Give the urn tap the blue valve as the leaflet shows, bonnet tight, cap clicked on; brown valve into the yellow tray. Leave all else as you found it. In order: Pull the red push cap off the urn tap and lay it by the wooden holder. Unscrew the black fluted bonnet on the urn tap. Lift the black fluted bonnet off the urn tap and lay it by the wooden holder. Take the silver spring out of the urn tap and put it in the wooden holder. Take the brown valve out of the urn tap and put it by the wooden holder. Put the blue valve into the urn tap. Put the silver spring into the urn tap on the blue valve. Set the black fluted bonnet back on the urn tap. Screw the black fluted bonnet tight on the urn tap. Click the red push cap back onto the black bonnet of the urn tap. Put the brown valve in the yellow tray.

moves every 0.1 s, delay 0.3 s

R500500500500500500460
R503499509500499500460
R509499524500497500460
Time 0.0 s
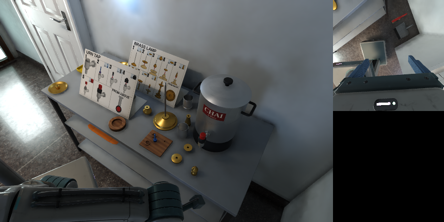C547 R496655285499600500549501413110e410582280

R515498539500495500478
R519497548500494500500
R520497553500494500500
R521497555500493499500
R521498555500493499500
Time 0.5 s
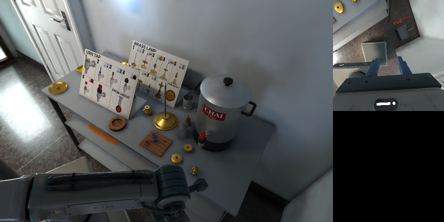C547 R503654302499600500555501416050e417580284

R521498554500493499500
R521499554501493500500
R521499554501493500500
R521500554501494499500
R521501555500494499500
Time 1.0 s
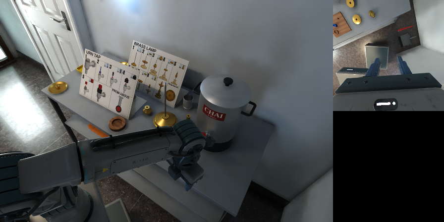C547 R514653331499600500565500424050e435582291

R521503555500493499500
R521505554500493500500
R521507553501493500500
R521509553501493499500
R520515551501493499500
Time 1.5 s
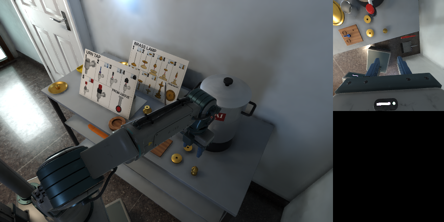C547 R524655356499600499573500431050e458590300

R518522548500493499500
R514526537500494500500
R508526521500496500500
R504519508501498499500
hold
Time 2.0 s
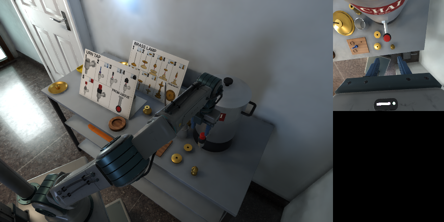C547 R535665383499600499581500442050e476603316

R500501500
hold
hold
hold
R508504507500499500494
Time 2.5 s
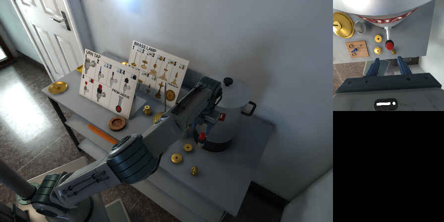C547 R535669384500600500582500442050e478605317

R515509513
R513521512
R507530506
R502530501e506508501
R501526501
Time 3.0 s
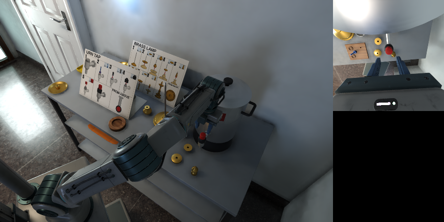C547 R540673387500600500582500443044e482610321

R500518500
R500512499
R500506499
R500503500
hold
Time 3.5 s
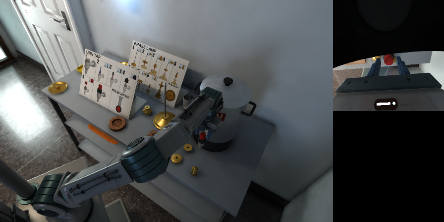C547 R540686388500600500582500443044e485613321

R500500500500500500460
R499500500500500500460
R500500500500500500475
hold
hold
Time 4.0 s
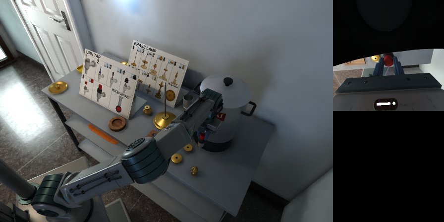C547 R540686388500600500582500443025e485614321

hold
R500489500
R499478500
R495472501
R490476503
R475485508
R459494512
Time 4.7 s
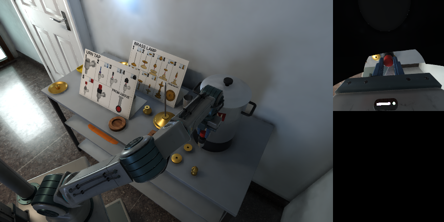C547 R539679388500600500582500443025e483611321

R449503515
R447510516e482480501
R447516516
R448519516
R450523516
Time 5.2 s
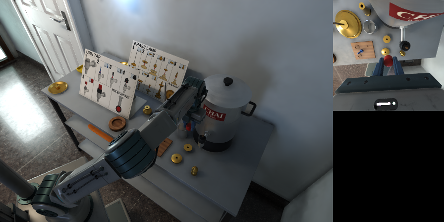C547 R519677394501600500582499443025e475602320

R452526515
R453529515
R456533514
R459538513
R464542511
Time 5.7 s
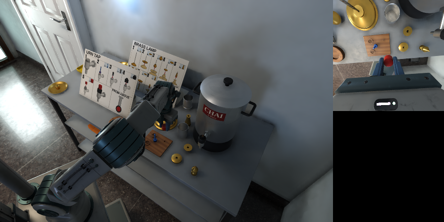C547 R490691403501600500582499443025e470597325

R470547509e516520520
R477550507e529533515
R487549504500500501500e534541510
R494544502e530540507
R498532500e521531504
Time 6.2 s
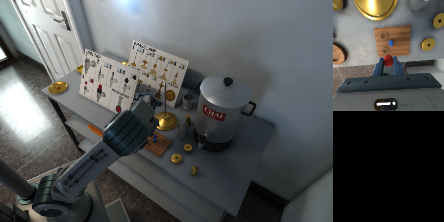C547 R475713408500600500582499443025e477606335

R500519500e513519501
R500508500e506509500
R500503500500500500519
hold
hold
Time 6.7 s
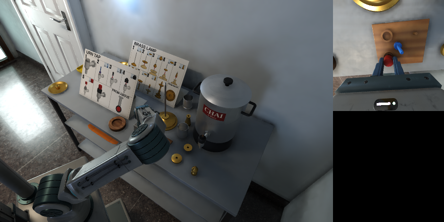C547 R473727409500600500582500443025e487620337

hold
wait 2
R501485499500501500500
R502469499500502500506
R507456498500506499500
R513451496500509500500
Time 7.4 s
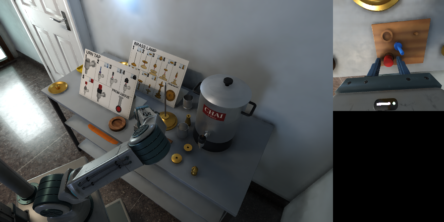C547 R474726409499600500582500443044e486619336

R522451493500510500500
R530455490500510500500
R537460488500511500500
R541464487500511500500
R544468486500511500500
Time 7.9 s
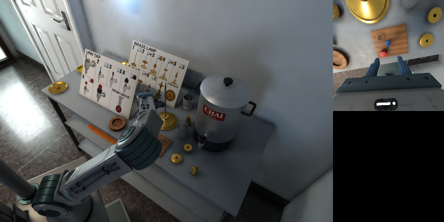C547 R483701406500600500573500431050e480607325

R546472486500511500500
R548476485500511500500
R550479485500511500500
R551482484499510500500
R552486484499510500500
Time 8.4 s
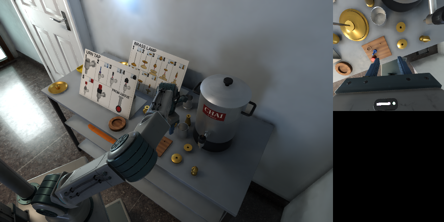C547 R508684398500600500556500417050e478606317

R552490484500511500500
R551496484500511499500
R540505487500510499500
R527512492500511499500
R513513497500521500500
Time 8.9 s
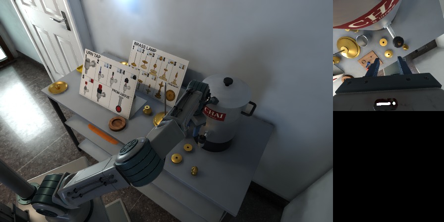C547 R533678390500600500540500408050e483612318

R504511499500532500500
R500511500500539500500
R500511500500543500500
R500511500500544500500
R500511501500544500500e500501501
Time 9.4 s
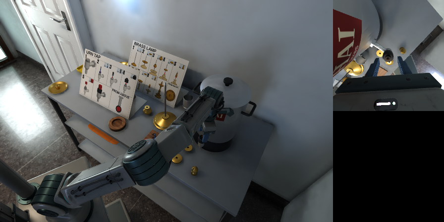C547 R540685388500600500496500400050e485614320

R500511500501543500500e503504498
R500511499501541500500e504506496
R500508499500533500500e502503499
R500505501500523500500
R500503501500513500500
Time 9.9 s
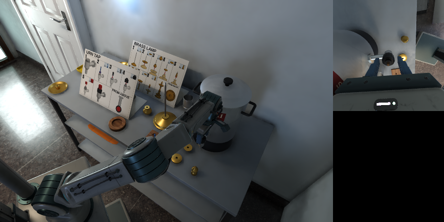C547 R540691388500600500422500437050e485615321

R500501500500505500460
R500500500500501500460
R500500500500500500460
hold
hold
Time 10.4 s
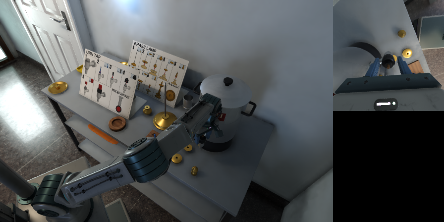C547 R540692388500600500413500451050e485615322

R499500500500500500464
hold
hold
R499500500500475500500
R499500500500450500500
R499500499500438500500
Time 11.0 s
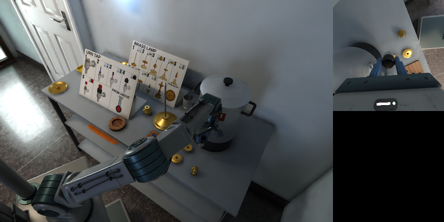C547 R540692388500600500413500451035e485615322

R499500499500437499500
R499500499500437499500
R499500499499438499500
R499500499499438499500
R499500499499438499500
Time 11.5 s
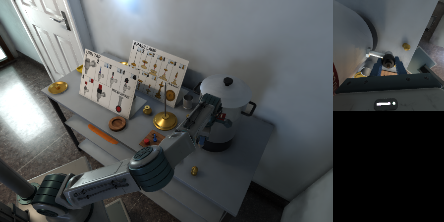C547 R540692388500600500496500400034e490621317

R499500498499438499500
R499500498499438499500
R499500498499437499500
R499500498499437499500
R499500498499438499500
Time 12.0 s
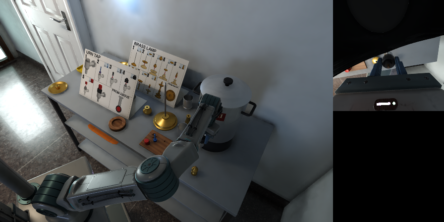C547 R540692388500600501588500453034e493628314

R500500498499438499500
R500500498500438498500
R500500498500438498500
R500500498500438499500
R500500498500442499500e500500498
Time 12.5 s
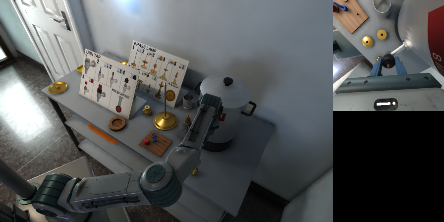C547 R540692388499600500573500568035e496635313

R500500498500463499500
R500500498500485499500
hold
hold
R500500500500500500500
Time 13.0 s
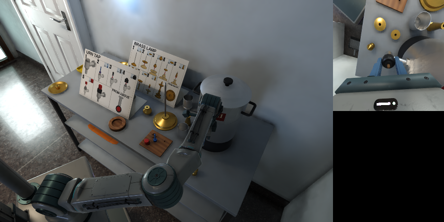C547 R540692388499600500515500599034e496636313

hold
hold
hold
R500500498500525499514
R500500498500550499512
R500500498501561500500
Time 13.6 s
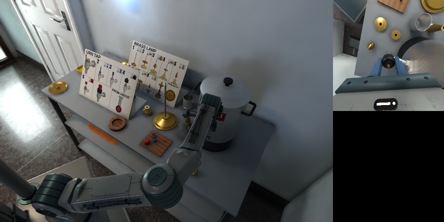C547 R540692388499600500518500598034e496636313

R500500500501562500500
R500500500500562501500
R499499501500561501500
R500499501501561500500
R500499500500562500500
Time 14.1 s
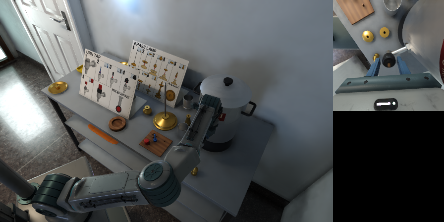C547 R540692387500600500592500539046e494630313

R500500500500562501500
R500500501501561501500
R500500500501561500500
R500499499500562500500
R500499500500562501500
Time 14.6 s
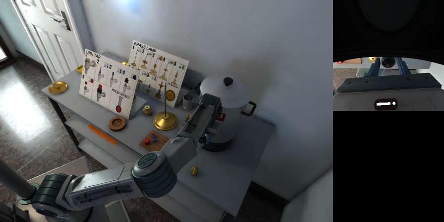C547 R540692388500600500575500434046e490622316

R500500501501561500500
R500500500501561500500
R499499500501562500500e496493505
R499500500501562501500e498497502
R500500499500557501460e501501499
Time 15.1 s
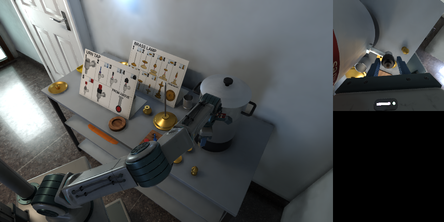C547 R540692388500600500473500404046e486616320

R500500500500537500460
R500500500500514500460
R499500499500502500490
R499500499500496500490
R499500499500475500490
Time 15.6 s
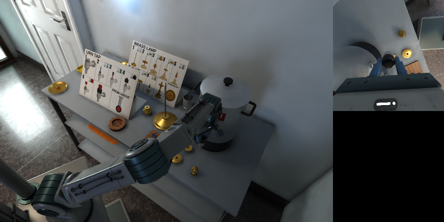C547 R540692388500600500413500451035e486615321

R499500499499452500500
R499500499499439500500
R499500499500437500500
R499500499500437500500
R499500499499437500500
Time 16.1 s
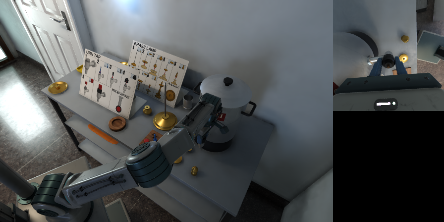C547 R540692388500600500453500412035e488619319

R499500498499437499500
R499500498500437499500
R499500498499437500500
R499500498499437500500
R499500498499437499500
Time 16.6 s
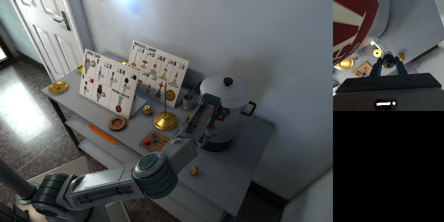C547 R540692388500600501568500426035e492626314

R499500498499437499500
R499500498499437499500
R500500498499437499500
R500500498499437499500
R500500498499437499500
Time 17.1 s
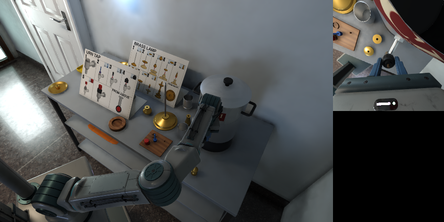C547 R540691388500600501598500518035e495632313

R500500498500437499500e501503498
R500500498500442499500
R500501498500462499500
hold
hold
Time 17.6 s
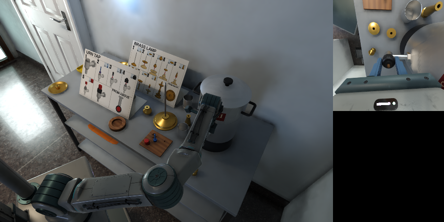C547 R540691388499600500522500598035e496636312

hold
R500500500500500500500
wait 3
R500500498500524500514
R500500498500549500511
R500500498500560500500
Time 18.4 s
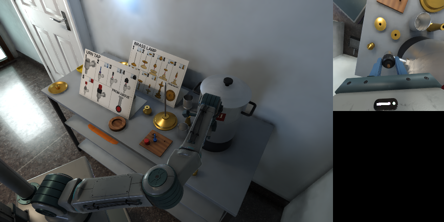C547 R540691388499600500519500598035e496636312

R500500500501561500500
R500500500501562500500
R500500500500562500500
R500499500500561501500
R500500501500561501500
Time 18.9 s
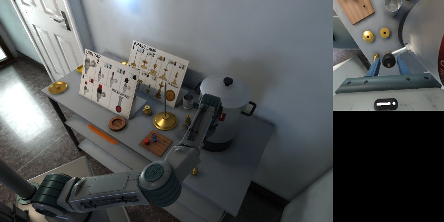C547 R540692388500600501592500539046e494630313

R500500500501562500500
R499500500501562500500
R499499500500562501500
R500499500500561501500
R501500500500561500500
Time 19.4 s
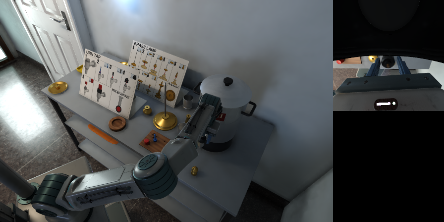C547 R540692388500600500567500426046e491623315

R500500500501561500500
R500499500501562500500
R500500500501562501500
R500500500500561501500e496495504
R500500500500557500460e498498502
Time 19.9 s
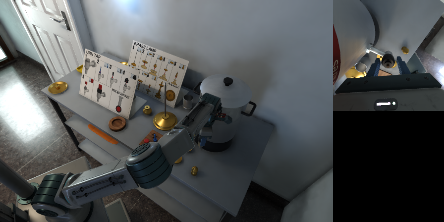C547 R540692388500600500473500404046e487616320

R500500500500537500460
R499499500500514500465
hold
R499499500500496500500
R499499499500475500500
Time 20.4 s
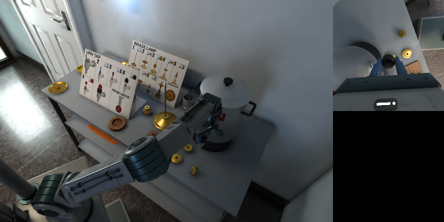C547 R540692388500600500413500451035e485614322

R499499499500452500500
R499499499500440500500
R499499499500438500500
R499499499500437499500
R499499499500437499500
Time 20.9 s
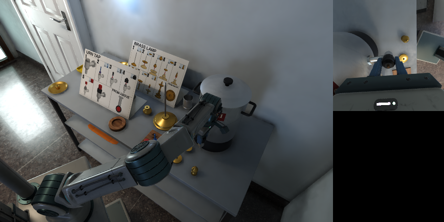C547 R540692388500600500463500407035e488618319

R499499499499437500500
R499499498499438500500
R499499498499438499500
R499499498499437499500
R499499498499437499500
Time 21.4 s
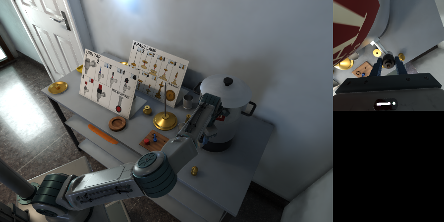C547 R540691388500600500559500419035e492625315

R499500498499437499500
R499500498499438499500
R500500498499438499500
R500500498499437499500
R500500498500437499500
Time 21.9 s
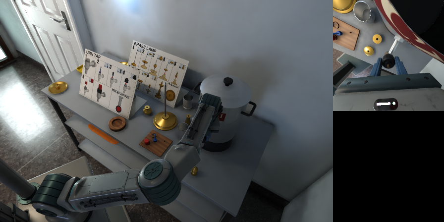C547 R540691388500600500598500518035e495632313

R500500498500437499500
R500500498500442499500e500500498
R500500498500463499500
R500500498500485499500
hold
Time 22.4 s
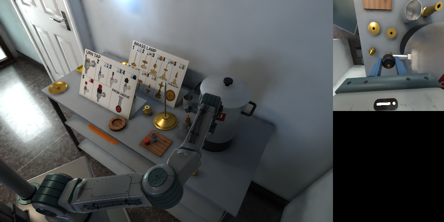C547 R540691388499600500521500598035e496636312

hold
R500500500
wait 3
R500500498500525500514
R500500498501550500511
R500500498501561500500
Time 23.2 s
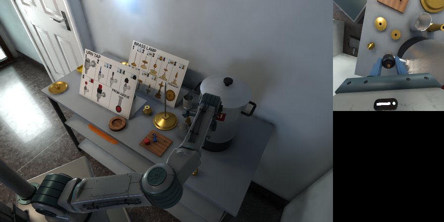C547 R540691388500600500515500599035e496635313

R500499500500561500500
R500499501500561501500
R500499500501562501500
R500500499501562500500
R500500500500561500500
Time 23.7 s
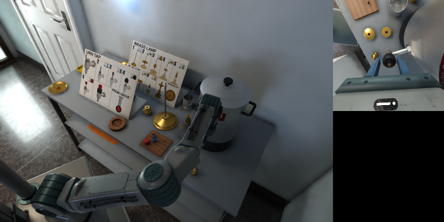C547 R540691388500600500587500549046e493629314

R500500501500561501500
R500500501501562501500
R500499500501562500500
R500499500500561500500
R500500500500561501500
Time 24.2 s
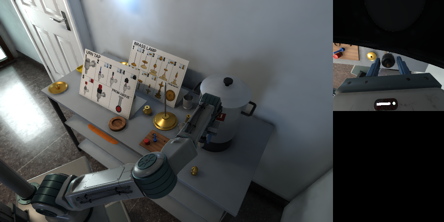C547 R540691388500600500582500443046e490622316

R500500500501562501500
R500500500501562500500
R499499500500561500500e496494504
R499500501500561501500
R501500499501558501460e500500500
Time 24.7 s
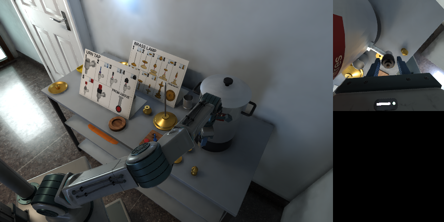C547 R540691388500600500483500401046e486615321

R500499500501537500460
R500500500500514500461
hold
R499500499500496500500
R499500499500475500500
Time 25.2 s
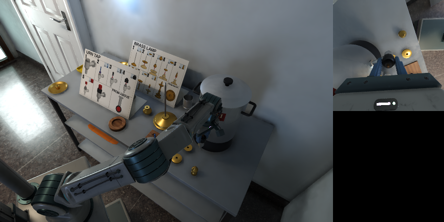C547 R540691388500600500413500450035e486615322

R499500499499452500500
R500500499500440499500
R500500499500437499500
R500500499499437499500
R500500499499438499500
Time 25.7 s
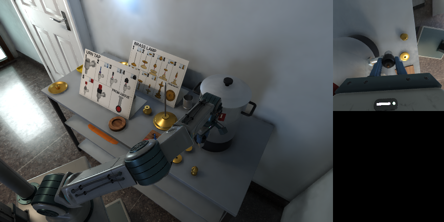C547 R540691388500600500453500412035e488618319

R500500499499438499500
R500500498499438499500
R500500498499438499500
R500500498499438499500
R500500498499439499500
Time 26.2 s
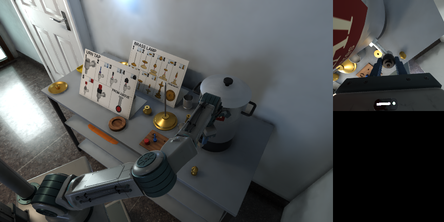C547 R540691388500600500550500414035e492625315

R500500498499439499500
R500500498499438498500
R500500498500438498500
R500500498500439499500
R500500498500439499500
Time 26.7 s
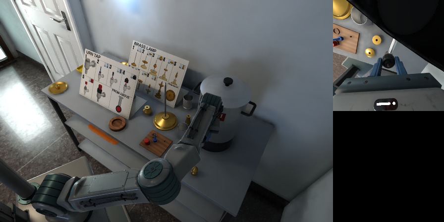C547 R540691388499600500600501508034e495632313

R500500498500438499500e501504497
R500500498500442499500
R500500498500463499500
R500500498501486499500
hold
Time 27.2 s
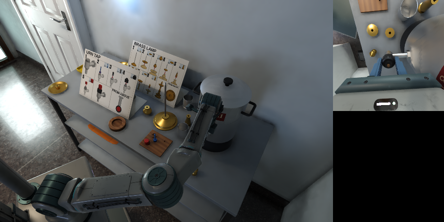C547 R540691388499600500536501593034e496636313

hold
R500500499500500500500
hold
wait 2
R500500500500500500500
hold
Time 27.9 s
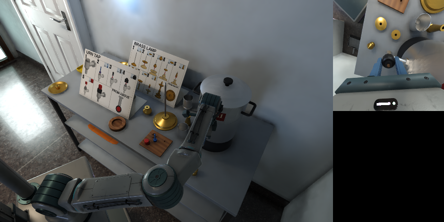C547 R540691388500600500514500599034e496636312

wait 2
R500500499500505500514
R500500499500526500512e493483501
R500500499501549500500
R499499500501560500500
R500500499500561500500
R500500500500561501500
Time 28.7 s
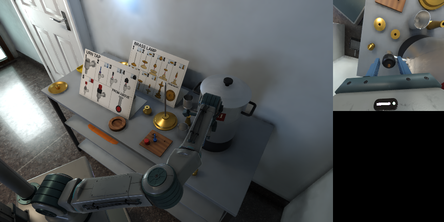C547 R540691388500600500538500592046e494631313

R499500501501562501500e496491503
R500500500500562500500
R500499500500561500500
R499499500500561500500
R500500500501562501500
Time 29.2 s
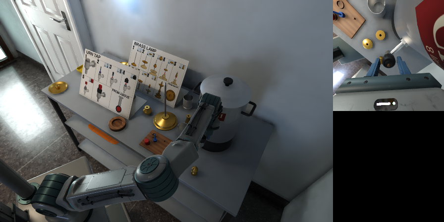C547 R540691388500600500600500506046e492625315

R500500500501562501500
R500500500501562500500
R500500500500561500500
R500500500500561501500
R500499500501561501500
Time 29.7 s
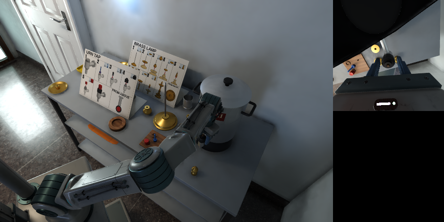C547 R540691388500600500549500413046e488618318

R500499500501562500500e497496502
R500499500500562500500e500500500
R500501500500558501460e502503498
R500500500501537500460
R500500499500514500464
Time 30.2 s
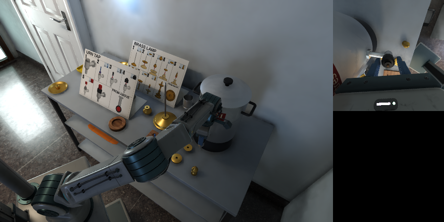C547 R540691388500600500442500418046e485615321

R500500499500502500500
R500500499500495500500
R499500499500475500500
R499500499500452499500
R500500499500440499500
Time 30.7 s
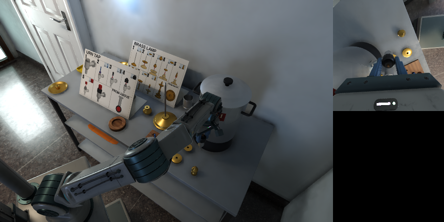C547 R540691388500600500413500450035e486615321

R500500499500438499500
R500500499499438500500
R500500499499438499500
R500500499500438499500
R500500499499438500500
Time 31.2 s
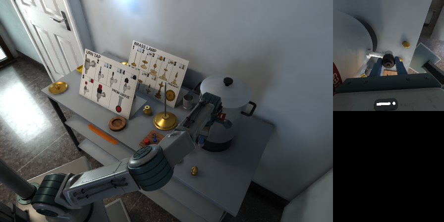C547 R540691388500600500485500401035e490621317

R500500499499438500500
R500500499499439499500
R500500499499439499500
R500500499499438499500
R500500499500438499500
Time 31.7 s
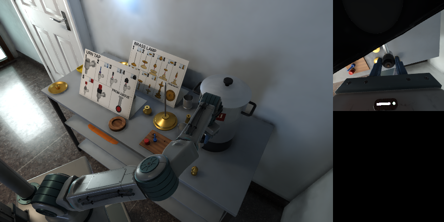C547 R540691388500600500583500444035e493628314

R500500498500438499500
R499499498500439499500
R499498498500439499500
R499496499500438499500e501502500
R499495499500442498500e499498498
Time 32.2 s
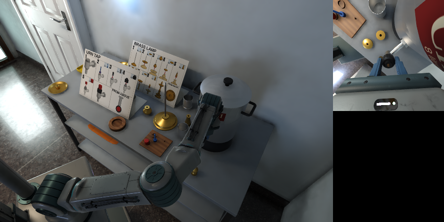C547 R540691388499600500580500560035e496634312

R499496499500463499500
R500500500500486500500
hold
hold
R500499500
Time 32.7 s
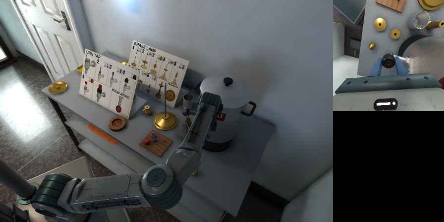C547 R540689388500600500515500599035e496635312

hold
hold
R500499501
hold
hold
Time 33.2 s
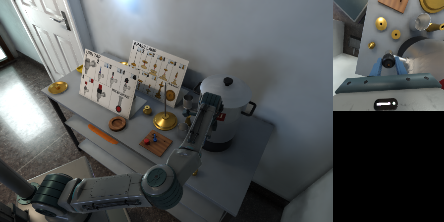C547 R540689388500600500515500599035e496635312

hold
R500498500500510500500
R500495500500522500500
R499494500500532500500
R499495500500539500500
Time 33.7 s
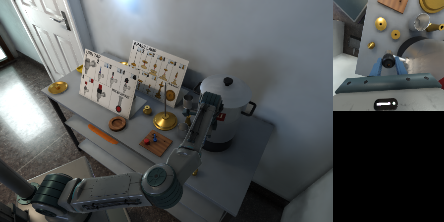C547 R540689388500600500520500598035e496635312

R500495500500542500500
R500495500500543501500
R500495500501543501500
R500494500500541500500
R499487500500532500500
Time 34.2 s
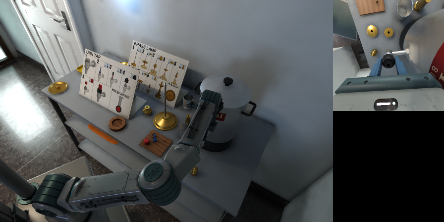C547 R540686388500600500578500562035e494629314

R496481501500522500500
R484482504500515500500
R471490508500513500500
R460502512500513500500
R454514513500515501500
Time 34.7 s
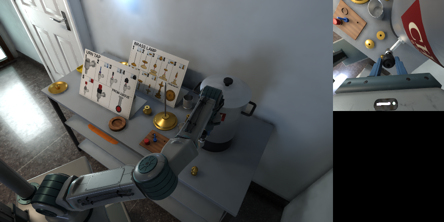C547 R539680388500600500599500517035e490622315

R453523514500516501500e495493497
R455528513500516501500
R458532512501516501500
R461536512501516500500
R465541510500516500500
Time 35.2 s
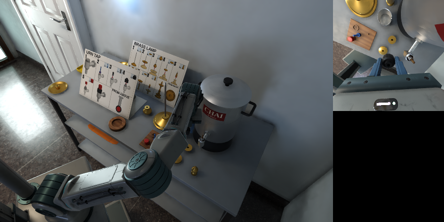C547 R517686395501600500599499490035e487617313

R470544509500516501500
R476548507500516501500
R482549506501516500500
R488547504501515500500
R493541502500512500500
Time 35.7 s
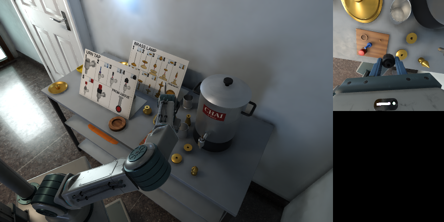C547 R497709401500600500591500459035e488618320

R497530500500507500500
R500518500
R500508500
R500503500500500500517
hold
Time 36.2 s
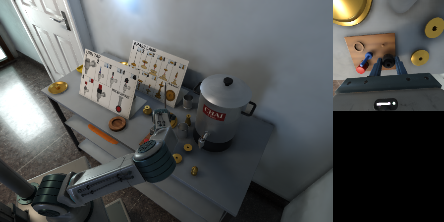C547 R494727402500600500583500444035e491624326

hold
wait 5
R500500499
hold
hold
hold
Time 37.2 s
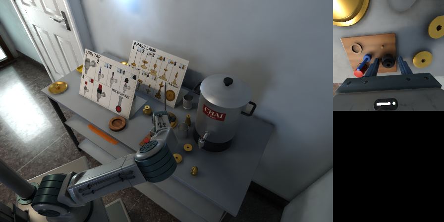C547 R494729401500600500582500443052e491625326

R500486500
R500471500
R502457499
R506451498500500500477
R512449496
R517450495
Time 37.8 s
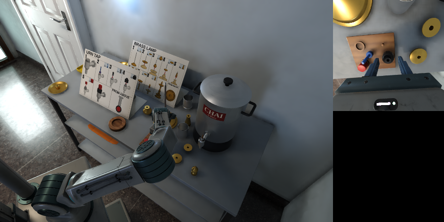C547 R495716401500600500582500443052e489619323

R524453493
R529456491
R534460490
R538464489
R542468488
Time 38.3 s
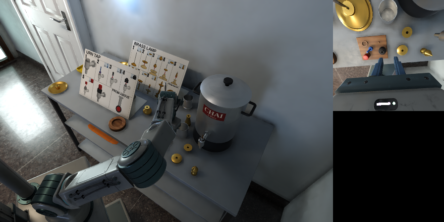C547 R505693398500600500582500443029e483611316

R544473487
R547479487
R547485486
R541497488
R531510491
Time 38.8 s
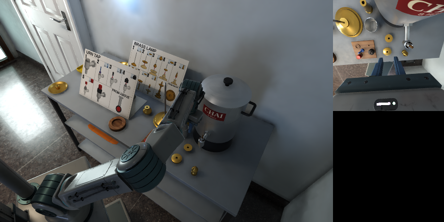C547 R527677392500600500582500443029e484613315

R517525496
R506533498
R501531499
R500522500
R500511500
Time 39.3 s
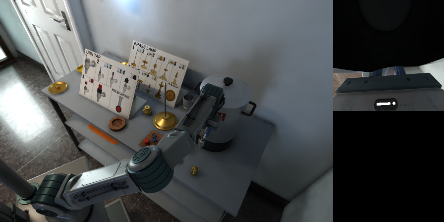C547 R540684388500600500583500443029e489620317

R499505500
hold
R500500500
R500499500500500500480
hold
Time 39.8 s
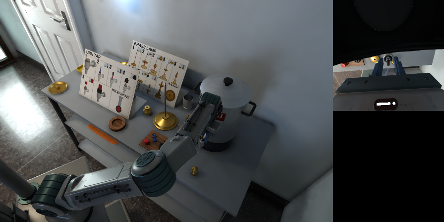C547 R540690388500600500582500443029e490622316

R500500500
hold
hold
hold
R500486500
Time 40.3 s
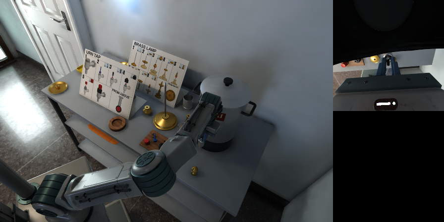C547 R540690388500600500582500443013e490622316

R499472500
R498464501
R496466502
R484476509
R470488516
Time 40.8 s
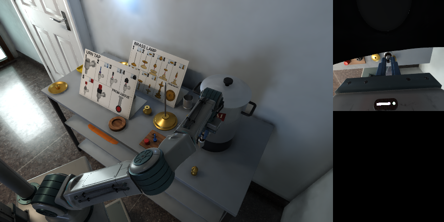C547 R540681388500600500582500443013e488619317

R459503523
R455514525
R455523525
R457528524
R460534522
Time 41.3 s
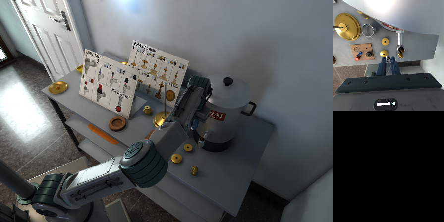C547 R524677397501600500582499443013e484613319

R464539520
R468543517
R473546515
R480550512
R486550508
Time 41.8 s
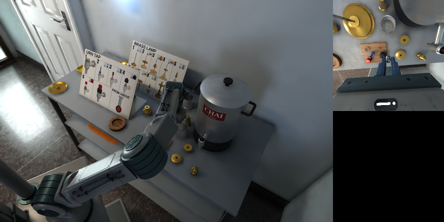C547 R504696408501600500582499443013e485614325

R492542504
R496530502
R499515501
R500505500
hold
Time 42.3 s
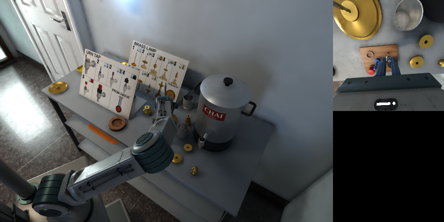C547 R497718412500600500582500443013e490623332

hold
R501503499
R501506498
R500508498
R500509499
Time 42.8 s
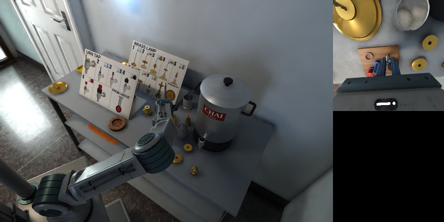C547 R497721411500600500582500443013e490624332

R500510500
R500510500
R500506500
hold
hold
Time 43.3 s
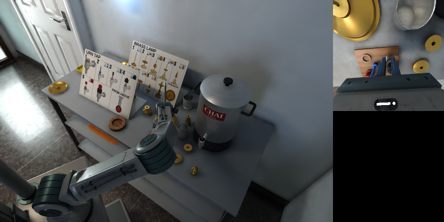C547 R497725411500600500583500444013e491626333

R500500500500500500516
hold
hold
hold
hold
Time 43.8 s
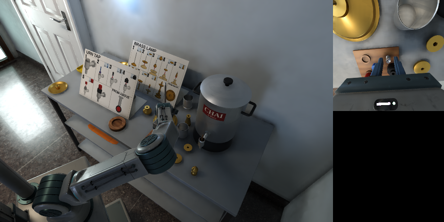C547 R497726411500600500583500444029e491627333

hold
R500485500
R501468499500500500497
R506454496500500500507
R511449494
R517448491
R522450487
R529454484
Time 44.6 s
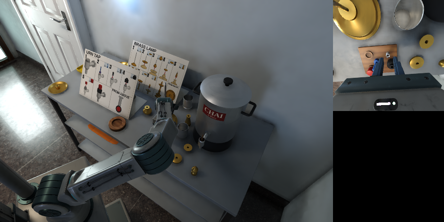C547 R499712410500600500582500443026e488619329

R533458482
R537462480
R540466478
R543472476
R545478476
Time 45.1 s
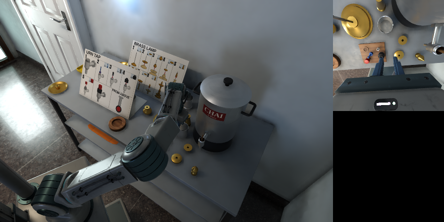C547 R513687403500600500582500443026e484613320

R544488477
R539499479
R525516486
R511527494
R503528499
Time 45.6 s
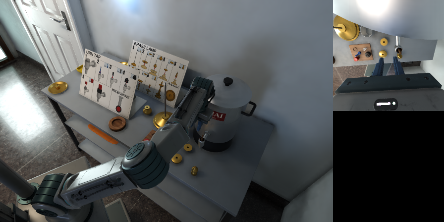C547 R537676389500600500582500443026e487616318

R501521500
R500511500
R500504500
hold
R500500500500500500474
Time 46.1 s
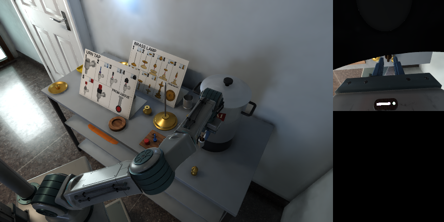C547 R540687388500600500582500443026e490621316

hold
hold
R499500500
hold
hold
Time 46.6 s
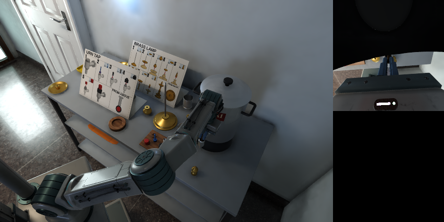C547 R540687388500600500582500443006e490621316

hold
R500485500
R500470500
R497462500
R492466501
R478477504
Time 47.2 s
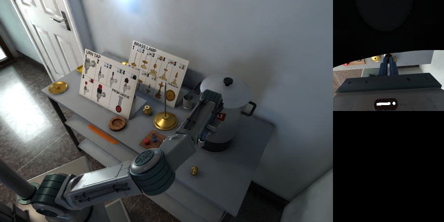C547 R540681388500600500582500443006e488619317

R461490507
R450503509
R447511510
R447518510
R448523509
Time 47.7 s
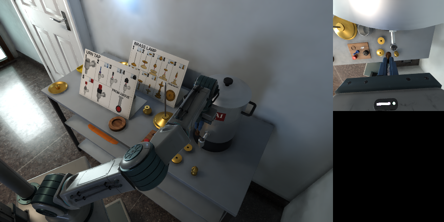C547 R529671390501600500582499443006e482610314

R451528509e496496498
R454532509
R458537508
R463541507
R470546506
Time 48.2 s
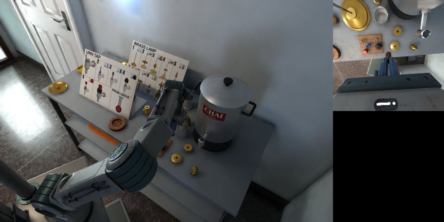C547 R502683395500600500582500443006e478606313

R477549504
R486549503
R494544501
R499532500
R500518500
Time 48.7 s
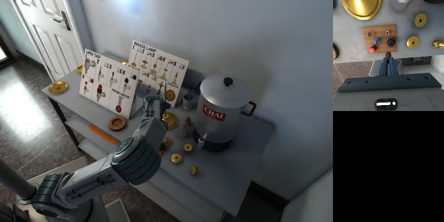C547 R485709398500600500582500443006e482610320

R500508500
R500503500500500500520
hold
hold
hold
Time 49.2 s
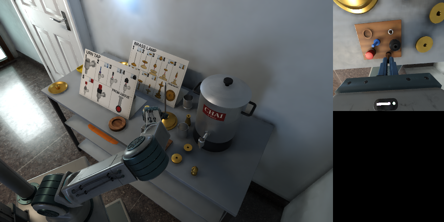C547 R484719398500600500582500443006e485615323

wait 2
R500489500
R500478501
R499470508
R499471517
R499480527
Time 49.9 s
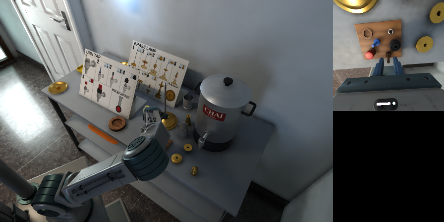C547 R484716399500600500582500443026e484613322

R498492531
R499504524
R500510513
R500507505
hold
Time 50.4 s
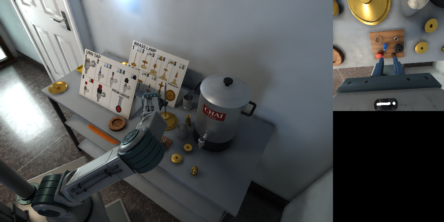C547 R484706410500600500582500443026e483613330

R500500500
hold
R500502500
R501509500
R503518501
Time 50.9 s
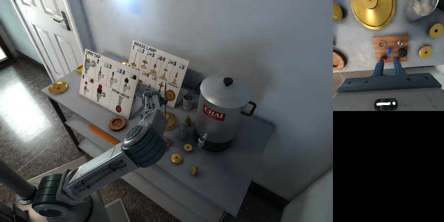C547 R484709412500600500582500443026e484614332

R502520502
R501518501
R500513500
R500510499
R500506500
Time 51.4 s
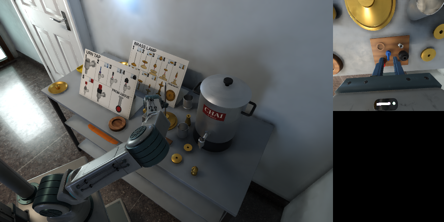C547 R485717412500600500582500443026e486618334

hold
hold
R500500500500500500474
hold
hold
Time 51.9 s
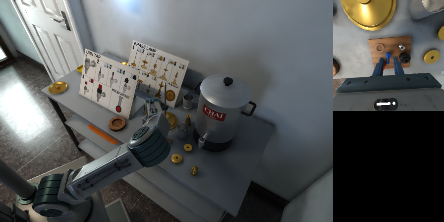C547 R485719412500600500582500443026e487619335

hold
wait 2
R500486500
R502471499
R507458496
R513453493
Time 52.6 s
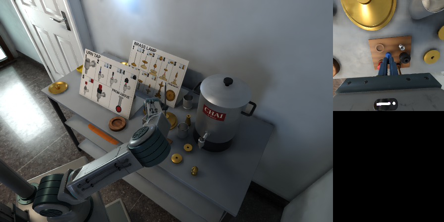C547 R485717412500600500582500443006e486618334

R520453491500500500500
R526456488
R532461486
R536465484
R540468483
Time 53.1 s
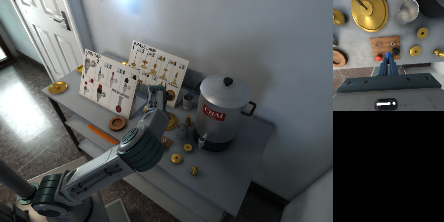C547 R493694409500600500582500443006e482610325

R542471482
R544476481
R545480480
R547484479
R547488479
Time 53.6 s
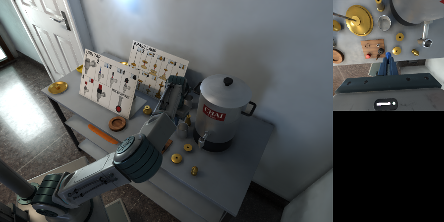C547 R516677398500600500582500443006e482609318

R545496480
R539504483
R526512489
R512515495
R503510499
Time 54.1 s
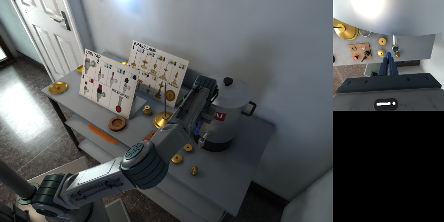C547 R537674389499600500582501443006e486616318

R500504500
hold
hold
R500507500
R500514500
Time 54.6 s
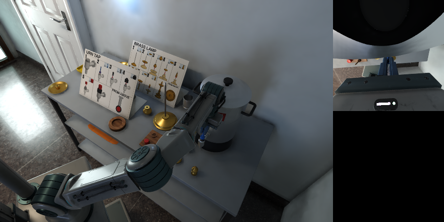C547 R540678388500600500582500443006e488618317

R500517500
R500516500
R500514500
R500512500
R500507500
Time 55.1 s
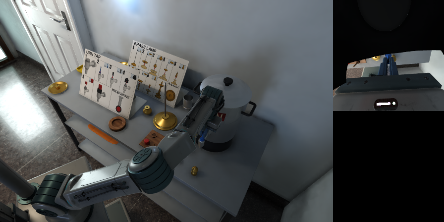C547 R540684388500600500582500443006e489620317

hold
R500500500
hold
R500500500500500500520
hold
hold
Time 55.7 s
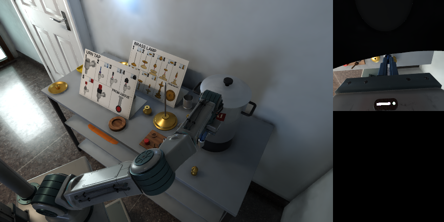C547 R540688388500600500582500443006e490621316

hold
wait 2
R500487499
R498475500500500500503
R489473506
R478481513
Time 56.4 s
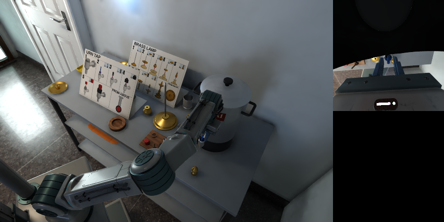C547 R540684388500600500582500443026e489621316

R466494519
R457505523
R455514525
R456520525500500500500
R458526523
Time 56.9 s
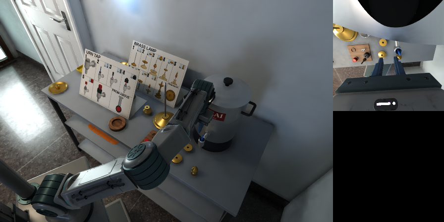C547 R527679395500600500582500443029e485614318

R461531521
R465536519
R469541517
R475545514
R482546510
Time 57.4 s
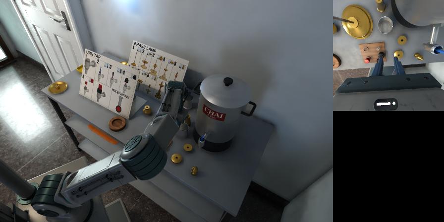C547 R506693407501600500582499443029e485614324

R490539506
R496528502
R499514501
hold
R500500500
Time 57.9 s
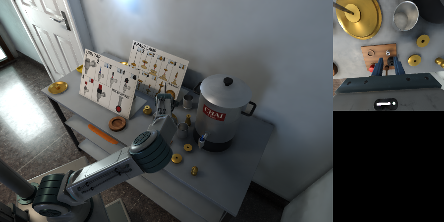C547 R497715412500600500582500443029e489621331

hold
R500501499
R500509499
R500518499
R500521500
R500517500
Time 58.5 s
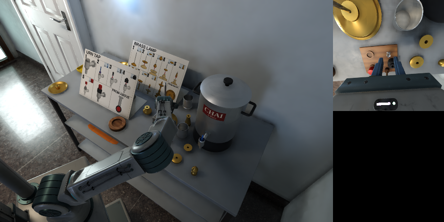C547 R497718411500600500582500443029e489622332

R500513500
R500509500
R500505500
R500502500
hold
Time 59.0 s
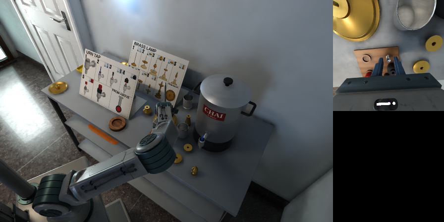C547 R497725411500600500582500443029e491626333

R500500500500500500481
hold
hold
hold
R500500500500500500497
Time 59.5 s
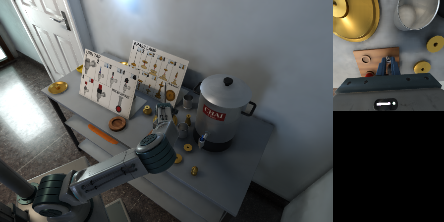C547 R497726411500600500582500443013e491627334

R500500500500500500505
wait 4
R500486500
R501471499
R503458498
R506452496
R511449493
R516450490
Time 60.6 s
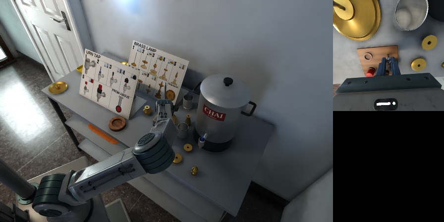C547 R498713411500600500582500443013e489622331

R522453488
R526456486
R530460484
R533463482
R537467480
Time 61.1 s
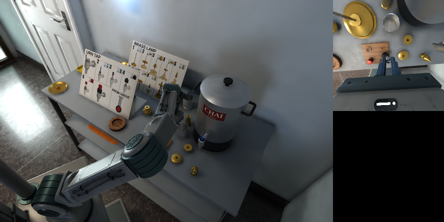C547 R507690406500600500582500443013e484613323

R539471478
R541476477
R542482477
R538493479
R531504483
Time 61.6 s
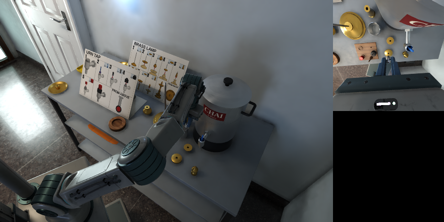C547 R527673395500600500582500443013e484612319

R519514490
R507518497
R501512500
hold
hold
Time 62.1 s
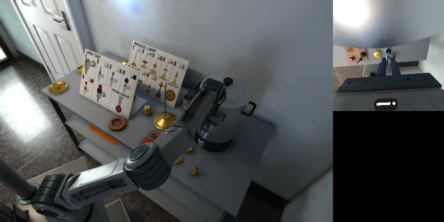C547 R540676388500600500582500443013e487617318

hold
R500504500
R500509500
R500514500
R500517500
R500519500
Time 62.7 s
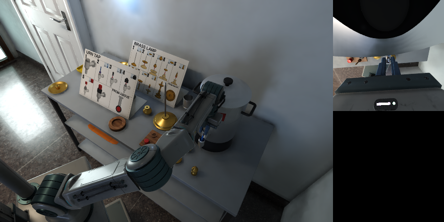C547 R540679388500600500582500443013e488618317

R500520500
R500517500
R500514500
R500508500
hold
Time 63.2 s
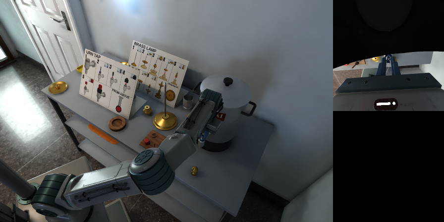C547 R540688388500600500582500443013e490622316

hold
hold
R500499500500500500516
hold
hold
hold
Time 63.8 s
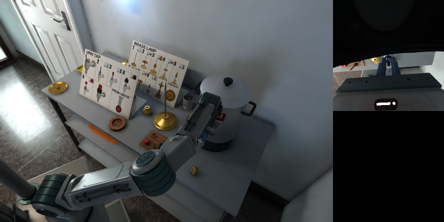C547 R540690388500600500582500443028e490622316

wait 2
R500485499
R499471500500500500523
R493466502
R485473505
R470486509
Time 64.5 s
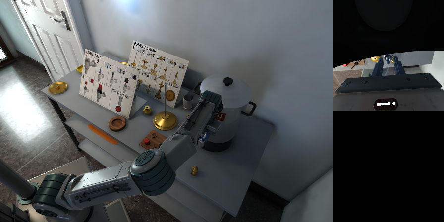C547 R540684388500600500582500443040e489620316

R455500513
R447513515
R448521515
R452528514
R455533513
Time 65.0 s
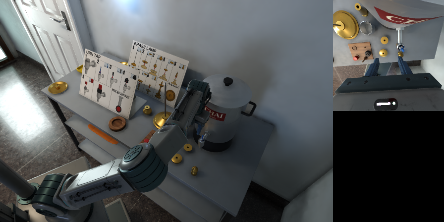C547 R520681394501600500582499443052e483612315

R459540512
R464544511
R472549509
R480550506
R488542503
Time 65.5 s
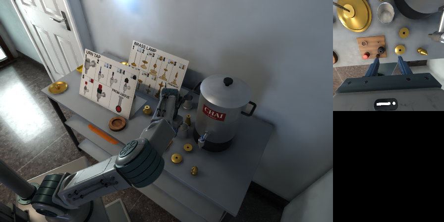C547 R498701400501600500582499443052e483611319

R494530502
R498516501
hold
hold
hold
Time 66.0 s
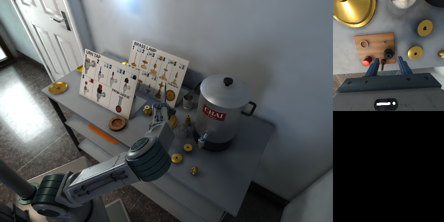C547 R494717402500600500582500443052e487618324

R501511500
R501522500
R501525500
R500520500
R500515500
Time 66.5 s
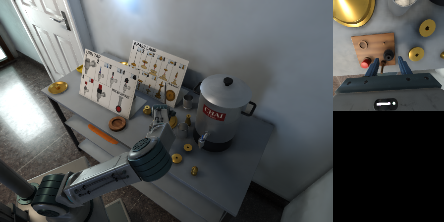C547 R494722402500600500582500443052e489620325

R500510500
R500506500
hold
hold
R500500500500500500460
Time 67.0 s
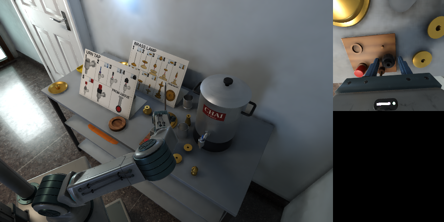C547 R494729402500600500582500443052e491624327

R500500500500500500460
R500500500500500500460
hold
hold
hold
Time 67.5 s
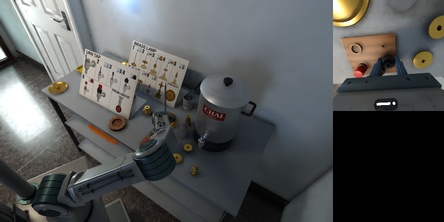C547 R494729402500600500582500443035e491624327

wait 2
R500485499500498500500
R501469499500495500500
R505455498500490500500
R510449497500486500500
R517447495500484500500
R522449493500484500500
R528452492499484500500
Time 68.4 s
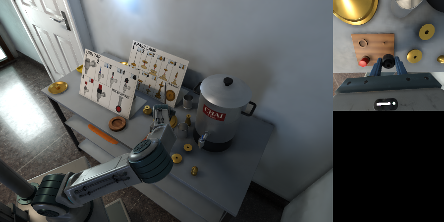C547 R497710401500600500591500457035e487617321

R532455491499484500500
R537459489500484500500
R541463487500484500500
R544468486500484500500
R546473487499484499500
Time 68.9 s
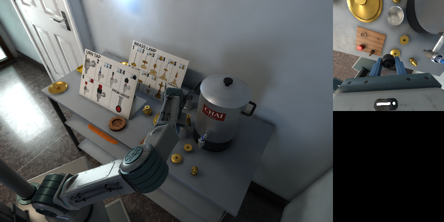C547 R511687397500600500599500483035e485614314

R548480486499485499500
R547490487500486499500
R535506490500489500500
R520519494500493499500
R508525498500496499500
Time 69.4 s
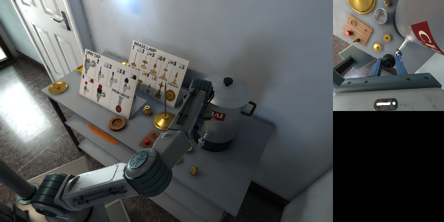C547 R535675390500600500599500511035e489620315

R502524499
R500516500
hold
hold
hold
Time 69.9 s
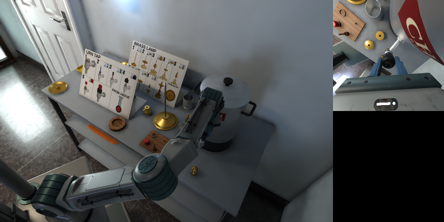C547 R540685388500600500598500518035e492626314

R500502500500477500500
R500505500499454500500
R500507500499445500500
R500506500500444499500
R499506500500444499500
R500506499500448499500
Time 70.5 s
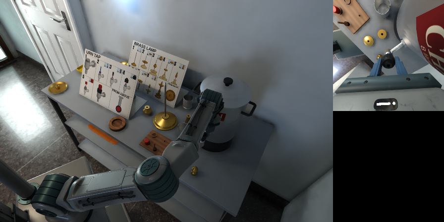C547 R540687388500600500576500565035e494629314

R500506500500467500500
R500505500500487500500
R499504500
R499503500
hold
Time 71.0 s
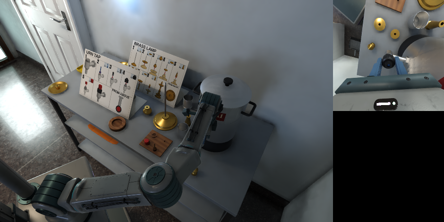C547 R540690388500600500516500599035e496634312

hold
R499501499500525501500e500499500
R499501499500550501500
R499501499500561501500
R499501499500562501500
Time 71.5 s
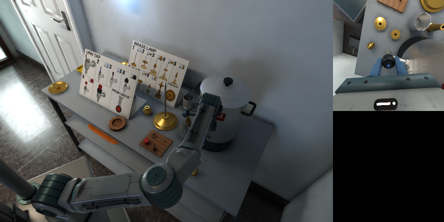C547 R540691388500600500519500598035e496634312

R499501499501563501500
R499501499501563501500
R499501499500563501500
R499501499500563501500
R499501499500563501500
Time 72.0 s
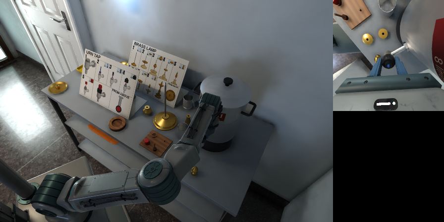C547 R540691388500600500596500529035e493628314

R499501499500563501500
R499501499500562501500
R499501499501562501500
R499500499501563501500
R499500500501563501500
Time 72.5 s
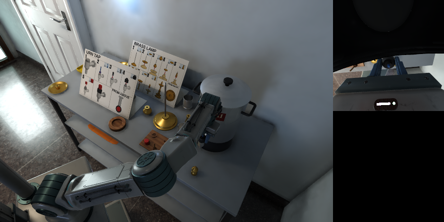C547 R540691388501600500567499426035e489621317

R499500500501563501500
R499500500501563501500e494491506
R499500500501563501500e497496502
R499500500501558500500e500501497
R499500500501538500500
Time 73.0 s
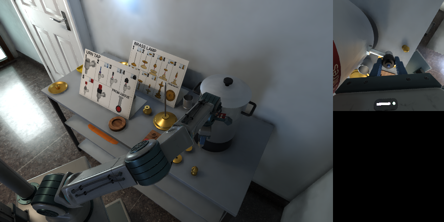C547 R540691388500600499463499407035e486615322

hold
hold
R499500500501501500500
R500500500500500500500
hold
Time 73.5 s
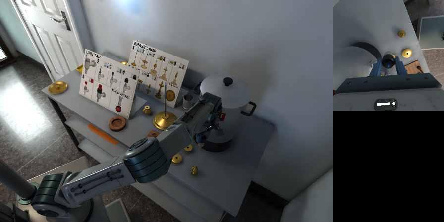C547 R540691388500600499413499450035e486615321

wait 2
R499500500501476500514
R499500500500451500511
R500500499500440499500
R500500500500439499500
R500500499500438500500
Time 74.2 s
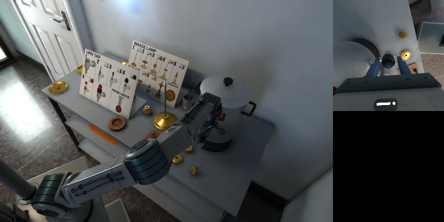C547 R540691388500600500435500424046e487617320

R500500500499438500500
R500501500499438500500
R500500500500439500500
R500500500500439499500
R500500500500438499500
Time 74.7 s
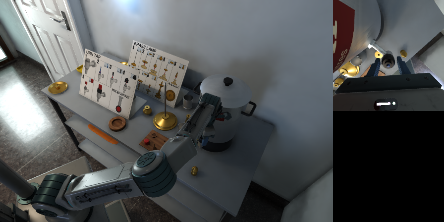C547 R540691388500600500540500409046e491624315

R499500500499438499500
R500500499499439500500
R500500500499439500500
R500500500500438500500
R500500500500438499500
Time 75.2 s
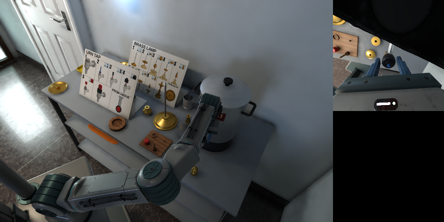C547 R540691388500600500600500507046e494631313

R500500500500439499500
R500500500500439499500e502504500
R500500500499442500460
R500500500499463500460
R499500499500486500465
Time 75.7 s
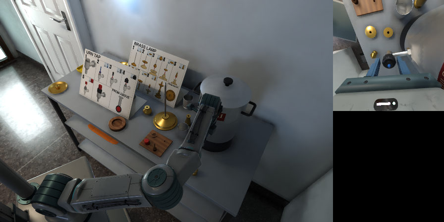C547 R540691388500600500547500588046e496636312

hold
R499500499500504500500
R499500499500525500500
R499500499500548501500
R499500499500560501500
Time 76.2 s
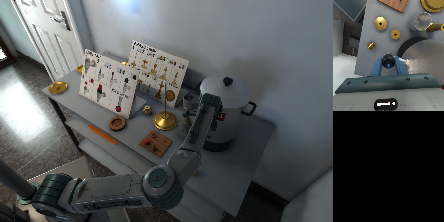C547 R540691388500600500520500598035e496637312

R499500499500563501500
R499500499500563500500
R499500499500563500500
R499500499501563501500
R499500500501563501500
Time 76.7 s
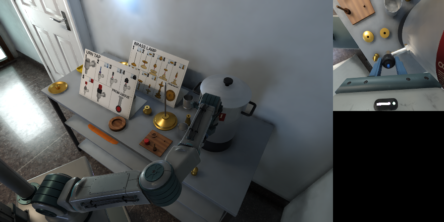C547 R540691388500600500592500540035e494631313

R499500500500563501500
R499500500500563501500
R499500500501563501500
R499500500501562501500
R499500500501562501500
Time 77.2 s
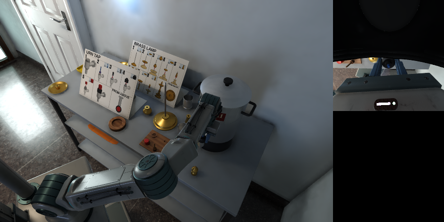C547 R540691388501600500575499434035e491623316

R499500500501562501500
R499500500501562501500
R499500500501562501500
R499500500501562500500e495493504
R499500500501558500500e498497501
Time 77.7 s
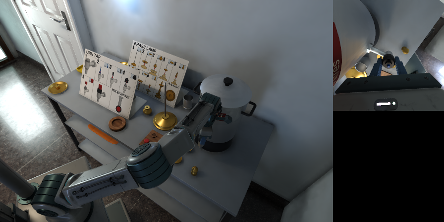C547 R540691388500600499473499404035e487617320

R499500500501538500500
hold
hold
hold
R499500500500475500515
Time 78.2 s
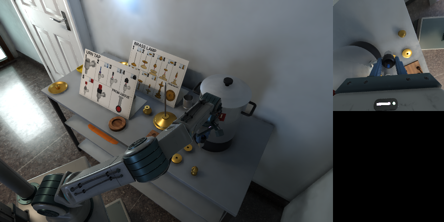C547 R540692388500600500413500451035e485615322

R499500500500450500511
R500500499500439499500
R501500499500439499500
R500500500500439499500
R500500500499438500500
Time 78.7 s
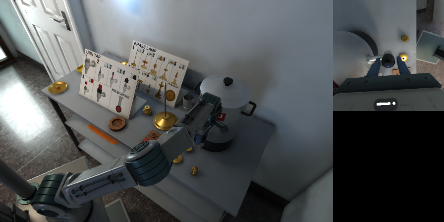C547 R540692388500600500464500407046e488618319

R500500500499438500500
R500500500500439500500
R500501499500439500500
R500500499500438499500
R500500500499438499500
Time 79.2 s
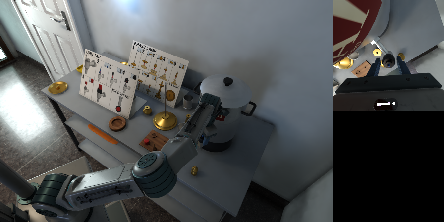C547 R540691388500600500559500420046e492625315

R500500500499439499500
R500500500500439500500
R500500500500438500500
R500500500500438499500
R500501500499438499500
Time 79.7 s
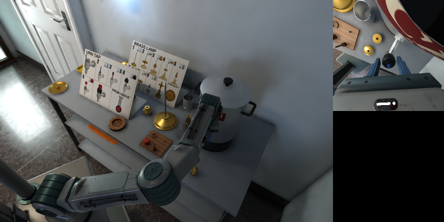C547 R540691388500600500598500519046e495632313

R500500500499439499500e502505500
R500500500500443500460e501501500
R500499500500463500460
R500500499500486500465
R500500499500498500500
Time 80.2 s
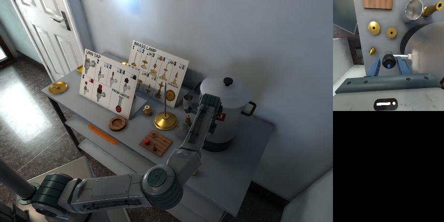C547 R540691388500600500528500596035e496636312

R500500499500504500500
R500500499500525500500
R500500499500548500500
R500500499500560500500
R500500499500562501500
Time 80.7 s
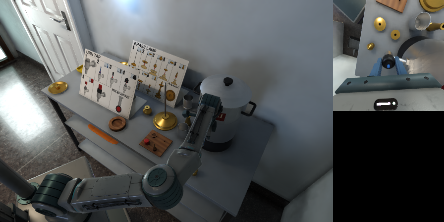C547 R540691388500600500538500593035e496635312

R499500499500563501500
R499500499500563501500
R499500499500563501500
R499500499500562501500
R499500499500562501500
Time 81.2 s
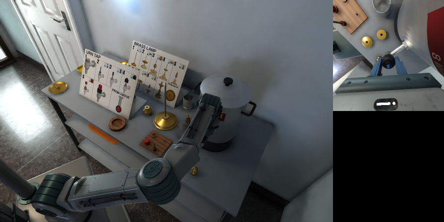C547 R540692388500600500598500518035e493628314

R499500499500563501500
R499500499500563501500
R499500499500563501500
R499500499500562501500
R499500499501562501500
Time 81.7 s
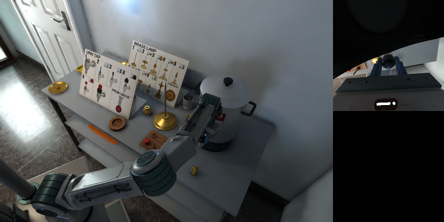C547 R540692388500600500549500413035e490621317

R499500500501563501500
R499500500501563501500e495493506
R499500500501563501500e496496503
R499500500501558501500e500500499
R499500500501537500500
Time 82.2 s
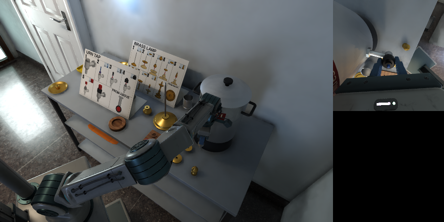C547 R540692388500600499452500412034e486615321

R499500500501515500500
hold
hold
R499500500501475500514
R499500500501450500512
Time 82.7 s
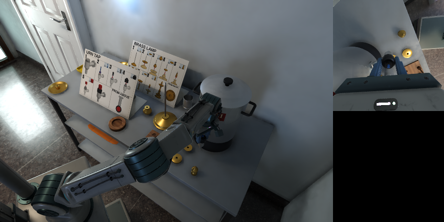C547 R540692388500600499413499451034e486615322

R499500500500439500500
R500500500500438499500
R500500500500438499500
R500500499500439500500
R500500500499439500500
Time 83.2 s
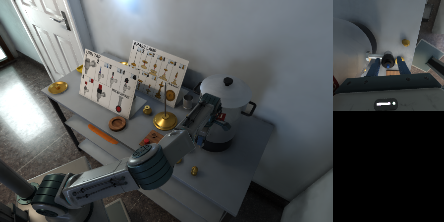C547 R540692388500600500474500403046e489620318

R500500500499439500500
R500500500500438500500
R500500500500438500500
R500500500500438499500
R500500500499439499500
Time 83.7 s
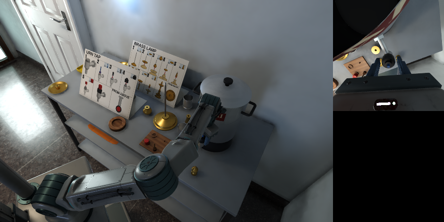C547 R540692388500600500576500435046e493627314

R500501500499439499500
R500500500500438500500e506515498
R500500500500438500500
R500500500500439499500
R499500500500439499500e500500499
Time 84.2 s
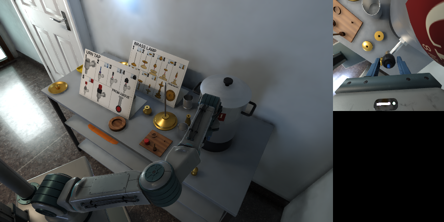C547 R540692388500600500586500551046e496634312

R500500499499442499460
R500500500499463500460
R500500501500486500460
R500500499500498500490
R500500499500504500490
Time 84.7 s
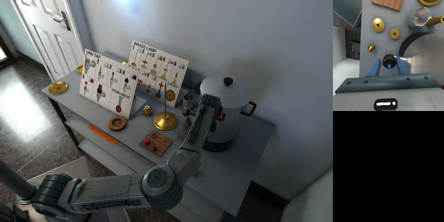C547 R540692388500600500516500599035e496637312

R500500499500526500490
R500500499500548501500
R500500499500560501500
R500500499500562500500
R499500499500562500500
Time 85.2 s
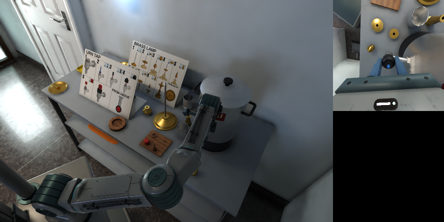C547 R540692388500600500548500588035e496635313

R499500499501562501500
R499500499501563501500
R499500499500563501500
R499500499500563501500
R499500499500562501500
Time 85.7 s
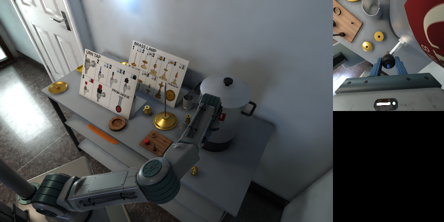C547 R540692388500600501600500496035e493628314

R499500499500562501500
R499500499500563501500
R499500499501563501500
R499500499501562501500
R499500500501562501500
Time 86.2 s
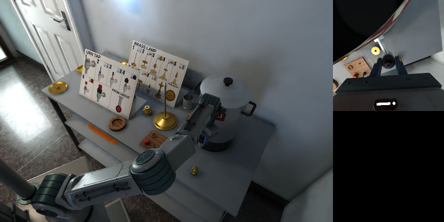C547 R540692388501600500539499408035e489620318

R499500500501563501500
R499500500501563501500e497495502
R499500500501558500500
R499500500501537500500
R499500500501515500500
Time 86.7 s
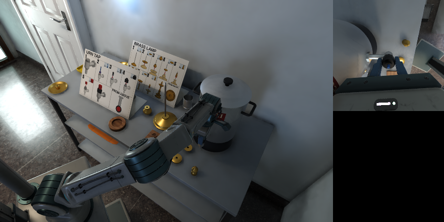C547 R540692388500600499434499425035e486615322

hold
hold
R499500500500475500514
R499500500500450500511
R500500500500439499500
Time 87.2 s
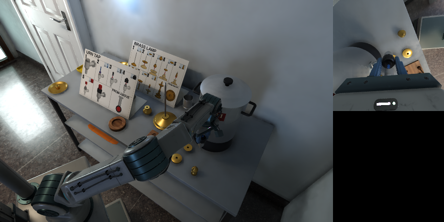C547 R540692388500600499413499451035e485614322

R500500500500439499500
R500500500500439500500
R500500499500439500500
R500500500500438500500
R500500500499438499500
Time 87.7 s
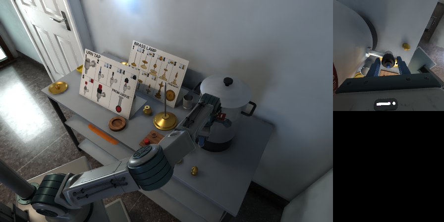C547 R540692388500600500507500400046e489620317

R500500500499438499500
R500500500499439500500
R500500500500439500500
R500501500500438500500
R500500499500438499500
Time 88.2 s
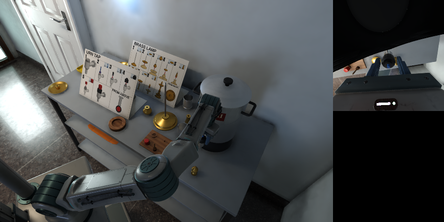C547 R540692388500600500589500453046e493628314

R500500500499439499500
R500500500499439500500
R500500501500438500500
R500500500500438500500
R499500500500443499460e500502499
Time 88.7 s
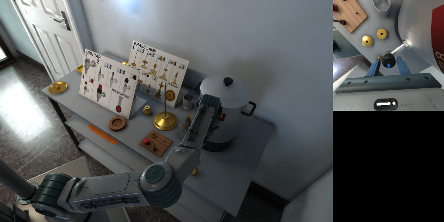C547 R540692388500600500580500559046e496634312

R500500500500463499460
R500500499500486500464
R499500499500498500500
R499500499499505500500
R499500499500525500500
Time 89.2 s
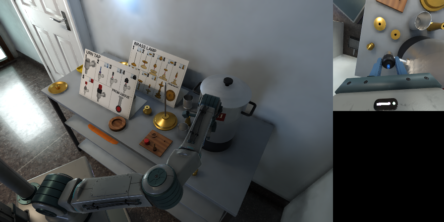C547 R540692388500600501515499599035e496636312

R499500499500547500500
R499500499500559501500
R499500499500561501500
R499500499500561501500
R499500499500562501500
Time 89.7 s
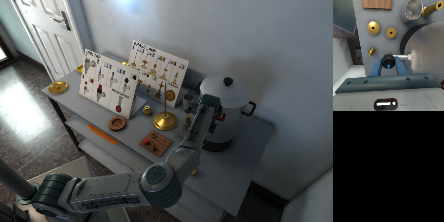C547 R540692388500600500565500576035e495633313

R499500499500562501500
R499500499500562501500
R499500499501562501500
R499500499501562501500
R499500499501561501500
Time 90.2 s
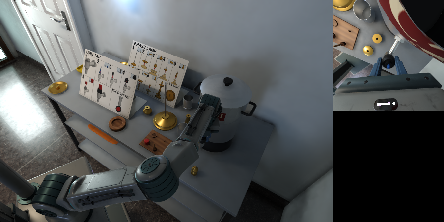C547 R540692388501600500597499477035e492626315

R499500499501561501500
R499500499501562501500
R499500500501561501500
R499500500501555501500
R499500500501547501500
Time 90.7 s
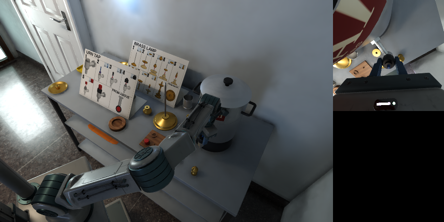C547 R540693388501600499513499401035e488619319

R499499500501539501500e498496501
R499499500501532500500
R499499500501519500500
R499499500501508500500
hold
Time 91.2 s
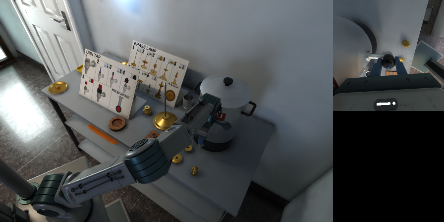C547 R540693388500600499448499415035e486615321

hold
R499499500501516500500e500500499
R499499500501529500500e502503496
R500499499500531500500
R501499498501526500500
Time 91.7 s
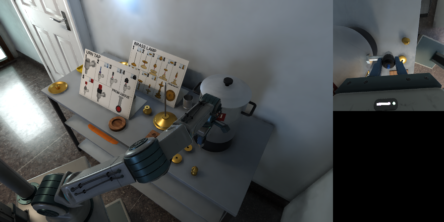C547 R540693388500600500437500422036e486615321

R500499499501515500500
hold
R500500499500503500500
hold
hold
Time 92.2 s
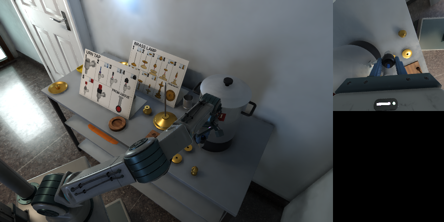C547 R540693388500600500415500447035e486615321

R500500499500502500516
hold
hold
hold
hold
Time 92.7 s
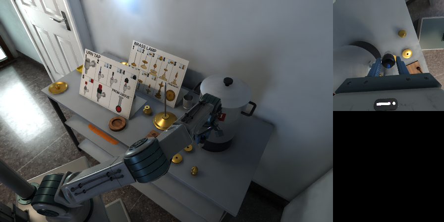C547 R540693388500600500414500449051e486615321

hold
R500496500500489500500
R500493500500477499500
R500493500500467499500
R499494500500460500500
R500494500500457500500
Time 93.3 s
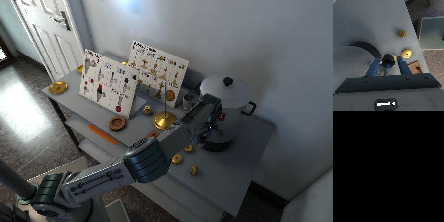C547 R540692388500600500420500440051e486615321

R500494500500456500500
R500493499499456500500
R500492500499458500500
R499485500500470500500
R495478501500482500493
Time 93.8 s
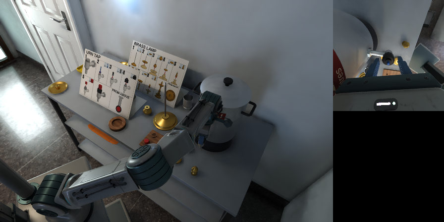C547 R540688388500600500489500401051e489619317

R480479506500488500500
R465486511500489499500
R454496514500488499500
R449503516500486500500
R447510517499486501500
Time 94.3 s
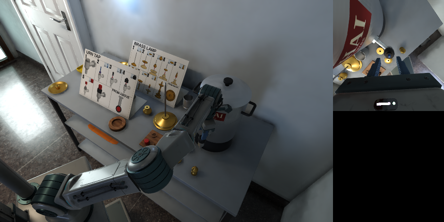C547 R535680390500600500524500403044e486615316

R447514516500486501500
R448518516500486501500
R450520515500485500500
R451524516500485500500
R453527515500486500500e505507513
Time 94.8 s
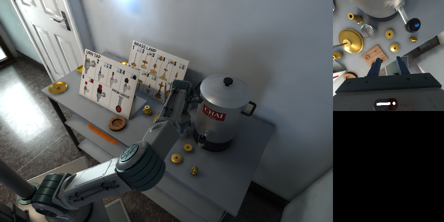C547 R505684399500600500550500413044e482610316

R456532513500486501500
R460537512500485501500
R467542511500486500500
R474544509500487500500
R484539505500489500500
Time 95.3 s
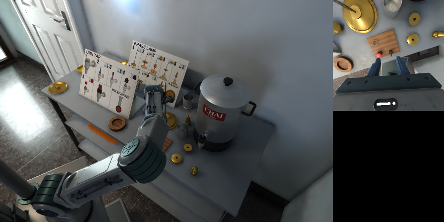C547 R483698406500600500569500428044e485614323

R493529502501492501500
R498515500
R500505500500499500500
hold
hold
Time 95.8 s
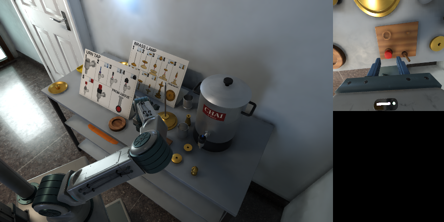C547 R474717409500600500582500443044e489622331

R500509499
R500519500
R500521500
R501517500
R500512500
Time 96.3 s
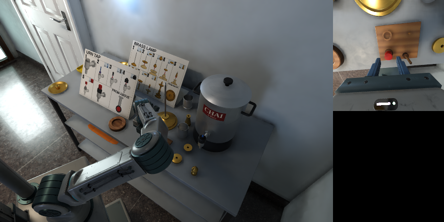C547 R473720409500600500582500443044e490623332

R500510500
R500506500
hold
hold
R500500500500500500460
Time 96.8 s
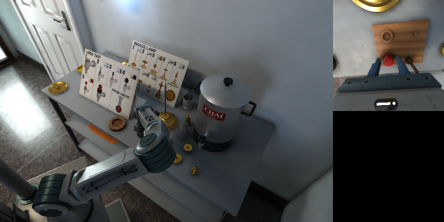C547 R474728409500600500582500443044e491627334

R500500500500500500460
R500500500500500500467
hold
hold
hold
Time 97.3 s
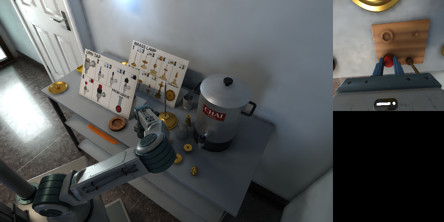C547 R474728409500600500582500443025e491627334

R500486500
R502471499
R507458497e494483483
R513453495
R520453494
R526455492
R532459490
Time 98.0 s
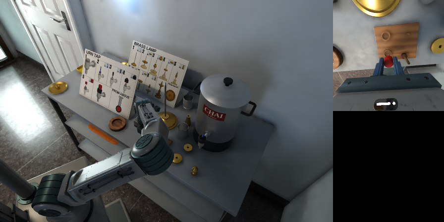C547 R477712408500600500582500443025e489620328

R536463488
R539467487
R542469487
R544473486
R545476486e503505491
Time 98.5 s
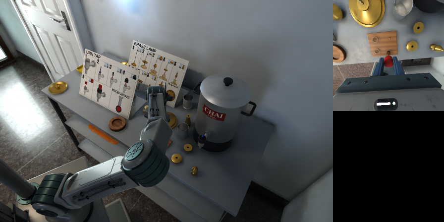C547 R493691403500600500582500443025e485614317

R547479486
R548482485
R549486485
R549489485
R547496486
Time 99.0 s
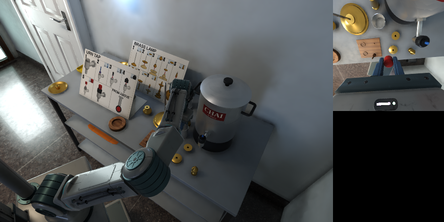C547 R520678394499600500582500443025e487616313

R541504487
R527511491
R512515496
R503510500
hold
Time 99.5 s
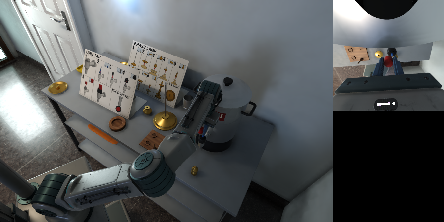C547 R539678388499600500582501443025e490622315

hold
hold
R499507500
R499513500
R500514499
R500511500
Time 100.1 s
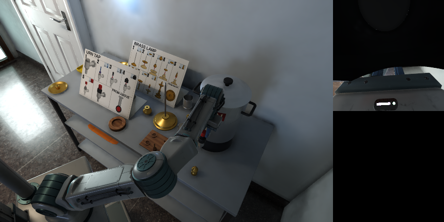C547 R540681388500600500582500443025e491624315

R500509500
R500509499
R499506499
R499506499
hold
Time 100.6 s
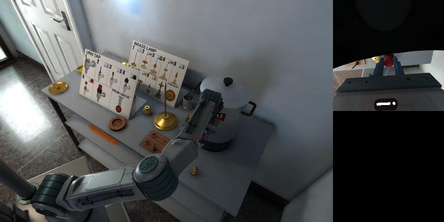C547 R540686388500600500582500443025e492626315

hold
R499503499
R499500499
hold
R499499499
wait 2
R499499499500500500519
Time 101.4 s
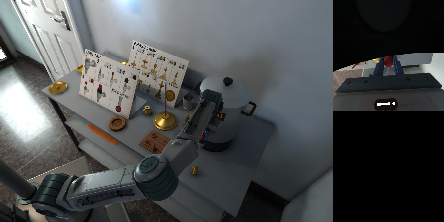C547 R540686388500600500582500443025e492626315

hold
hold
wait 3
R500487500
R498475500500499500482
R486472502
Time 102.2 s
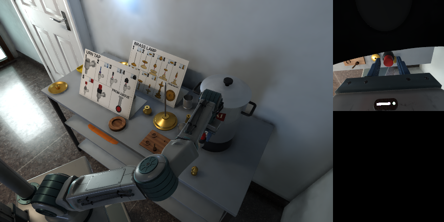C547 R540686388500600500582500443044e492625314

R473480505500500500500
R459491508
R449501509e490486489
R446509510e492489490
R446514510e493491494
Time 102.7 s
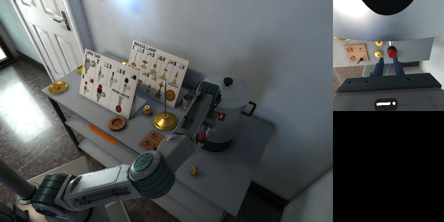C547 R533676389500600500582500443026e488618313

R448520510
R450524509
R453529509
R456535508
R464541507
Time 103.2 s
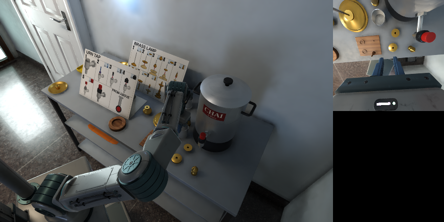C547 R505683395501600500582499443026e484613310

R472544505
R483538503e510514510
R491528502
R497515500
hold
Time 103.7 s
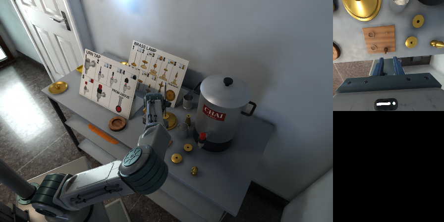C547 R485703398500600500582500443026e486616316

R501500500
hold
R500501500
R500510500
R501519500
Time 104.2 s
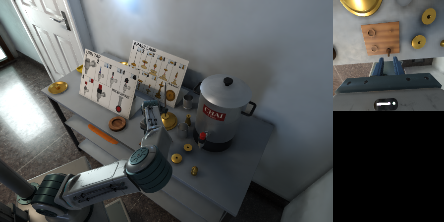C547 R484708398500600500582500443026e488618317

R501520501
R500516500
R500513500
R500510500
R500506500
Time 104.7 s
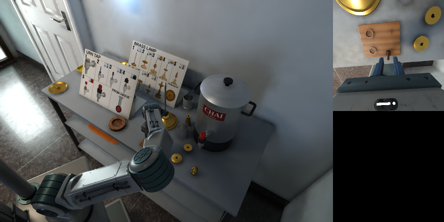C547 R485715399500600500582500443026e490621319

hold
hold
R500500500500500500474
hold
hold
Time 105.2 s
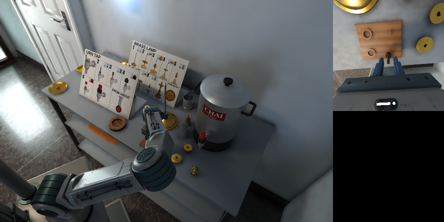C547 R485719399500600500582500443026e490622319

hold
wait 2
R500487497500502500500
R501475492500505500500
R503470477500510500500
R506473463500515500500
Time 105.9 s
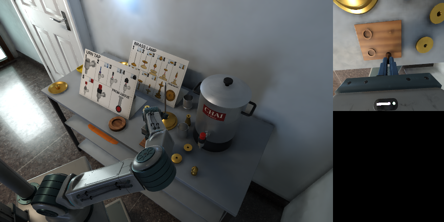C547 R485717398500600500582500443006e490621319

R508478453500517501500e480480454
R508483450500518501500e478484453
R508488448500518500500e474485454
R508491446499517500500
R508494446499517500500
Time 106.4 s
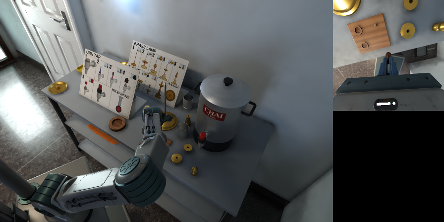C547 R487705382500600500567500426006e480610299

R509495446500517500500
R509497446500518500500e469494461
R509498446499518501500e469497464
R509501446499517501500e469498468
R509503446499517500500e468498471
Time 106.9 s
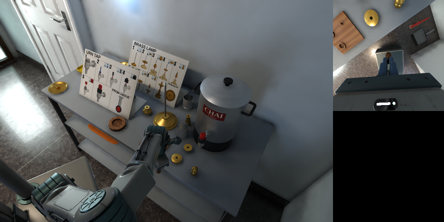C547 R491701354501600501540500408006e463604277

R509506447500517500500e471500474
R508510451500516500500e476502478
R506513463500513500500e486503485
R504514477499509500500e495503493
R502510490499505500500e500502498
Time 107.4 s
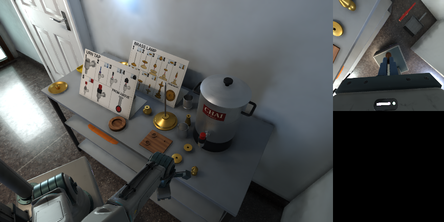C547 R495702326500600501509501400006e448604262

hold
hold
hold
hold
B500500503
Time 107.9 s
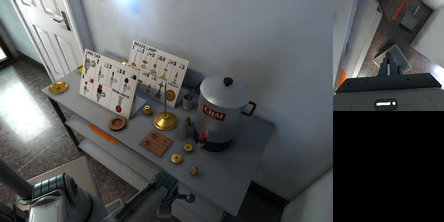C547 R497707317500600500498500400006e447605260

B500500509
B500500516
B500500524
B500500530
B500500536
R500500501 B500500541
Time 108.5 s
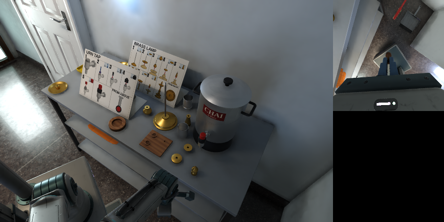C547 R496707321500600500502500400006e449605262

B500500547
B500500553
B500500558
B500500562
B500500567
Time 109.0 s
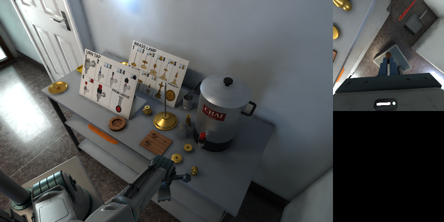C547 R494707336500600500515500401006e456605271

B500500572
B500500576
B500500579
B500500582
B500500584
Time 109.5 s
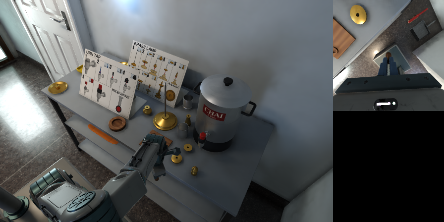C547 R486707359500600500539500408006e464605288

R499500501 B501500586
B501500588
B500500589
B500500590
B500500589
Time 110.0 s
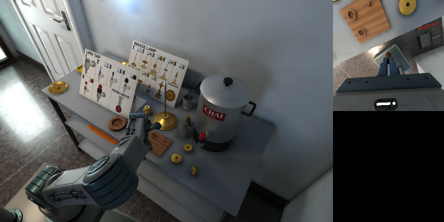C547 R467707384500600500564500423006e468605311

B500500589
B500500587
B500500586
B500500584
B500500582
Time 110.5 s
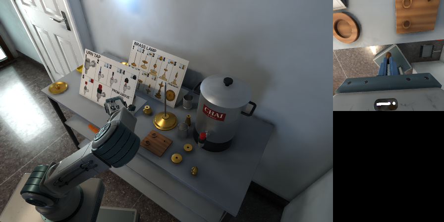C547 R440707404500600500585500448006e465605334

B500500578
R501500500 B500500574
B500500570
B500500566
B500500561
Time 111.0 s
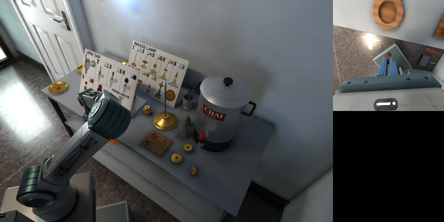C547 R409707414500600500597500478006e455605354

B500500556
B500500551
B500500545
B500500539
B500500532
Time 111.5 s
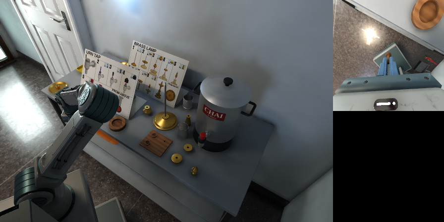C547 R388707415500600500600500498006e445605366

B500500526
R501500500 B500500520
B500500514
B500500507
B503500502
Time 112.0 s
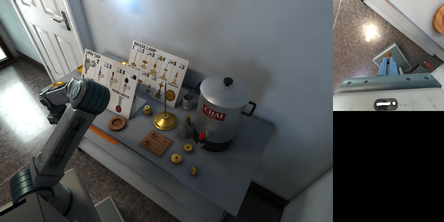C547 R375707414500600500599500510006e439605372

B508500501
B516500503
B524500506
B531500508
B538500510
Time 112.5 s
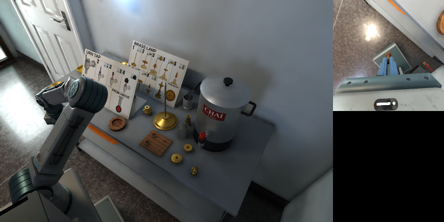C547 R372707415500600500599500512006e436605375

B546500511
B552500512
B557501514
B562501516
B566501516
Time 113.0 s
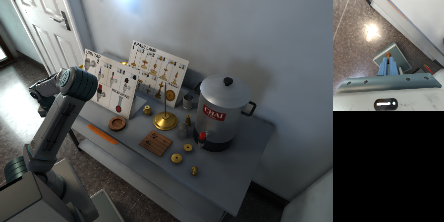C547 R357707430500600500599500515006e421605393

B570501514
B572501516
B573501517
B574501517
B574501517
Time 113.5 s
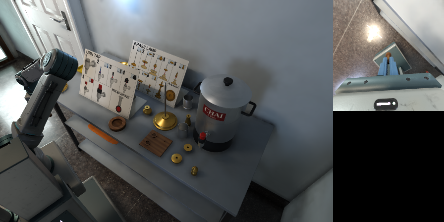C547 R326707457500600500598500521006e394605422

B573501517
B571501517
B568501516
B564501514
B559501513
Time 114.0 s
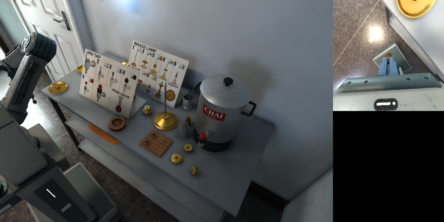C547 R296707480500600500596500527006e363605452

B554501512
B548501511
B542501509
B535500507
B528500505
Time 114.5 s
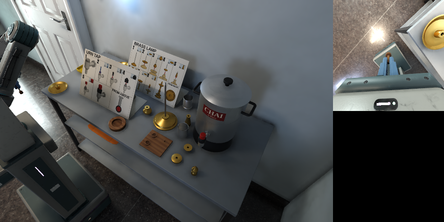C547 R266707501500600500595500532006e337605474

B520500504
B512500504
hold
hold
hold
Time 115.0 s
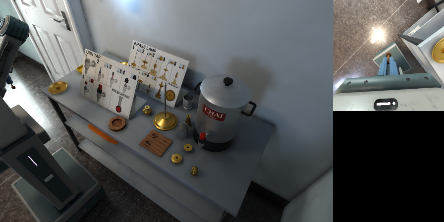C547 R254707509500600500594500534006e326605483

hold
R511499508500503500500
R525498516500507500500
R539498526500511500500
R547498532500513500500
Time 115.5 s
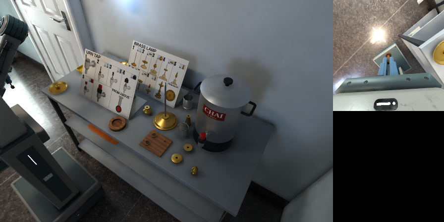C547 R254707509500600500594500534006e326605483

R552497535500514500500e526508484
R554497536500515500500e524509486
R554497536501515499500e520509489
R554497536501515499500
R554497536500515500500
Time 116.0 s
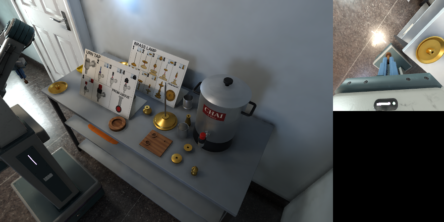C547 R277706524499600499599501513006e339609475

R554498536500515500500
R553498536501515499500
R553498536501515499500
R553499536501515499500
R554500537500515500500
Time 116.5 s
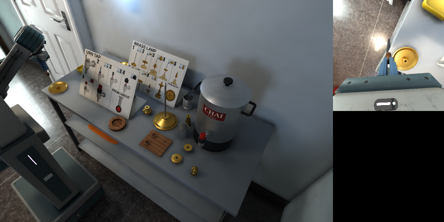C547 R305705543499600499599501485006e347614473

R553500537500515500500
R553502536501515499500
R551504534501514499500
R546506532501513499500
R534509524500510500500
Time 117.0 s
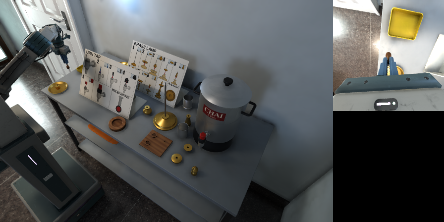C547 R334705562499600499591500459006e349625480

R520510515500507499500
R509506507
R502502503
hold
hold
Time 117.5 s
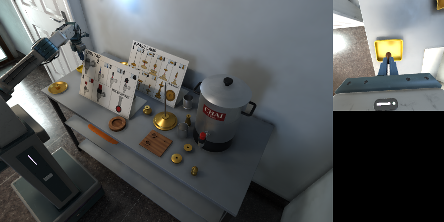C547 R352709574500600499582500442006e348635488

hold
hold
R499499500
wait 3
R498506496
R497512494
R498518495
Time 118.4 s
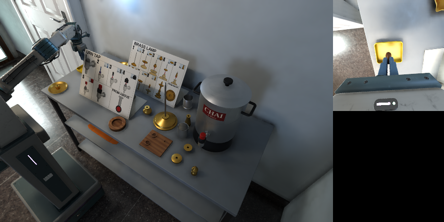C547 R352709574500600500582499442006e347635488

R499521498500500501500
R499519500
R500512501
hold
R500501500
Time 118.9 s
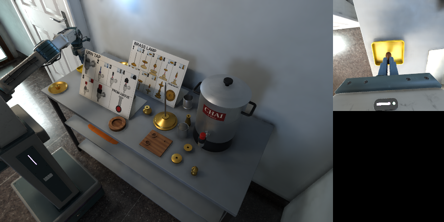C547 R351718572500600500582500442006e350638487

hold
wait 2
R500502500
R500504500
R500505500
R500505500
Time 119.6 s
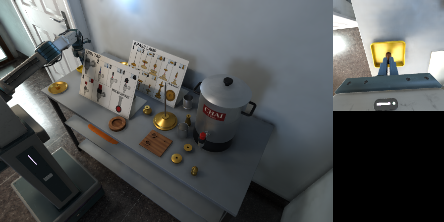C547 R351719573500600500582500443006e350639488

R499505500
R500500500
hold
hold
hold
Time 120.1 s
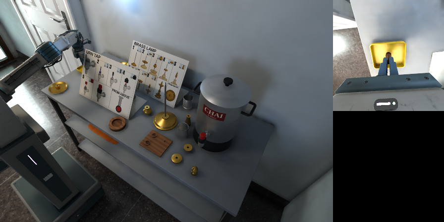C547 R351720573500600500582500443006e350640488

R499500500
hold
R499500500500500500520
hold
hold
hold
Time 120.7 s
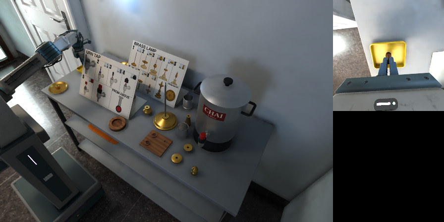C547 R351720573500600500582500442025e350640488

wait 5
R501500499
hold
R500500500
hold
R500499500
R500490499
R499477499501500500534
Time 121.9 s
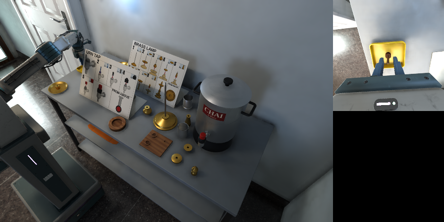C547 R351720573500600500582500442026e350640488

R494469492
R488467482
R481473472
R476481466
R479493469
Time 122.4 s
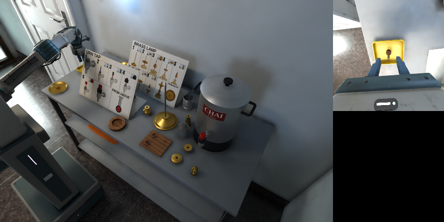C547 R350711570500600501582501443060e350631483

R485501478499500500500
R492505489
R497503496
hold
R500500500500500500500
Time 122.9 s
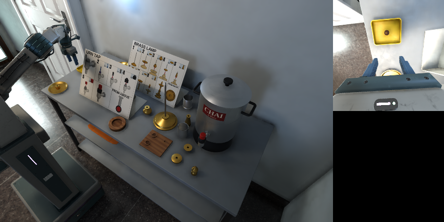C547 R340705557500600500582500442060e351621473

hold
hold
hold
hold
hold
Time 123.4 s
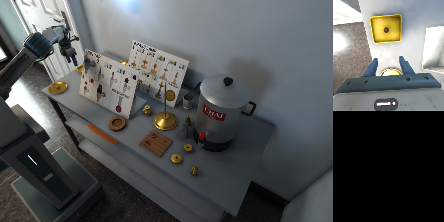C547 R340705556500600500582500442060e351621473

hold
hold
hold
hold
hold
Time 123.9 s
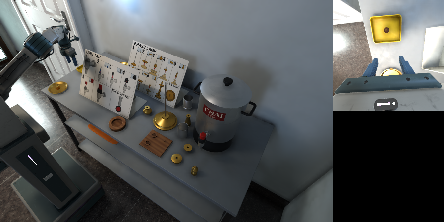C547 R340705556500600500582500442060e351621473

done
